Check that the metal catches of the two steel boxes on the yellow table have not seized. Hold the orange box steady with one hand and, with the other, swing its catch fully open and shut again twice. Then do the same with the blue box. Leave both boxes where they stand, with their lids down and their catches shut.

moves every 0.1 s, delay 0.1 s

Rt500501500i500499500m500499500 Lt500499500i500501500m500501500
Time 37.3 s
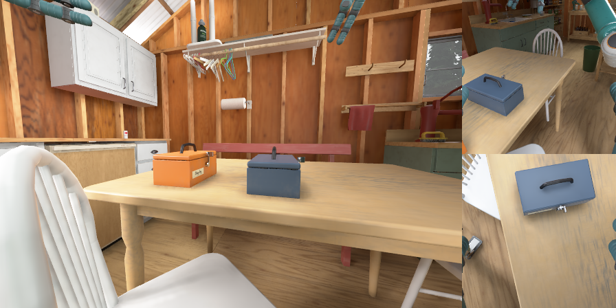C505 R559440344467590528543488589126t500425646i512574647m488574647e615432281 L444451303597507524523509403126t500575645i512426647m488426647e394510249

R496504505500498501500t500509500i500491500m500491500 L501502504499499501500t500491500i500509500m500509500
R489510514499496503500t500512500i500488500m500488500 L502505511498497503500t500488500i500512500m500512500
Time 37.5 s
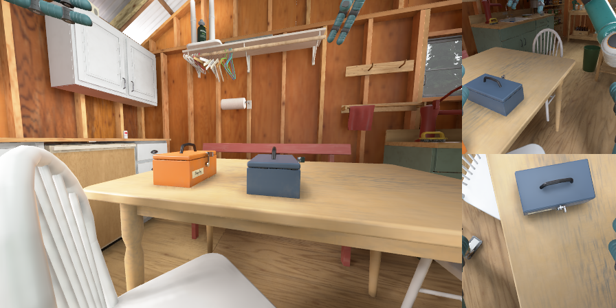C505 R559440344467590528543488589126t500426646i512573647m488573647e615432281 L444451303597507524523509403126t500575646i512427647m488427647e394510249

R482517524498494505500t500511500i500489500m500489500 L503509518496495505500t500489500i500511500m500511500
R477523530498492507500t500508499i500490499m500490499 L504513524495494506500t500491500i500511500m500511500
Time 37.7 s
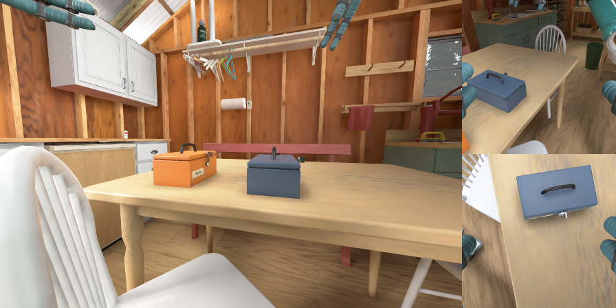C505 R555442348463589526540490591112t500435646i512564647m488564647e615434284 L444452306596511526526508404113t500566646i512436647m488436647e394509249

R474527532498492508500t500507500i500489500m500489500 L504514526495493507500t500493500i500511500m500511500
R473528532498492508500t500506500i500489500m500489500 L504514527495492507500t500494500i500511500m500511500
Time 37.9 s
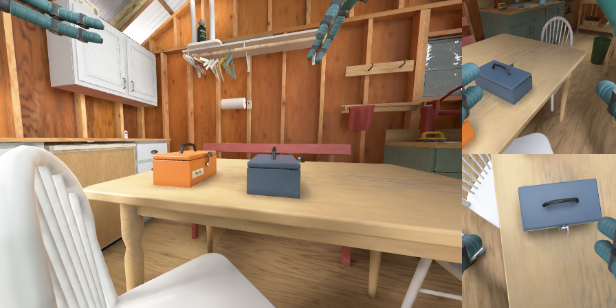C505 R550448354457588522534494594102t500439646i512558647m488558647e614437291 L445455312594516530530505405103t500561646i512441647m488441647e394508250

R473529532499492508500t500506500i500495500m500495500 L505515528494492507500t500494500i500511500m500511500
R473529532500493509500t500507500i500496500m500496500 L505516529494492508500t500494500i500511500m500511500
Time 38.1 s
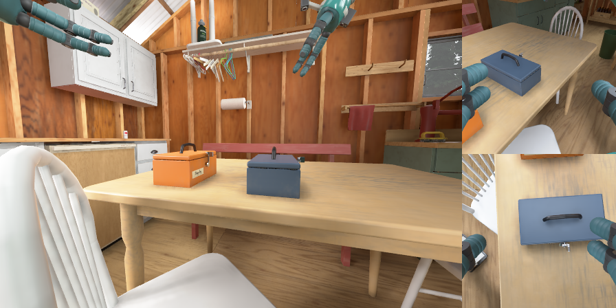C505 R544454361450585517529498596092t500443646i512552647m488552647e612442299 L446459318591522535535503406092t500557646i512448647m488448647e394506251

R474529531501494509500t500507500i500497500m500497500 L505516529494492508500t500493500i500511500m500511500
R473529530501495508500t500503501i500494500m500494500 L505516530494492508500t500492500i500511500m500511500
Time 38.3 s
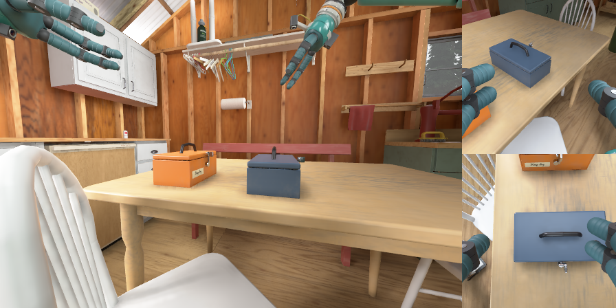C505 R538461368444582514524500597087t500447646i512551647m488551647e610448305 L447462324587530539540501409082t500554646i512454647m488454647e394504253

R472529529502495508500t500500499i500498500m500498500 L506517531494491508500t500491500i500505500m500505500
R472530528502495508500t500502500 L506518533494490509500t500491500i500505500m500505500
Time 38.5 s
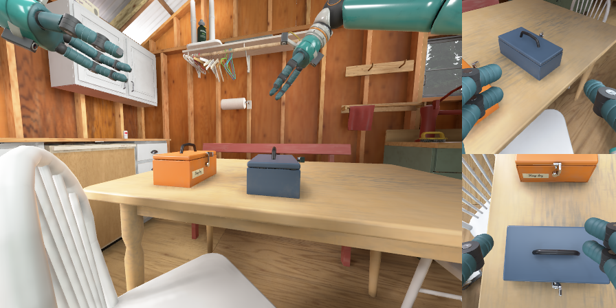C505 R531467374439578512520500598082t500449646i512548647m488548647e607453311 L448466331583537542546499411072t500549646i512460647m488460647e395501255

R472531526503496507500t500509500i500493500m500493500 L507518534493490509500t500491500i500503500m500503500
R471532526504497507500t500502500i500501500m500501500 L507519535493490510500t500492500i500503500m500503500
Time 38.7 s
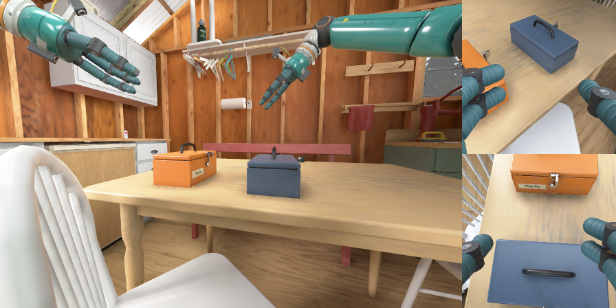C505 R525473380434574511516500599081t500449646i512547647m488547647e603460317 L449470339577544546552498415065t500544646i512462647m488462647e396498257

R472532525505498507500t500506500i500495500m500495500 L507521537493489510500t500495499i500507499m500507499
R473532523505499507500t500497500i500504500m500504500 L507522538493489510500i500501500m500501500
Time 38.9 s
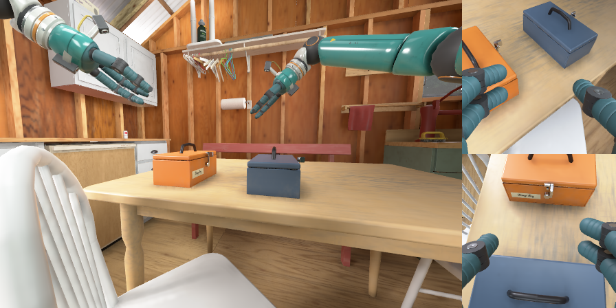C505 R519480386430570511514498599075t500453646i512545647m488545647e600466321 L450475347570552549559498419058t500539646i512464647m488464647e398494261

R474531520506499507500 L508523538492488511500t500492499i500506499m500506499e523483520
R474530518506500506500 L508522537492488511500t500499500i500498500m500498500
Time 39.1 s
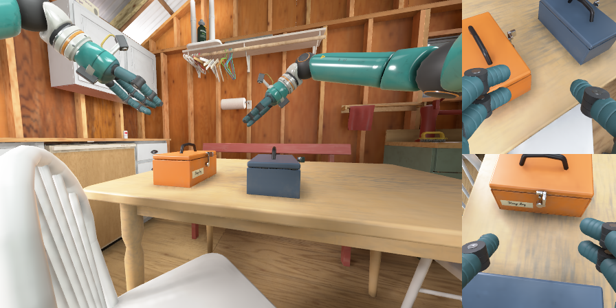C505 R513487391426566513513494599075t500453646i512545647m488545647e597471324 L452480355561560551566498424054t500537645i512466647m488466647e402490265

R476528517506501506500 L509522536493488511500
R477527515507501505500 L508522535494488511500
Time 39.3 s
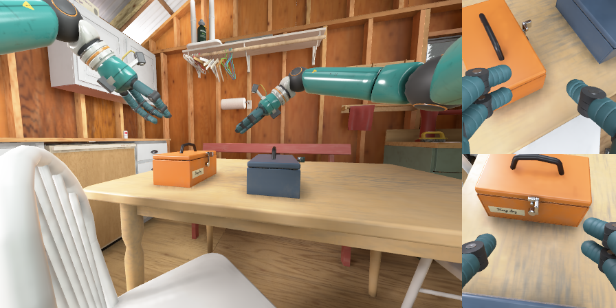C505 R507493394423562516513491599079t500451646i512548647m488548647e594476326 L453485363552568552572499431050t500534645i512467646m488467646e408486269

R478526513507501505500 L509523534494487511500
R479525512507501505500 L510523533495487511500
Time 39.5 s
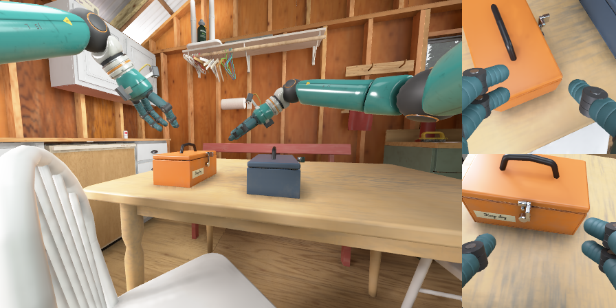C505 R502499398421558520514486598080t500451646i512548647m488548647e591481327 L454490371541574553578502438054t500536645i512465646m488465646e414481273

R482523510506501504500 L508520527496488509500
R486517507505501503500 L506515519497490507500
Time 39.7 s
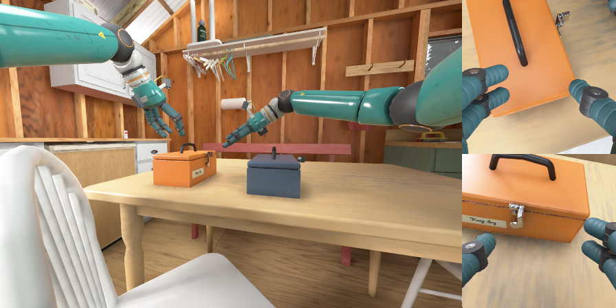C505 R497505400419554523515482597080t500451646i512548647m488548647e589486328 L456495378530579554583506445054t500536645i512465646m488465646e423476277

R492509504503501502500 L503509511498494505500
R497504501
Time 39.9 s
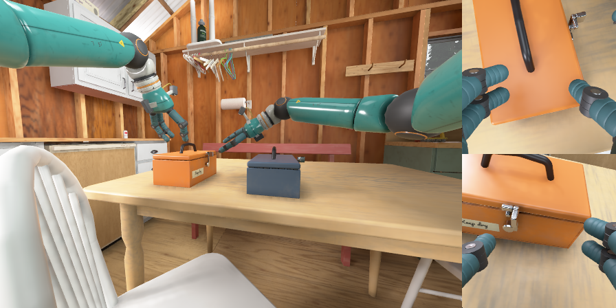C505 R495508402418552525516479596080t500451646i512548647m488548647e587489328 L457498381523581553587508451054t500536645i512465646m488465646e430473279

hold
hold
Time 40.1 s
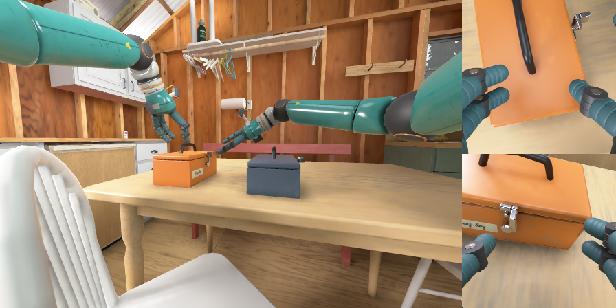C505 R494508402418551525516479596080t500451646i512548647m488548647e587490328 L457498382521582553587509451054t500536645i512465646m488465646e433471280

hold
L501507499
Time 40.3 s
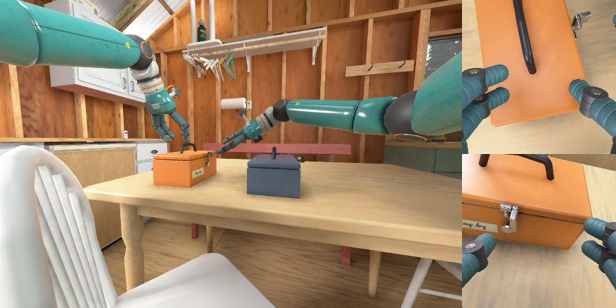C505 R494508402418551525516479596080t500451646i512548647m488548647e587490328 L457498382521582554587509451054t500536645i512465646m488465646e433472280

L501519497
L500525496
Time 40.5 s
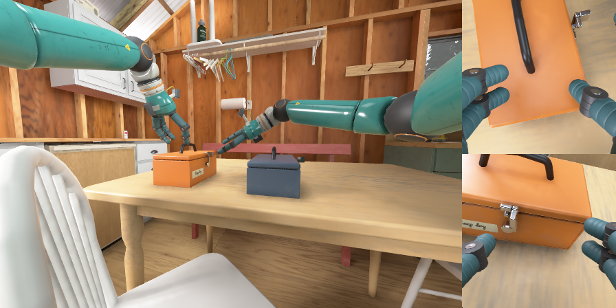C505 R494508402418551525516479596080t500451646i512548647m488548647e587490328 L457500381521582554587509451054t500536645i512465646m488465646e432472280

L500522497
L501516499
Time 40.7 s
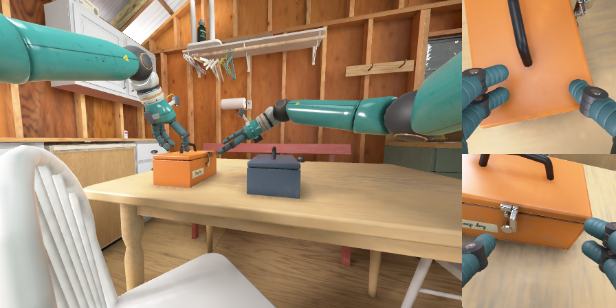C505 R494508402418551525516479596080t500451646i512548647m488548647e587490328 L457506381521582553587509451054t500536645i512465646m488465646e430477279

L500512500
L499513500
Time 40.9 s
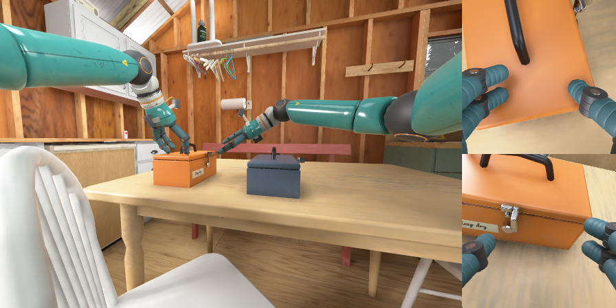C505 R494508402418551525516479596080t500451646i512548647m488548647e587490328 L457507381522581554587510451054t500535645i512465646m488464646e429479279

Lt500502501
Lt500503501
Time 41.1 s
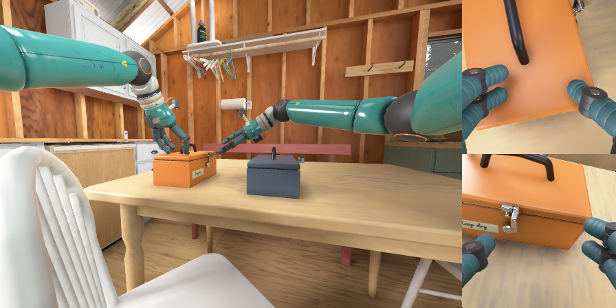C505 R494508402418551525516479596080t500451646i512548647m488548647e587490328 L457507381522581555587509451054t500535645i512465646m488463646e428480279

Lm500502501
hold
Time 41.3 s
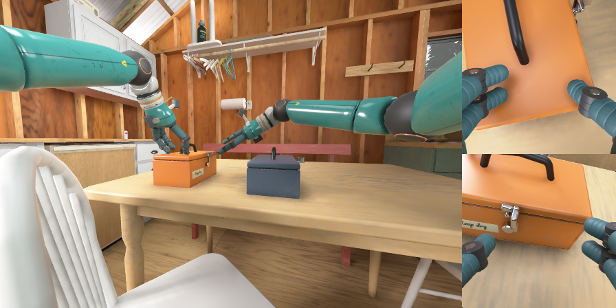C505 R494508402418551525516479596080t500451646i512548647m488548647e587490328 L457507381522581555587509451054t500535645i512465646m488463646e428480279

R494502502 L499514501t500504501
R485504503501501499500 L499516501m500502501
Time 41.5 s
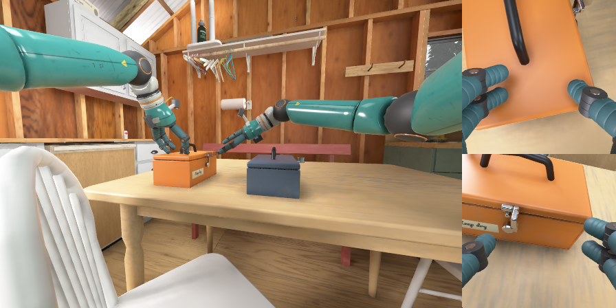C505 R494508402418551525516479596080t500451646i512548647m488548647e587490328 L457507381522581555587509451054t500535645i512465646m488464646e428480279

R481504506
R482503508 L499517501t500505502m500502501
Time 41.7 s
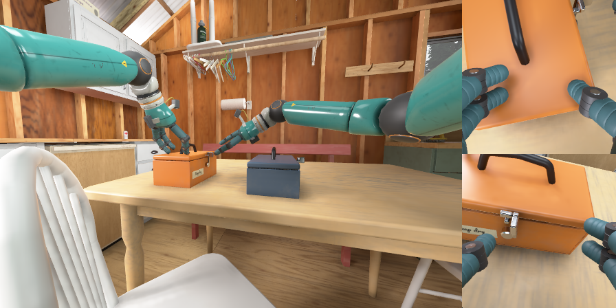C505 R490509402418552526517478596080t500451646i512548647m488548647e585491329 L457507381522581555587510451054t500535645i512465646m488464646e428480279

R490504513
R499505519500501499500 Lm500503501
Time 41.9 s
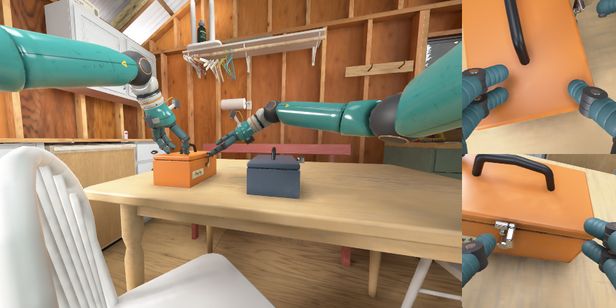C505 R487509404419552526517478596080t500451646i512548647m488548647e581491331 L457507381522581555587510451054t500535645i512465646m488464646e428480279

R503507522501501498500 L499518501
R503511522501502497500 Lt500506501
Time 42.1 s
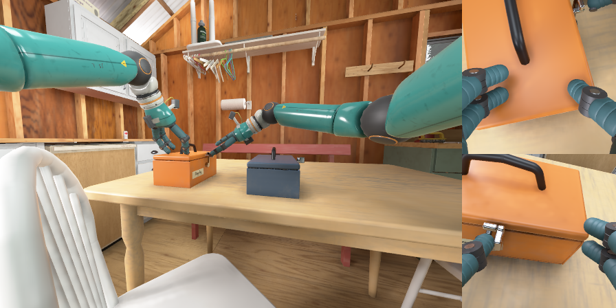C505 R487510408419552527517477596081t500449646i512548647m488548647e578492332 L457507381522581555587509451054t500535645i512465646m488464647e428480279

R502516518500502496500
R502518514501502496500t500503500
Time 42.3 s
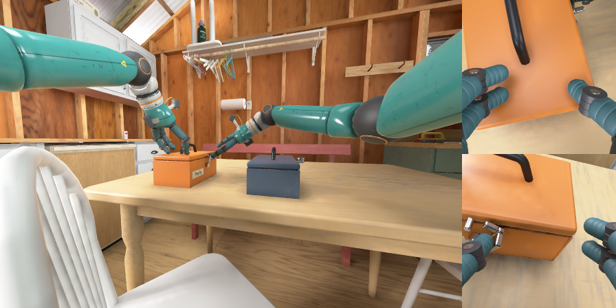C505 R488512412421554528518476595082t500449646i512548647m488548647e574492333 L457507381522581555587509451054t500535645i512465646m488464647e428480279

R502519509501501497500 Lt500506501
R501518506500501498500t500503499
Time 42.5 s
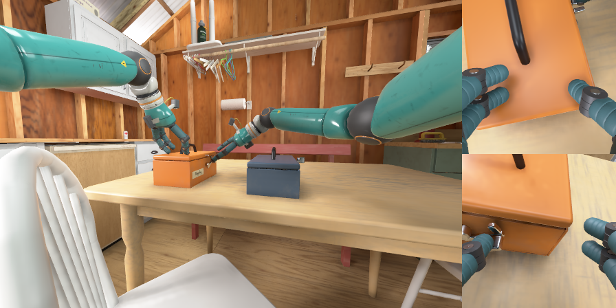C505 R488516414422556529518475595082t500449646i512548647m488548647e572492334 L457507381522580555587510451054t500536645i512465646m488464647e428480279

R500514504t500503499 Lt500506501
R501508503t500505500
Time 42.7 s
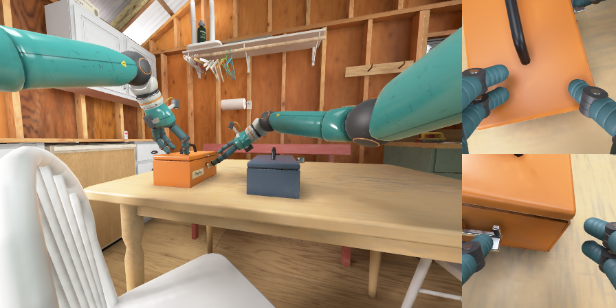C505 R488519415423557529518476595083t500448645i512548647m488548647e571493334 L457507381522580555587510451054t500536645i512465646m488464647e428480279

R501507503t500505500 Lt500507501
hold
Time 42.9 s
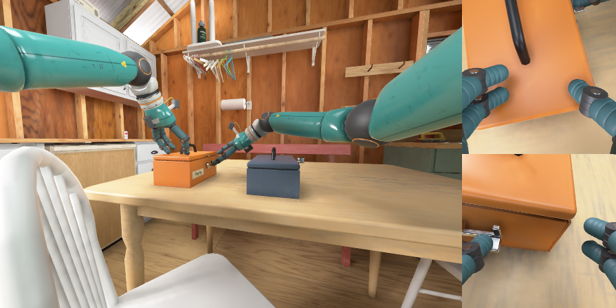C505 R488519415423556529518476595082t500449645i512548647m488548647e571493334 L457507381522580555587510451054t500536645i512465646m488464647e428480279

Rt500506501
R505503502
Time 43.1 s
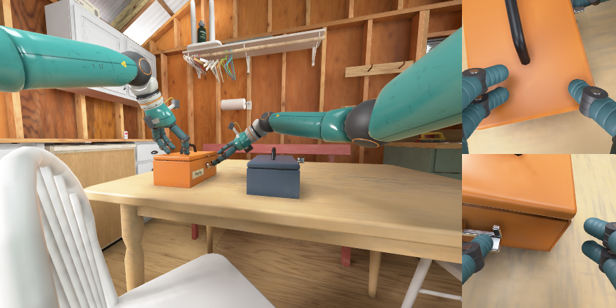C505 R488519415423557529518476595082t500449645i512548647m488548647e571493334 L457507381522580555587510451054t500536645i512465646m488464647e428480279

R511498500
R515501501t500506500 Lt500508501
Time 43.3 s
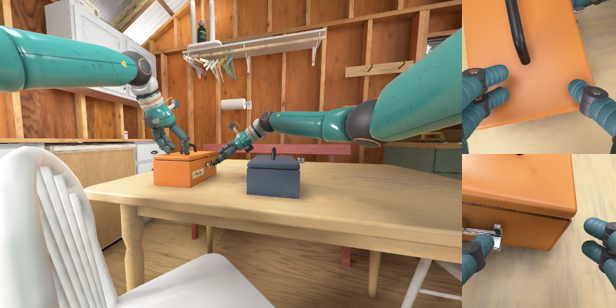C505 R489518414423557529518476595081t500449645i512548647m488548647e571493334 L457507381522580555587510451054t500536645i512465646m488465647e428480279

R513509502t500507500
R504518502501500500500t500499500
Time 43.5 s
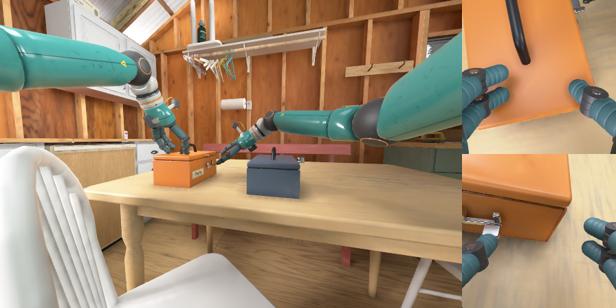C505 R493519414423557530519475595077t500454646i512548647m488548647e574493333 L457507381522581555587510451054t500536645i512465646m488465647e428480279

R496524504t500497500
R490519506t500496500
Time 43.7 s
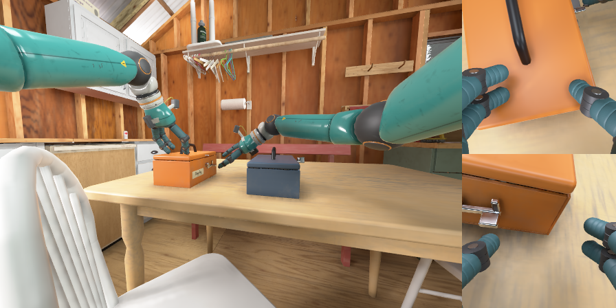C505 R493523415423557530519475595077t500454646i512548647m488548647e575494332 L457507381522580555587510451054t500536645i512465646m488465647e428480279

R486508506
R488496507
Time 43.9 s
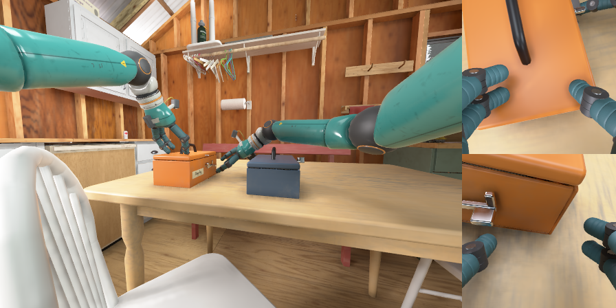C505 R491526416423557530519475595079t500452646i512548647m488548647e572497332 L457507381522581555587510451054t500536645i512465646m488465647e428480279

R494488507499499501500
R498481505499499503500 Lm500501500
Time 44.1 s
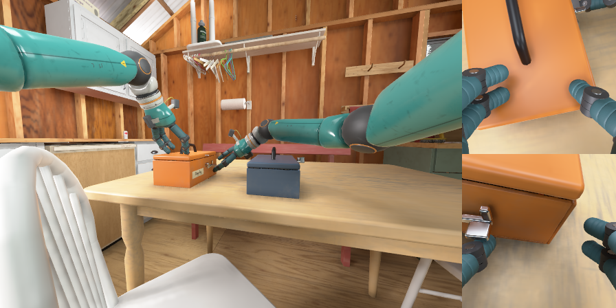C505 R488525417423557530518475595080t500451646i512548647m488548647e569496333 L457507381522581555587510451054t500536645i512465646m488465647e428480279

R498476501499499504500
R497477495499499503500
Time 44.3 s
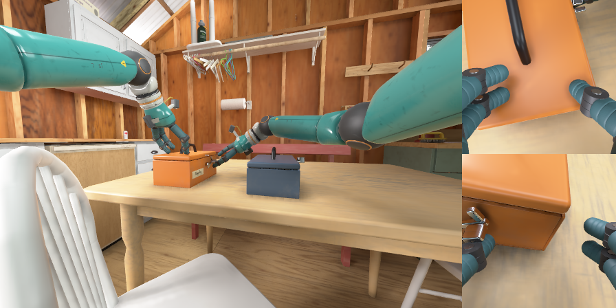C505 R488520417422555529518476595080t500450645i512548647m488548647e568494334 L457507381522581555587510451054t500536645i512465646m488465647e428480279

R496481491499499503500
R495486488499499503500
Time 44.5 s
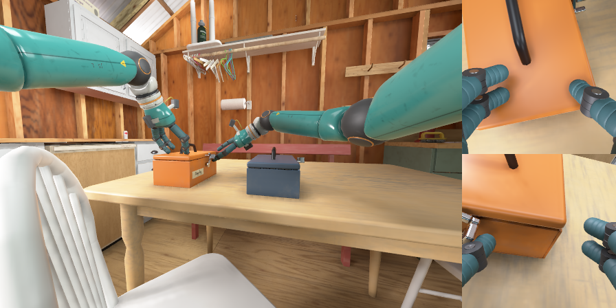C505 R488515415420553528518476596080t500451646i512548647m488548647e569493334 L457507381522581555587509451055t500537645i512465646m488465646e428480279

R496491488499499502500
R497495491 Lt500508502
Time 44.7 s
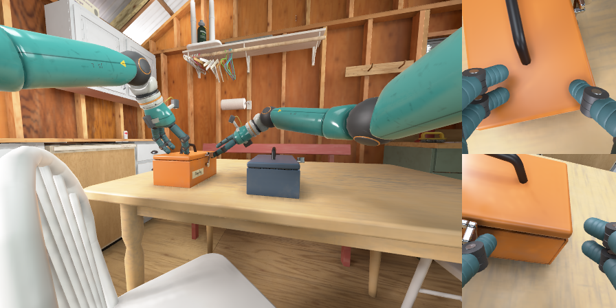C505 R487512413419552527518477596079t500452646i512548647m488548647e571492334 L457507381522581555587509451054t500536645i512465646m488465646e428480279

Rt500497500 Lm500501501
Rt500494500
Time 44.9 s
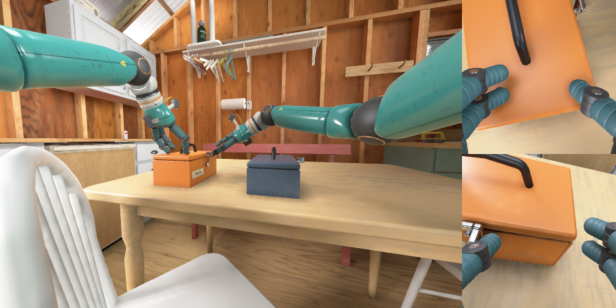C505 R487511411419552527517477596074t500457646i512548647m488548647e573492333 L457507381522581555587509451054t500536645i512465646m488465646e428480279

Rt500492500
Rt500491500 Lm500500501
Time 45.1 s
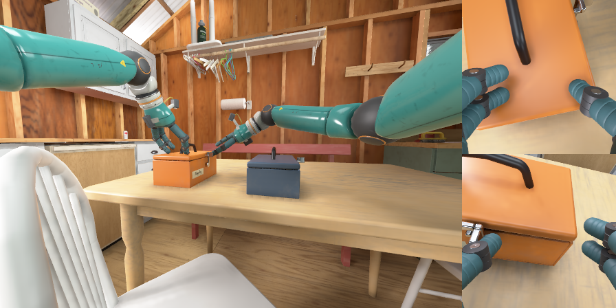C505 R487511411419552527517477596074t500457646i512548647m488548647e574492333 L457507381523581555587509451054t500536646i512465646m488465646e428480279

R502502499t500490500 Lt500507501
R510504500t500489499
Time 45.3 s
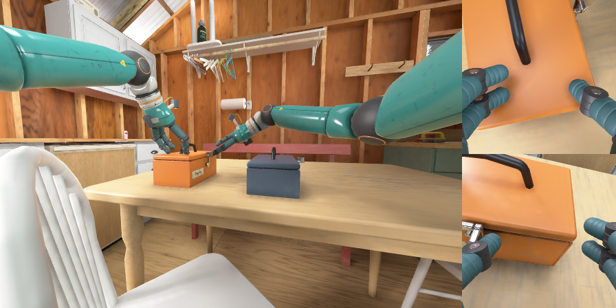C505 R487510411419551527517477596075t500456646i512548647m488548647e574492333 L457507381523581555587509451054t500536646i512465646m488465647e428480279

R513503496t500489499
R510499489t500490499
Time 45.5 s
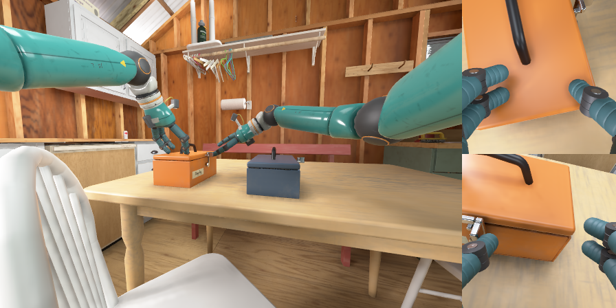C505 R489511411419551527517477596079t500452646i512548647m488548647e575492333 L457507381522581555587509451054t500536646i512465646m488465647e428480279

R502497484t500491499e519494494
R494498485t500501500
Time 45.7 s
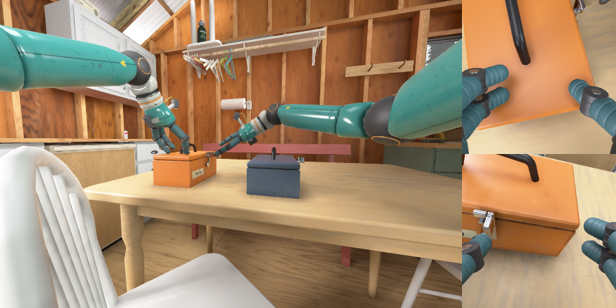C505 R491510408418551527517477596085t500446645i512548647m488548647e579492331 L457507381522581555587509451054t500536646i512465646m488465647e428480279

R489500491t500505501
R489502499t500506501
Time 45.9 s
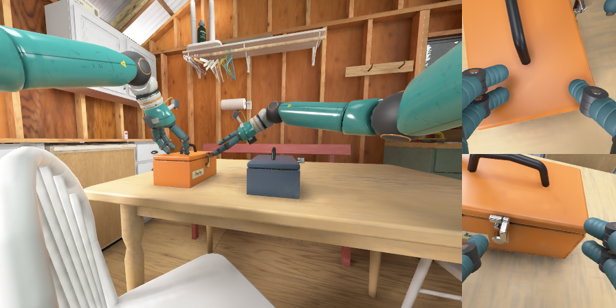C505 R489509404419551527517477596086t500445645i512548647m488548647e582490331 L457507381522581555587509451054t500536646i512465646m488465647e428480279

R493503508t500504500
R499504517500500499500
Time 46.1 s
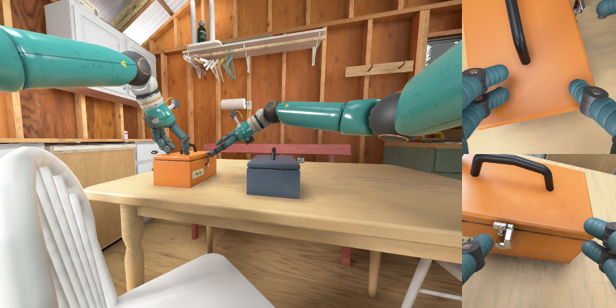C505 R487509404419552527517478596082t500449646i512548647m488548647e581491331 L457507381522581555587509451054t500536646i512465646m488465647e428480279

R503508521500501497500
R503513522501502496500
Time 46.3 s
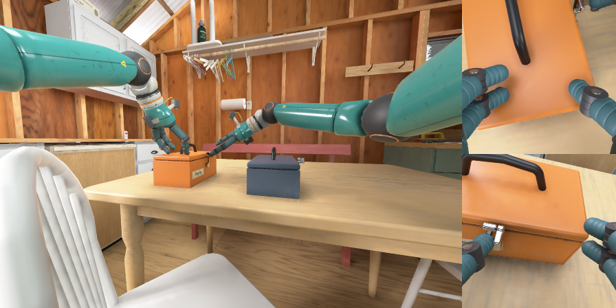C505 R487510408419552527517477596082t500449645i512548647m488548647e578491332 L457507381522581555587509451054t500536646i512465646m488465647e428480279

R503518519501502496500 Lt500507500
R503521514501502496500t500503501
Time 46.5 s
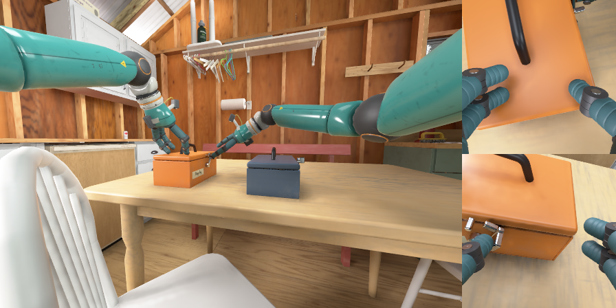C505 R488513412421555528518476596082t500449645i512548647m488548647e574491333 L457507381522580555587509451054t500536646i512465646m488465647e428480279

R501521509
R500520505 Lt500506501m500499501
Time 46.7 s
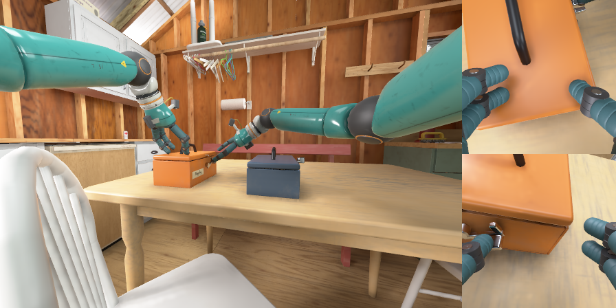C505 R488517414423556529518475595082t500449645i512548647m488548647e572491334 L457507381522580555587510451054t500536645i512465646m488465646e428480279

R504511502500501499500t500504500
R510500500
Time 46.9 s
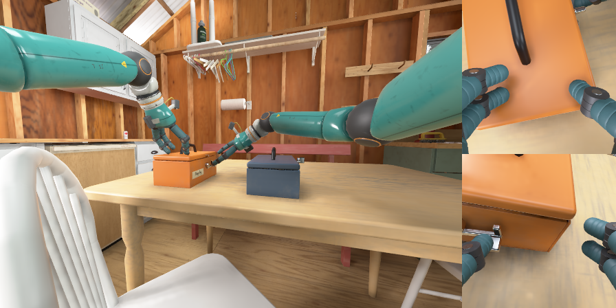C505 R488519415422556529518476595082t500449646i512548647m488548647e571493334 L457507381522580555587510452054t500536645i512465646m488464647e428480279

R514502501t500504500 L500519500
R513509502t500505500
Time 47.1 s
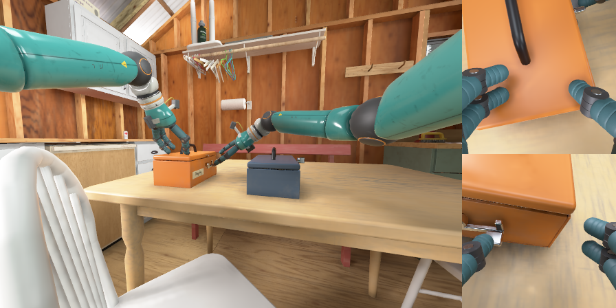C505 R491518414423557530519476595081t500450646i512548647m488548647e573492333 L457507381522580555587510451054t500536645i512465646m488464646e428480279

R504518503t500501500
R497523505t500499500 L499519501t500507502
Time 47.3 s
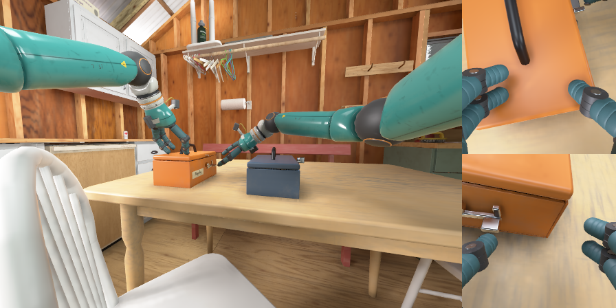C505 R493521414424557530519475595078t500453646i512548647m488548647e575493333 L457507381522580555587510451054t500536645i512465646m488464646e428480279

R490519506t500498500
R486508506 Lm500500501
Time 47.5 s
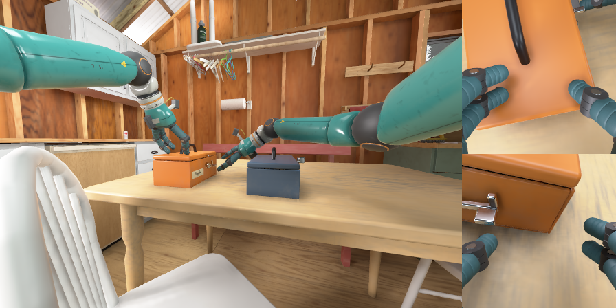C505 R492526415423557530519475595078t500453646i512548647m488548647e573495332 L457507381522580555587510451054t500536645i512465646m488464646e428480279

R487496506
R494487507500499502500
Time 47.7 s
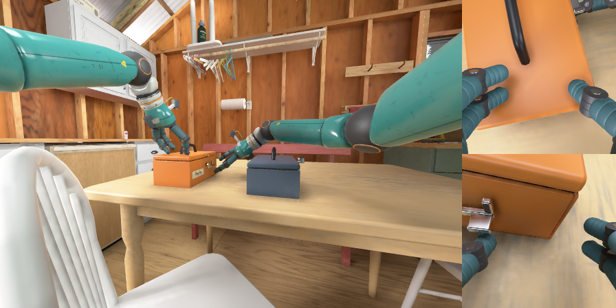C505 R489526416423557530518475595079t500452646i512548647m488548647e570496333 L457507381522580555587510451054t500536645i512465646m488464646e428480279

R498482505499499503500
R498477501499499503500
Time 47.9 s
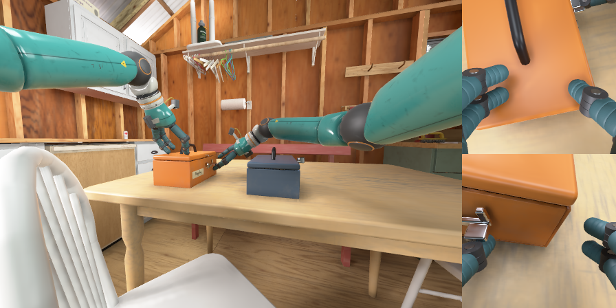C505 R488523417422556529518475595080t500451646i512548647m488548647e568495334 L457507381522580555587509451054t500536645i512465646m488464647e428480279

R497477495499499503500
R496480490499499504500
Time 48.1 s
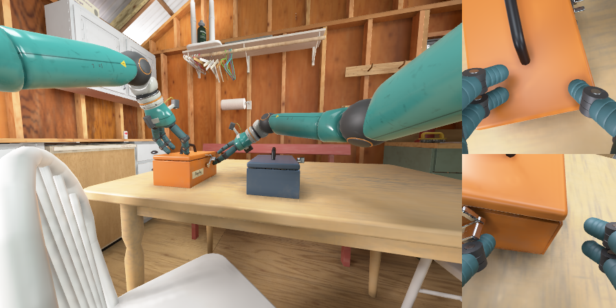C505 R488517417421554528518476595080t500451646i512548647m488548647e568493334 L457507381522580555587509451054t500536645i512465646m488464647e428480279

R495486488499499503500 Lm500500501
R495491488499499502500
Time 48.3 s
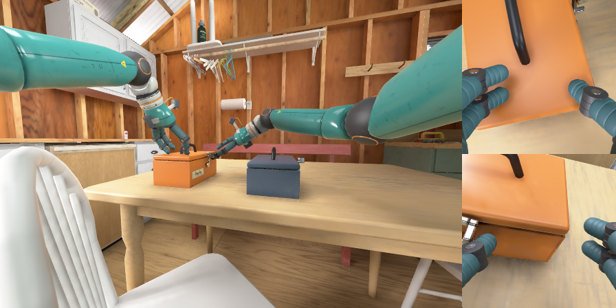C505 R487513414419552528518477596079t500452646i512548647m488548647e571492334 L457507381522580555587509451054t500536645i512465646m488464647e428480279

R496495491t500498500
Lm500501501
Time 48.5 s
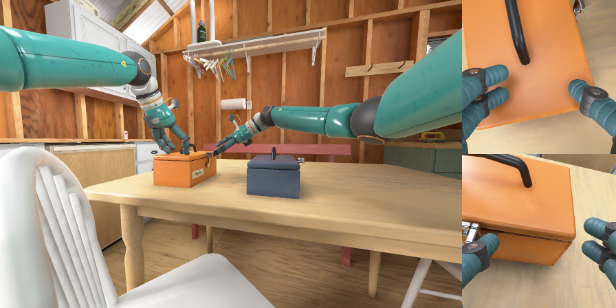C505 R487511411419551527517477596075t500456646i512548647m488548647e573492333 L457507381522581555587509451054t500536645i512465646m488464647e428480279

R497501498t500492499
Rt500490499
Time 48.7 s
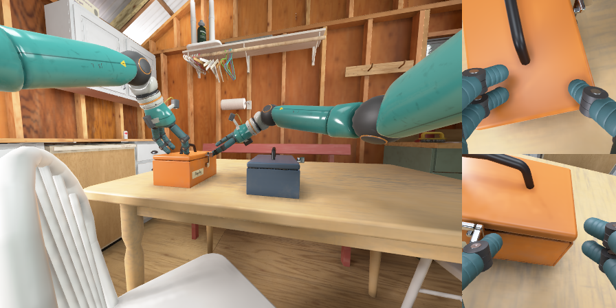C505 R487511411419551527517477596074t500457646i512548647m488548647e574492333 L457507381522581555587509451054t500536645i512465646m488464647e428480279

Rt500489499 Lt500508501i500499500m500500501
R499502502t500487499 L500516501t500514501i500494500m500494501
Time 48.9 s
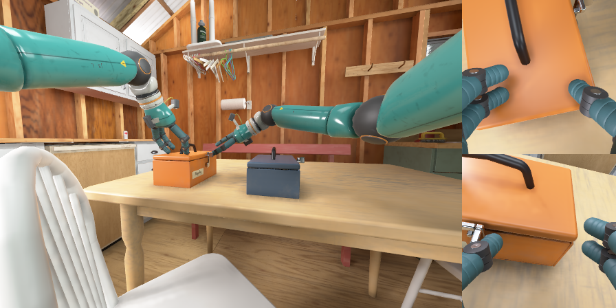C505 R487511411419551527517477596073t500458645i512548647m488548647e574492333 L457507381522581555587509451054t500536645i512465646m488464647e428480279

R503504507t500486499 L500512501t500515501m500493501
R511503506t500487499 L500501501m500492500
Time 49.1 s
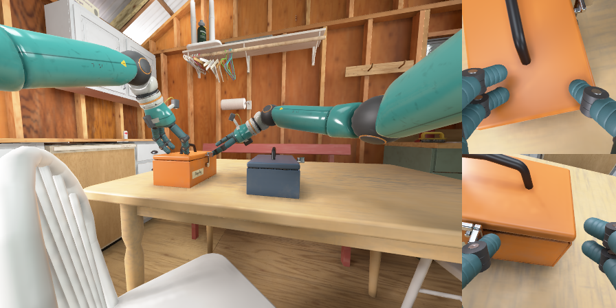C505 R487510412418551527517477596077t500454645i512548647m488548647e574492333 L457507381522581555587509451056t500537645i512462646m488465647e428479279

R520499501t500491499 L501487501t500515500m500491500
R530492494500501502500 L505476499500500501500m500497499
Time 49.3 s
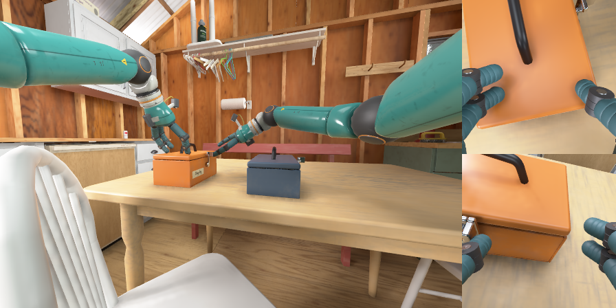C505 R490511412418551526517478596085t500446645i512548647m488548647e574491333 L457506381522582553587509451070t500546646i512460646m488459647e429478279

R538485487500501505500t500504501 L509474495t500497499m500501499
R541483483500502507500t500507501 L514483492501500501500t500492500m500502500
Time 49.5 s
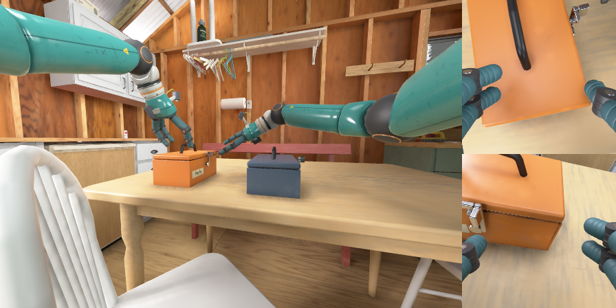C505 R497508410417549527518478596088t500443644i512548647m488548647e579491331 L458500380521582554587509451076t500551646i512459646m488457647e430475279

R542483482499502508500t500507501 L519492491m500502500
R543483482499502507500 L524498489t500495500
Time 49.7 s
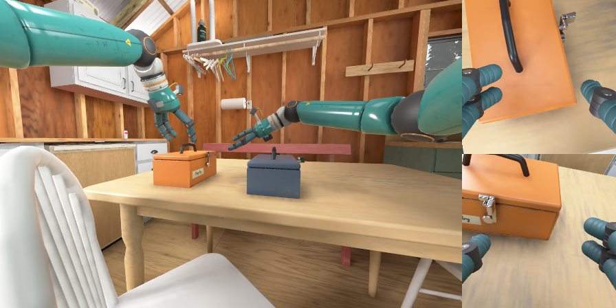C505 R506504407415545529521479595083t500448645i512548647m488548647e589490327 L462497378521581554587510451070t500546646i512459646m488458646e429474279

R543482482499503506500t500502500 L529501488500500499500
R544484481498503505500 L536502487
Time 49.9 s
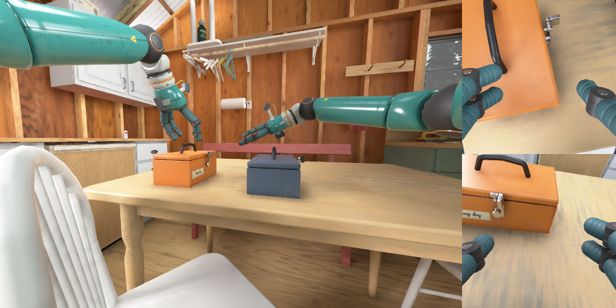C505 R516500403414541530524481595081t500450645i512548647m488548647e598489321 L467497376521581554587510451067t500543646i512459646m488459646e429475279

R544487481497502503500 L540503487499501500500t500499500e516507503
R545491482497501501500 L545504487498501500500
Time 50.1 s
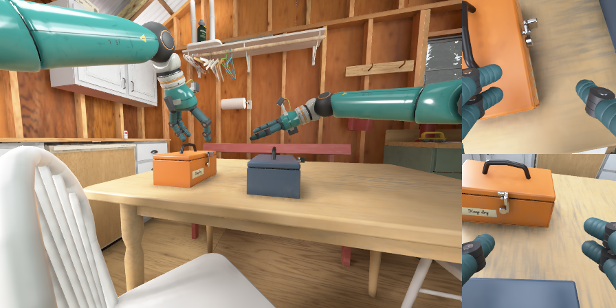C505 R525497399413538532527483595081t500450645i512548647m488548647e607486315 L475497373521581554587510451067t500543645i512459646m488459646e430476279

R544496483496500501500 L547505487497501500500
R544502483496501500500 L548505487497501500500
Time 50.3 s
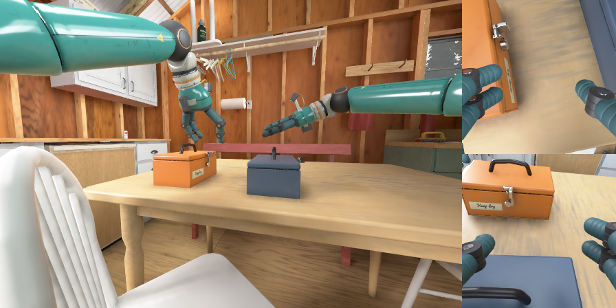C505 R535495395413539532528485595080t500450645i512548647m488548647e613483309 L485498370522582553586509451066t500542646i512459646m488459646e435478280

R544507482497502500500 L548504487497501501500
R543513481498503500500 L548504487497500501500
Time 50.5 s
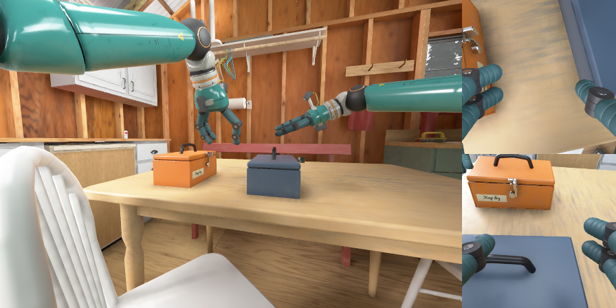C505 R544495391414539532529488595080t500450645i512548647m488548647e617483304 L496500367522583551586508450066t500542646i512459646m488459646e441477281

R542518481499503500500 L549503488497500501500
R540524481500504500500 L549503488496500501500
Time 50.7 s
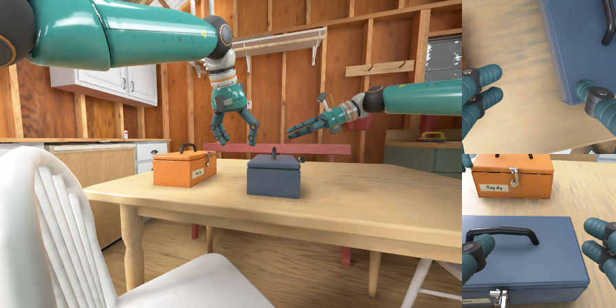C505 R553498387414540533532489594080t500450645i512548647m488548647e622486298 L507500365521585549586508450066t500542646i512459646m488459646e448476281

R536529481501505500500 L547502488497500501500
R530529483501505500500 L540502489498500501500
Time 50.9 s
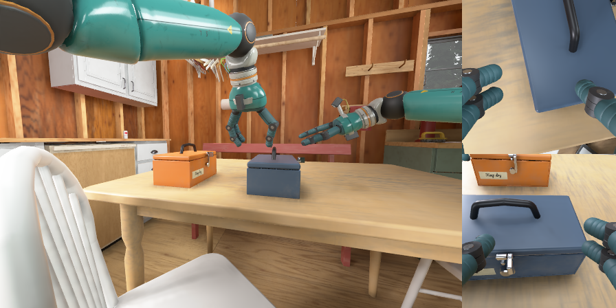C505 R562504383416539537535489593080t500450645i512548647m488548647e625490291 L517501362520586546586507449066t500542646i512459646m488459646e457473281

R522524487501504500500 L530502491498500501500
R513516493501503500500 L518502494
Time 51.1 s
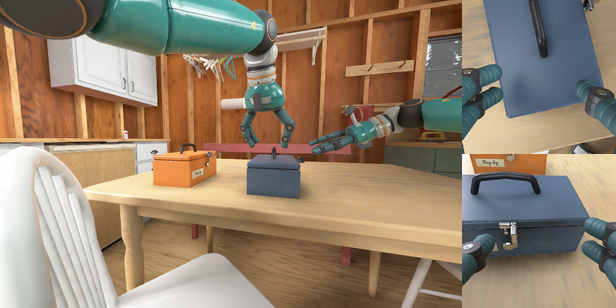C505 R568509379417539540538488591080t500450645i512548647m488548647e627495284 L525501360519587545586507449066t500542646i512459646m488459646e465470279

L507501497
R500501500 L501500500
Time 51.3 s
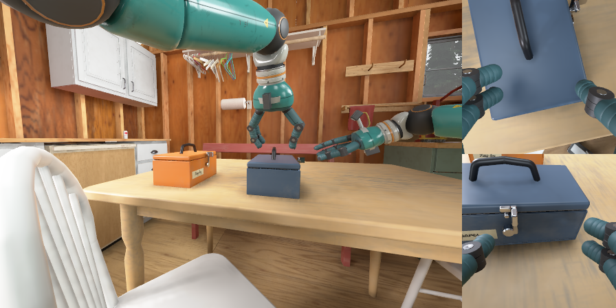C505 R570512378418538542540487591080t500450645i512548647m488548647e628498280 L528502359519588544586507449066t500542646i512459646m488459646e469469278

hold
hold
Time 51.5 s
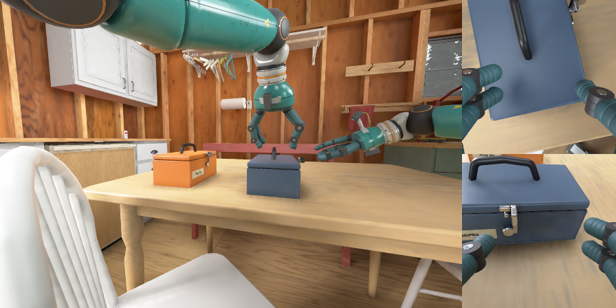C505 R570512378418539542540487591080t500450645i512548647m488548647e628498280 L529502359519588544586507449066t500542646i512459646m488459646e470469278

R500500500 L499507501
L496518502
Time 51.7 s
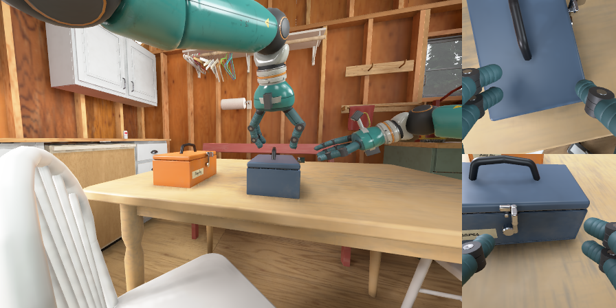C505 R570512378418539542540487591080t500450645i512548647m488548647e628498280 L529502359519587544586507449066t500542646i512459646m488459646e470469278

L496524503
L498521502
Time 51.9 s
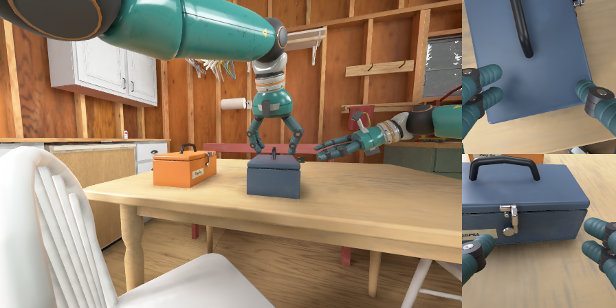C505 R570512378418539542540487591080t500450645i512548647m488548647e628498280 L527507359519588544586507449066t500542646i512459646m488459646e469471278

L499515500
L499511499
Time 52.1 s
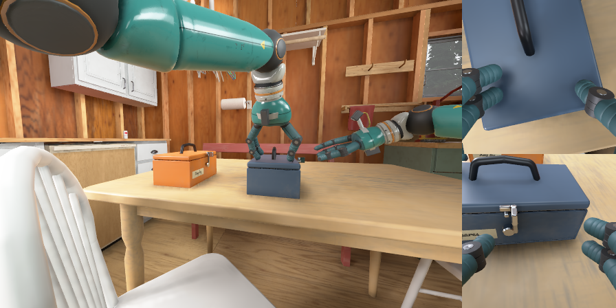C505 R570512378418539542540487591080t500450645i512548647m488548647e628498280 L527510360520587545586507449066t500542645i512459646m488458646e468474279

L499512500
hold
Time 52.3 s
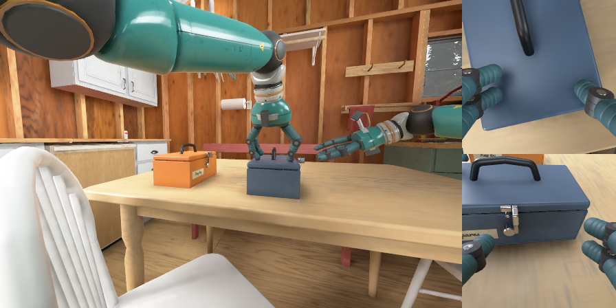C505 R570512378418539542540487591080t500450645i512548647m488548647e628498280 L528510360520587546586507449066t500542645i512459646m488458646e467475279

Lm500502501
hold
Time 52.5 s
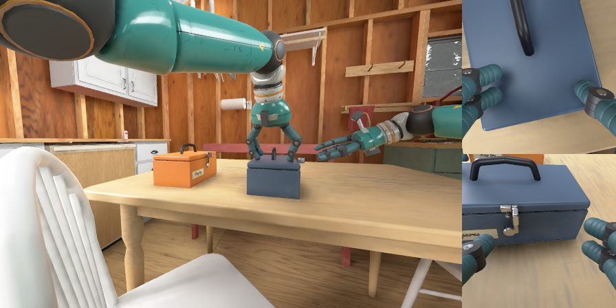C505 R570512378418539542540487591080t500450645i512548647m488548647e628498280 L528510360520587545586507449066t500542645i512459646m488458646e467475279

hold
R494502505e500495505 L499513500
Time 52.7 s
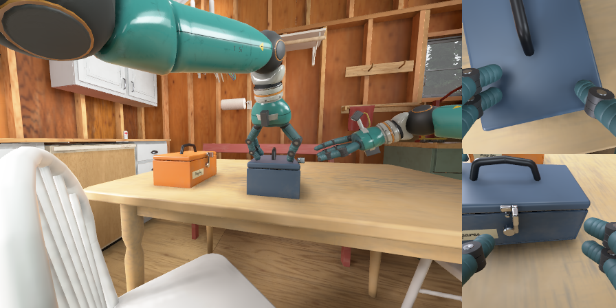C505 R570512378418539542540487591080t500450645i512548647m488548647e628498280 L527510360520587545586507449066t500542645i512459646m488458646e467475279

R483504511e497495512 L499514500t500501501m500502502
R479505514 Lm500503502
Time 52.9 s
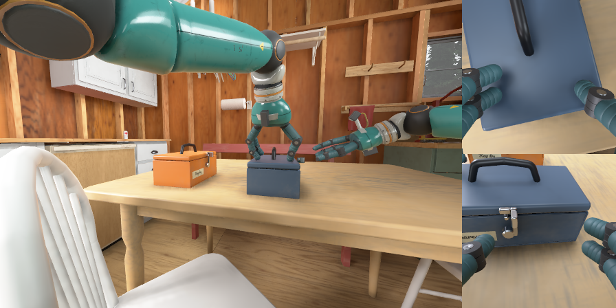C505 R568512379418539542540487591080t500450645i512548647m488548647e628497281 L528510360520587546586507449066t500541645i512459646m488458646e467475279

R482504512
R491503513500501499500
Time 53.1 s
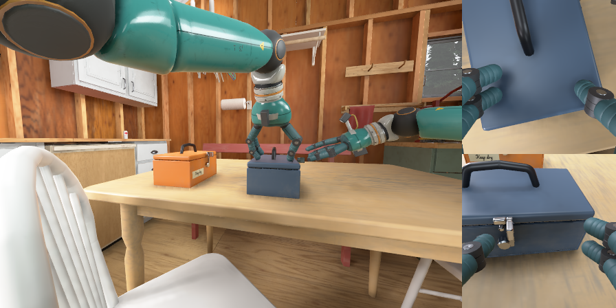C505 R564513382418538542540487591080t500450645i512548647m488548647e627497284 L528510360520587546586507449066t500542645i512459646m488458646e467475279

R499504518500502498500
R504506521501503498500 Lm500503501
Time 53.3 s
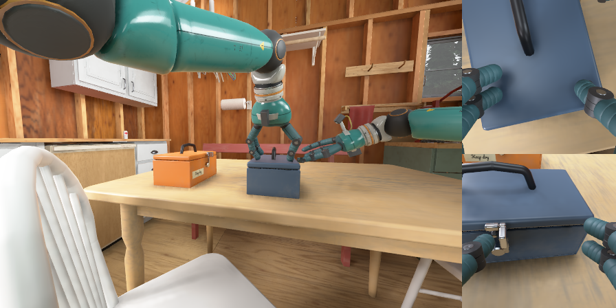C505 R562514385418539542541487590081t500450645i512548647m488548647e626497287 L527510360520587546586507449066t500542645i512459646m488458647e467475279

R505510520502504498500 Lt500502501
R504515517502504497500 Lm500504501
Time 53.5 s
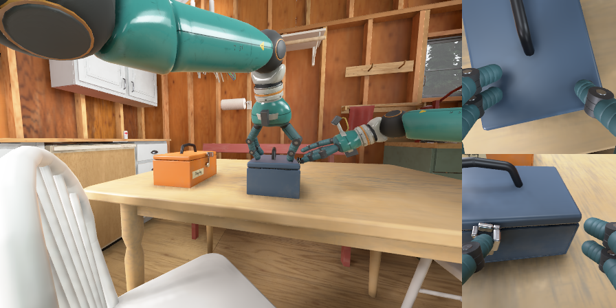C505 R563515389420540545542485589082t500449645i512548647m488548647e625496290 L527510360520587546586507449066t500542645i512459646m488458647e467475279

R503518513501504497500t500503501
R502518508501504497500
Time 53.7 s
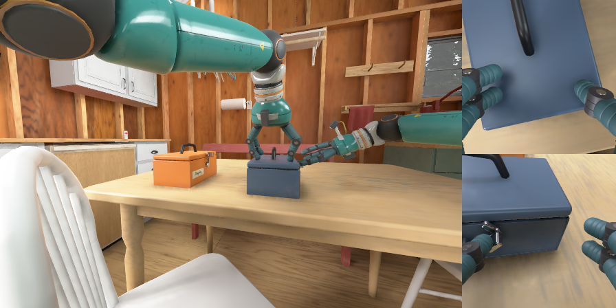C505 R564518392422541547544483588082t500449645i512548647m488548647e623497291 L527509360520587546586507449066t500542646i512459646m488458647e467475279

R502518504501503498500t500504501
R501514502t500504500
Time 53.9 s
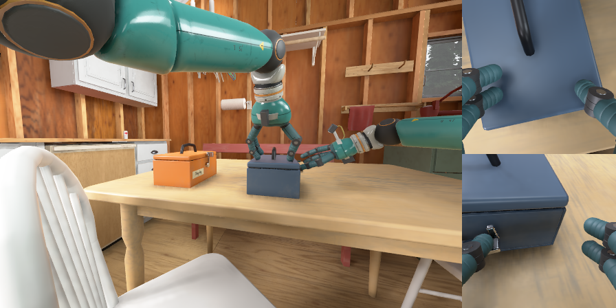C505 R564521393424542550546482587081t500449646i512548647m488548647e623498292 L527509360520587546586507449066t500542646i512459646m488458647e467475279

R501511502 Lt500502500
hold
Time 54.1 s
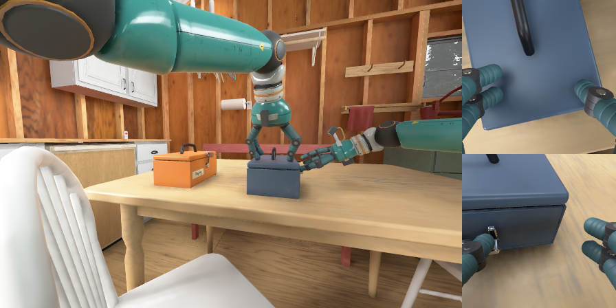C505 R564522393424541550547482587081t500450646i512548647m488548647e623499292 L527510360520587546586507449066t500542646i512459646m488458647e467475279

Rt500503500
Lm500504501
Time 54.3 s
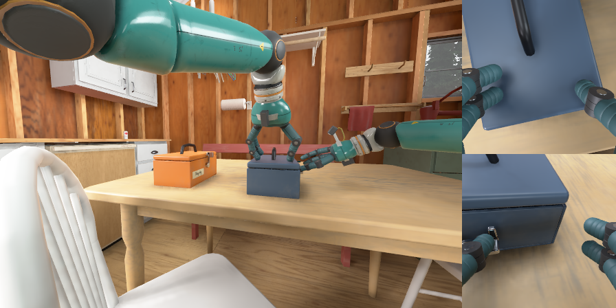C505 R564522393423541549547483587081t500450645i512548647m488548647e623499292 L527510360520586546586507449066t500542645i512459646m488459647e467475279

R505506501
R512501499t500504501
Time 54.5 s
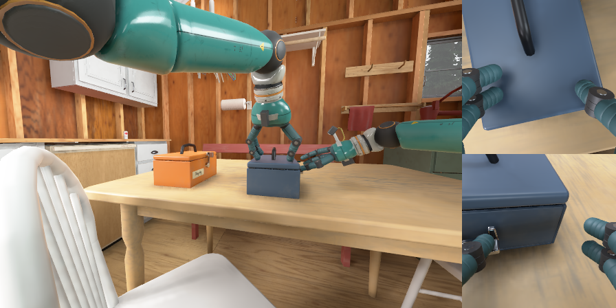C505 R564522393423541549547483587080t500450645i512548647m488548647e623499292 L527510360520586546586507449066t500542645i512459646m488459647e467475279

R514504498
R512511499
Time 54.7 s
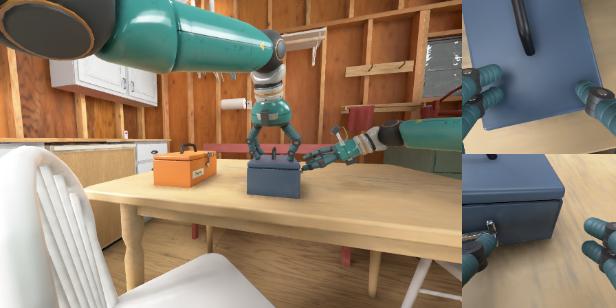C505 R567522393424542550547482586078t500453646i512548647m488548647e623498291 L527509360520587546586507449066t500542645i512459646m488459647e467475279

R505517503t500499500
R498522506t500497500
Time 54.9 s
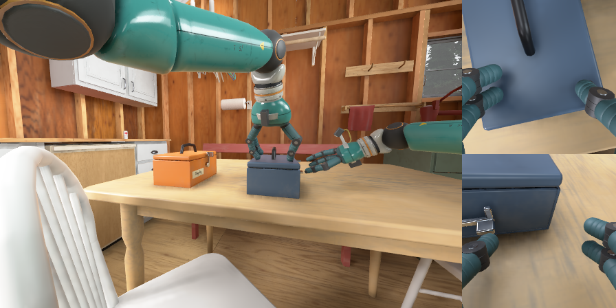C505 R569525393424542550547481586077t500454646i512548647m488548647e624500289 L527509360520587546586507449066t500542645i512459646m488459647e467475279

R491517507
R486507507
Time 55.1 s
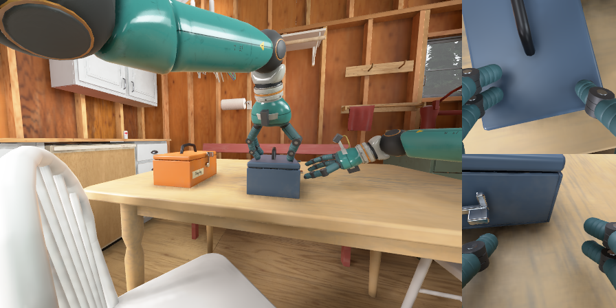C505 R568529394424542550547481586079t500452646i512548647m488548647e622502290 L527509360519587546586507449066t500542645i512459646m488459647e467475279

R488496506
R494487506499498501500 Lt500501501
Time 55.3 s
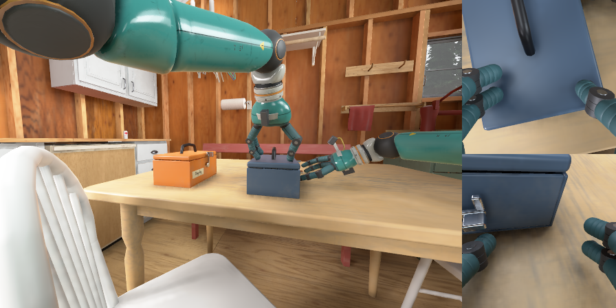C505 R565530395424542550547481586080t500451646i512548647m488548647e621503292 L527509360519587546586507449066t500542645i512459646m488459647e467475279

R497481505499497502500
R498478502498496503500 Lm500504500
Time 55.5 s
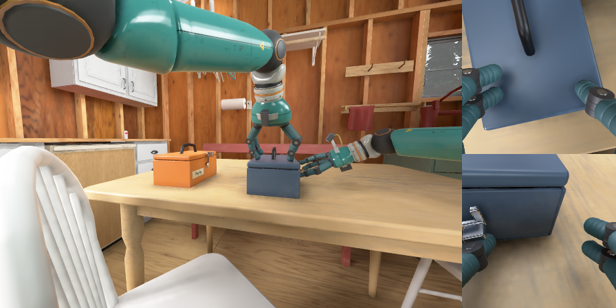C505 R564526396423542548545482587080t500451646i512548647m488548647e620502293 L527509360519587546586507449066t500542645i512459646m488459647e467475279

R497479497498496503500
R495480492498496503500t500500499
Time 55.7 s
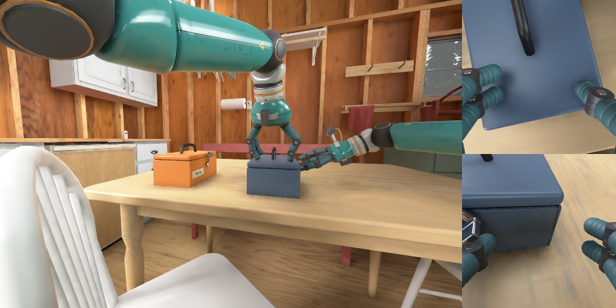C505 R564521396421541546543484589080t500451646i512548647m488548647e620500295 L527509360520587546586507449066t500542646i512459646m488459647e467475279

R495485488498497503500t500499499
R495490488499498502500 Lm500505501
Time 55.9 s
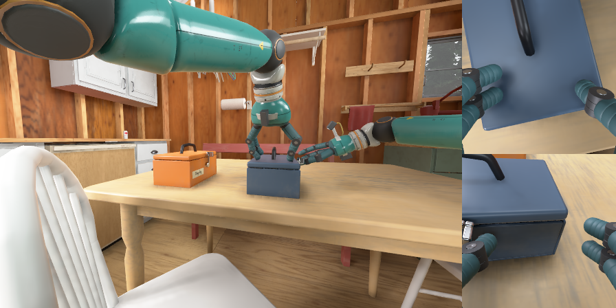C505 R563517393419540543541486590078t500453646i512548647m488548647e621499295 L527510360520587546586507449066t500542646i512459646m488459646e467475279

R496495491499499501500
Rt500496500
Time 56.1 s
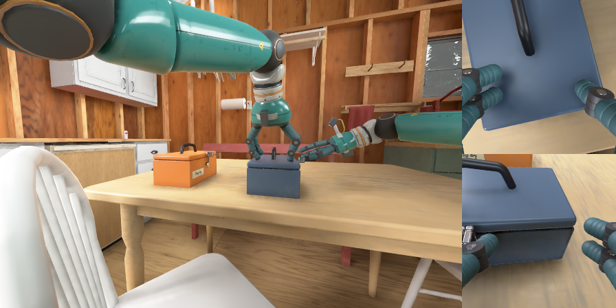C505 R562515391418539542540486591076t500455645i512548647m488548647e622498293 L527510360520587546586507449066t500542646i512459646m488459646e467475279

Rt500493500
Rt500491500
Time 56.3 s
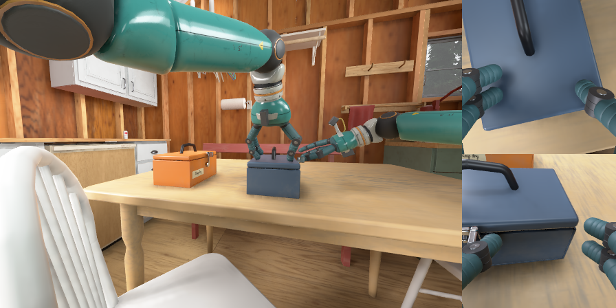C505 R562515390418539542540486591074t500457645i512548647m488548647e622498293 L527510360520587545586507449066t500542646i512459646m488459646e467475279

Rt500489500
R504502500t500488500
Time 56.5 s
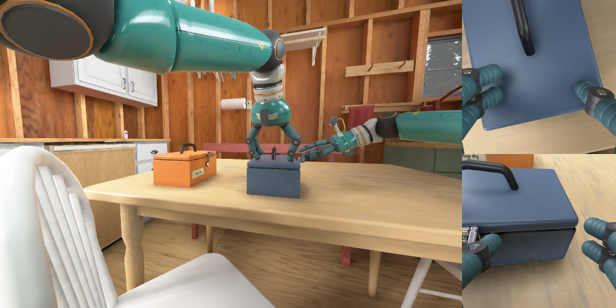C505 R562515390418539542540486591074t500457645i512548647m488548647e622498293 L527509360520587546586507449066t500542646i512459646m488459646e467475279

R512504500t500488500
R514503495t500489499
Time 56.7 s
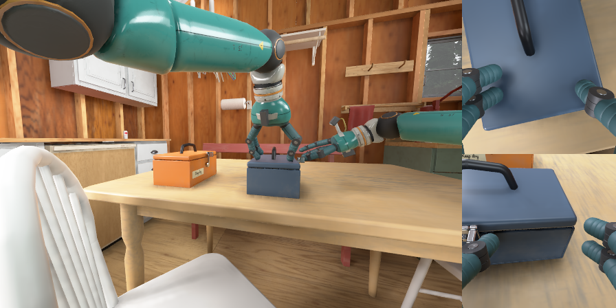C505 R563515390418539542540487591078t500453646i512548647m488548647e622498293 L527509360520587546586507449066t500542646i512459646m488459646e467475279

R510499488t500491499e508497488
R501497483t500493499e510495484
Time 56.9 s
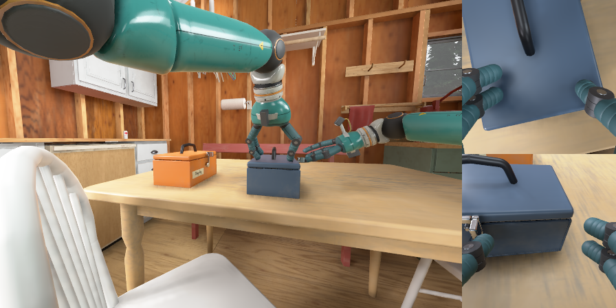C505 R566515389418539542540487591082t500449646i512548647m488548647e623498291 L527509360520587546586507449066t500542646i512459646m488459646e467475279

R494498483t500501500
R490500490t500506501 Lm500505501
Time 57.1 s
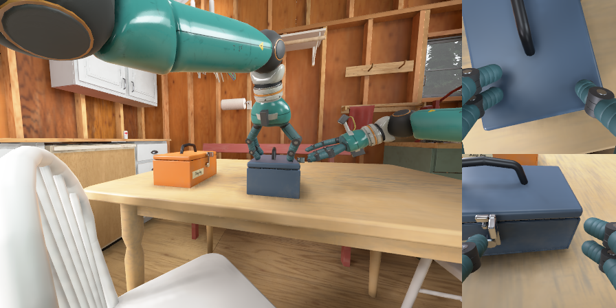C505 R566514384418539542540487591088t500443645i512548647m488548647e625497288 L527510360520587546586507449066t500542646i512459646m488459646e467475279

R489501499t500507501
R493502508t500505500
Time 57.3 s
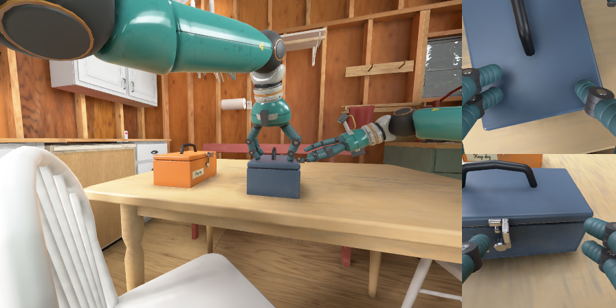C505 R563513383418539542540487591084t500447645i512548647m488548647e626497286 L527510360520587546586507449066t500542646i512459646m488459646e467475279

R501503516501502499500
R505506520501503498500
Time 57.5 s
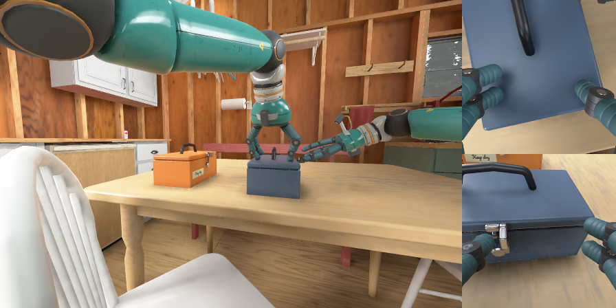C505 R562514385418539542540487591081t500450646i512548647m488548647e626497287 L527510360520587546586507449066t500542646i512459646m488459646e467475279

R505511521501504497500 Lt500501500
R504516517502505497500
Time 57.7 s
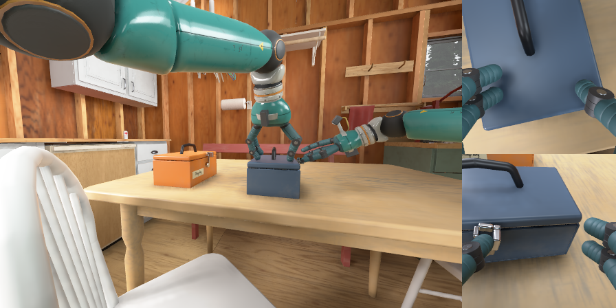C505 R563515389420540544542485590082t500449645i512548647m488548647e625497289 L527510360520587546586507449066t500542646i512459646m488459647e467475279

R503518512502505497500 Lm500506501
R503519508501504498500t500503501
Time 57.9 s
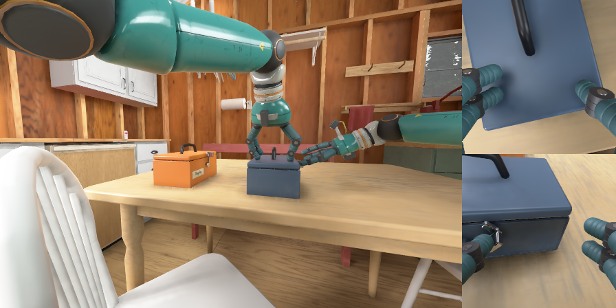C505 R564518392422541548545483588082t500449645i512548647m488548647e624497291 L527510360520587546586507449066t500542645i512459646m488459646e467475279

R502518505501502498500
R505510502
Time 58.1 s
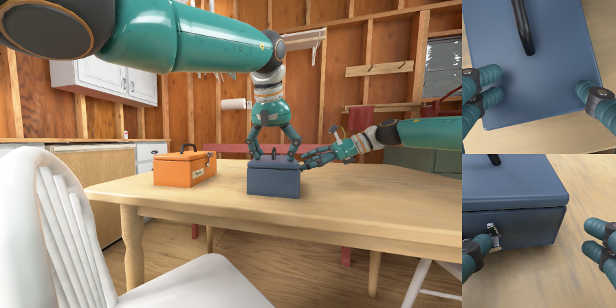C505 R565522393424542550547482587083t500448645i512548647m488548647e623498291 L527510360520587546586507449066t500543645i512459646m488459647e467475279

R510500499500501499500t500506501
R514503499t500507500
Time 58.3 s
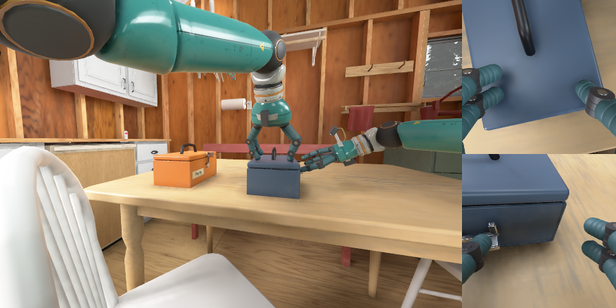C505 R566522393424542550547482587084t500447646i512548647m488548647e623499291 L527510360520587546586508449066t500543645i512459646m488459647e467475279

R513510501 Lt500500501m500505501
R505517504t500504500
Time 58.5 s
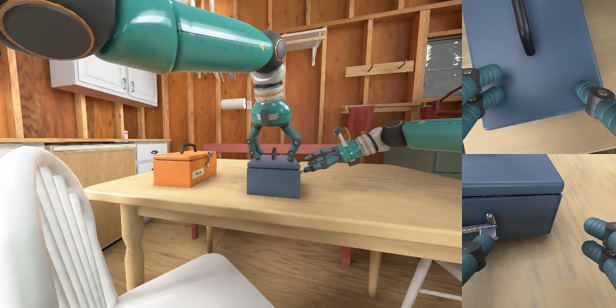C505 R569523392425542550547481586079t500452646i512548647m488548647e624499289 L527510360519587546586508449066t500543645i512459646m488459647e467475279

R497522506t500499500
R491517507t500498500
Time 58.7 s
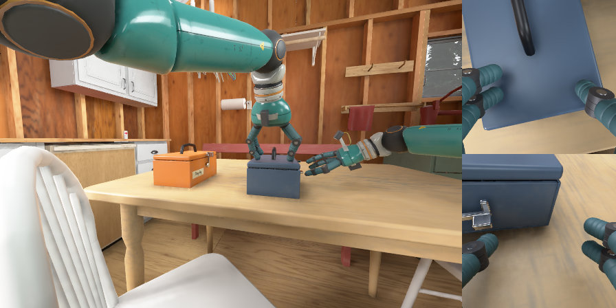C505 R569527393425542550547481586077t500454646i512548647m488548647e623501290 L527510360520587546586507449066t500542645i512459646m488459647e467475279

R487507506t500498500
R488496506500499500500
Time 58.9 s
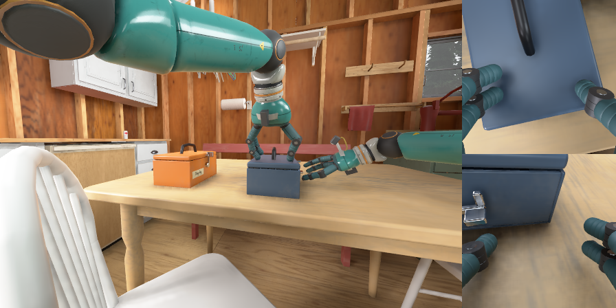C505 R567530394425542550547481586079t500452646i512548647m488548647e621503291 L527510360520587546586507449066t500542646i512459646m488459647e467475279

R494488506499498501500
R498482505498497502500
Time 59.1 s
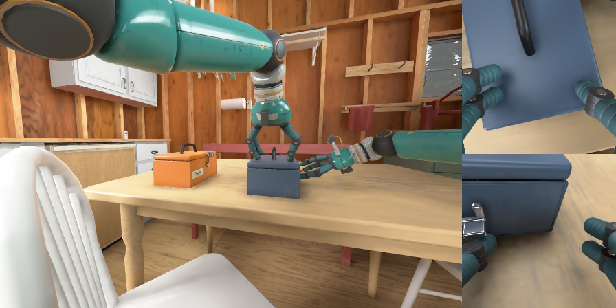C505 R564528395424542550546481587079t500452646i512548647m488548647e621503292 L527510360520587546586507449066t500542646i512459646m488459647e467475279

R498477502498496503500t500499500
R496478497498496503500
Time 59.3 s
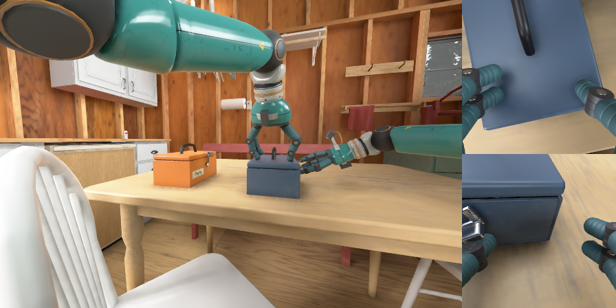C505 R564524396422541547544483588079t500452646i512548647m488548647e620501294 L527510360520587546586507449066t500542646i512459646m488459647e467475279

R495480492498496503500
R495485488499497503500
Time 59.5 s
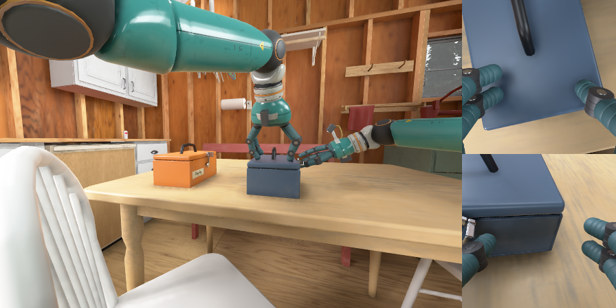C505 R563519395420540544542485590079t500452646i512548647m488548647e620499295 L527510360520587546586507449066t500542646i512459646m488459647e467475279

R495490487499498502500e507495491
R496495491e506494493
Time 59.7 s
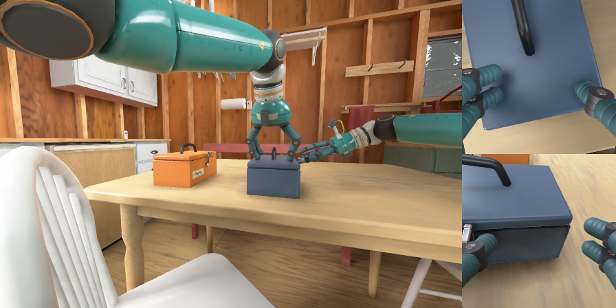C505 R562516392418539542540486590079t500452646i512548647m488548647e621498294 L527510360520587546586507449066t500542646i512459646m488459647e467475279

R497498496t500496499
Rt500492499
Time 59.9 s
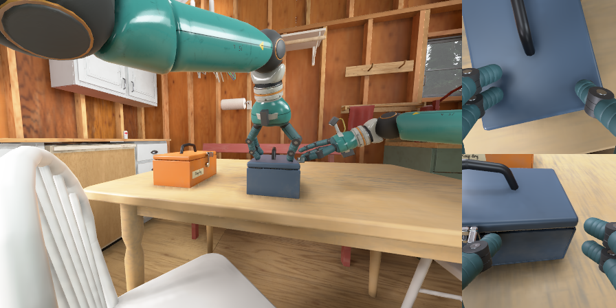C505 R562515390418539542540487591074t500457646i512548647m488548647e623497292 L527509360520587546586507449066t500542646i512459646m488459647e467475279

Rt500490499
Rt500488499
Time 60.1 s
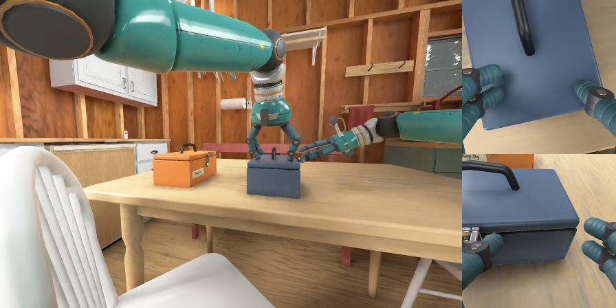C505 R562515390418539542540486591073t500458645i512548647m488548647e623497292 L527509360520587546586507449066t500542646i512459646m488459647e467475279

R501502503t500486499 L500512500m500506500
R505504507t500485499 L500508500t500501500i500499500m500505500
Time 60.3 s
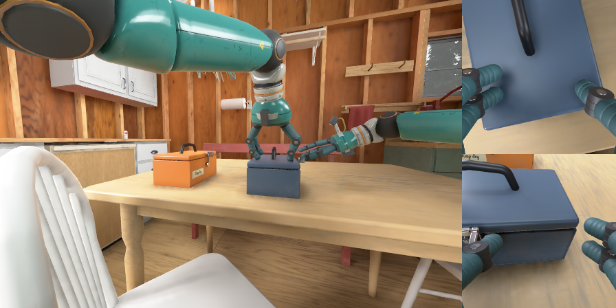C505 R562515390418539542540486591074t500457645i512548647m488548647e623497292 L527509360520587546586507449066t500542646i512459646m488459647e467475279

R513503506t500487499 L500497501t500510500i500491500m500495501
R522499501t500491499i500501500m500501500 L500482502t500522499i500482500m500484501
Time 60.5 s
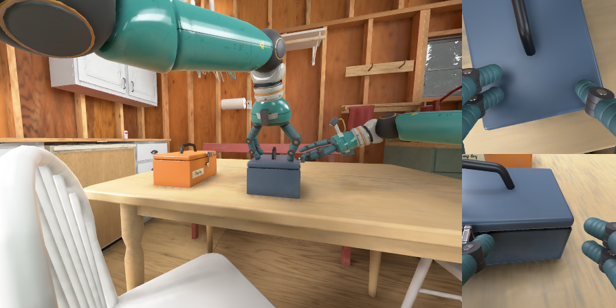C505 R563515391418539541540487591084t500447645i512548647m488548647e622497293 L527509360519587545586507449067t500543646i512459646m488460647e468474279

R527488491t500492500i500509500m500509500 L499465498t500526499i500479500m500476500
R526477479t500491501i500518500m500518500 L496455491t500523500i500474500m500471499
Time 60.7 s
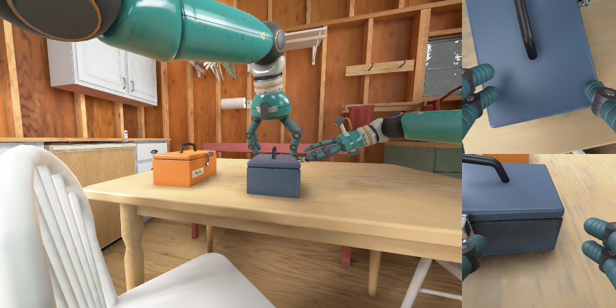C505 R569514391418539542540487591089t500442644i512548647m488548647e622497293 L527504360519588544586507449089t500555646i512448647m488451648e469471278

R520469471t500483501i500524500m500524500 L492454485t500512501
R513466467t500488501 L489457480t500505501
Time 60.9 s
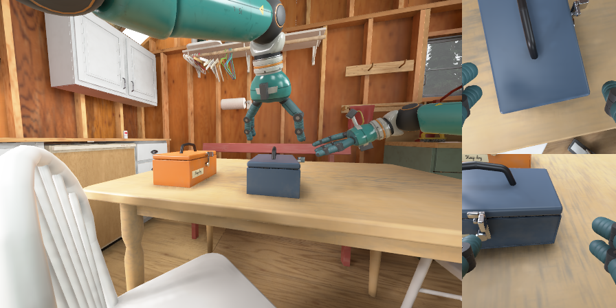C505 R574508386418539542540487591106t500436645i512559647m488559647e625495289 L526494358519587545586507449120t500570646i512433647m488433648e468466279

R507470470i500510499m500510499 L489466480t500505499
R503476476t500497500 L491475483t500503499e486494502
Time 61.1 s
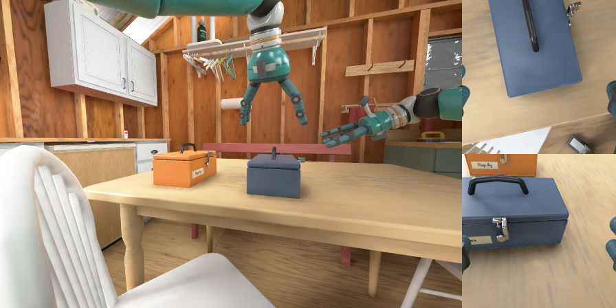C505 R577501378418539542540487591126t500426645i512573647m488573647e629493282 L524485353519587545586507449126t500573646i512426647m488426647e463463279

R501485485 L494485490e494499501
R500494493t500499500 L497494496e499499501
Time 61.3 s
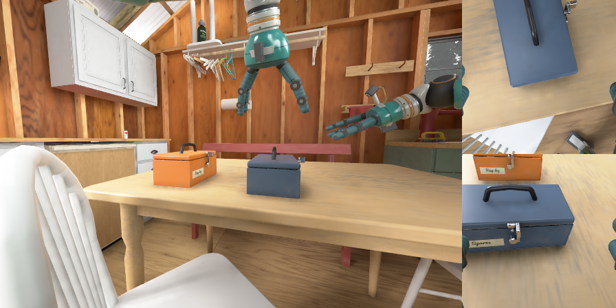C505 R577496374418539542540487590126t500425646i512574647m488574647e631491278 L522480350519587545586507449126t500575645i512426647m488426647e459461280

hold
hold
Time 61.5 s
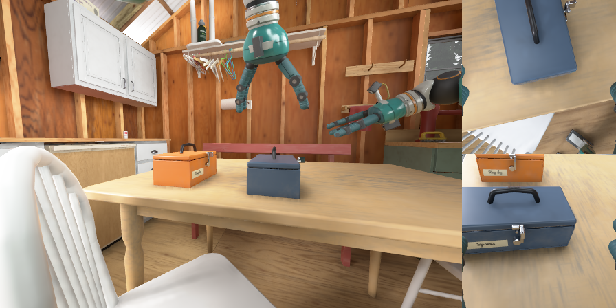C505 R577495373418539542540487591126t500425645i512574647m488574647e631491276 L522480349519587544586507449126t500576645i512426647m488426647e459462280

hold
hold
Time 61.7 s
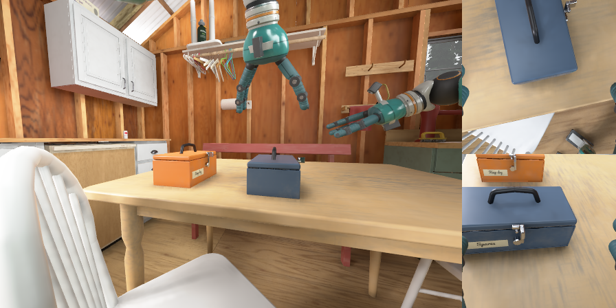C505 R577495373418539542540487591126t500425645i512574647m488574647e631491276 L522480349519588544586507449126t500576645i512426647m488426647e459462280

hold
hold
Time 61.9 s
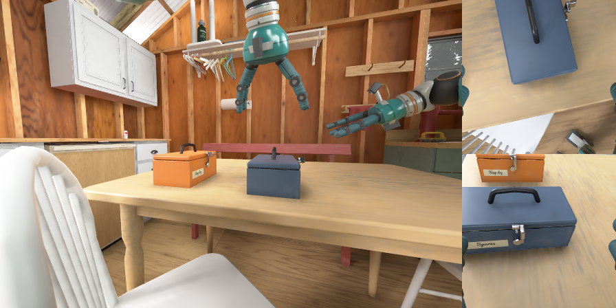C505 R577495373418539542540487591126t500425645i512574647m488574647e631491276 L522480349519588544586507449126t500576645i512426647m488426647e459462280

hold
hold
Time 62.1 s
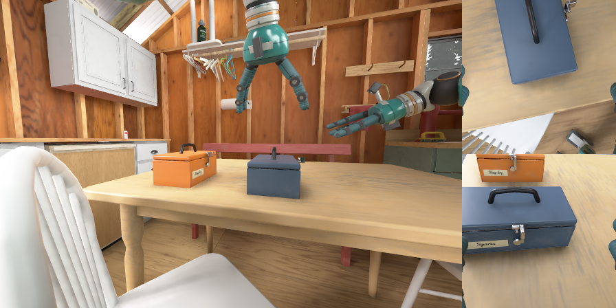C505 R577495373418539542540487591126t500425645i512574647m488574647e631491276 L522480349519588544586507449126t500576645i512426647m488426647e459462280

hold
hold
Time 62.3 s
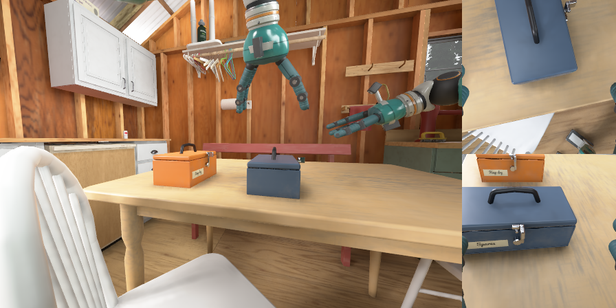C505 R577495373418539542540487591126t500425645i512574647m488574647e631491276 L522480349519588544586507449126t500576645i512426647m488426647e459462280

hold
hold
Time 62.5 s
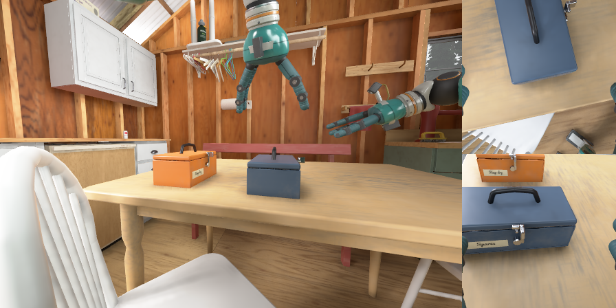C505 R577495373418539542540487591126t500425645i512574647m488574647e631491276 L522480349519588544586507449126t500576645i512426647m488426647e459462280

hold
hold
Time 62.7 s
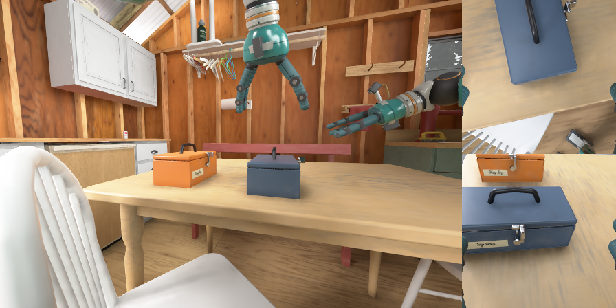C505 R577495373418539542540487591126t500425645i512574647m488574647e631491276 L522480349519588544586507449126t500576645i512426647m488426647e459462280

hold
hold
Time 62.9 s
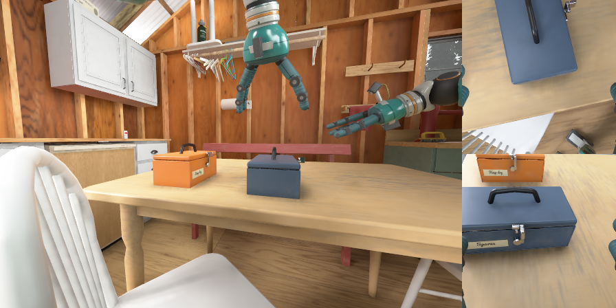C505 R577495373418539542540487591126t500425645i512574647m488574647e631491276 L522480349519588544586507449126t500576645i512426647m488426647e459462280

done
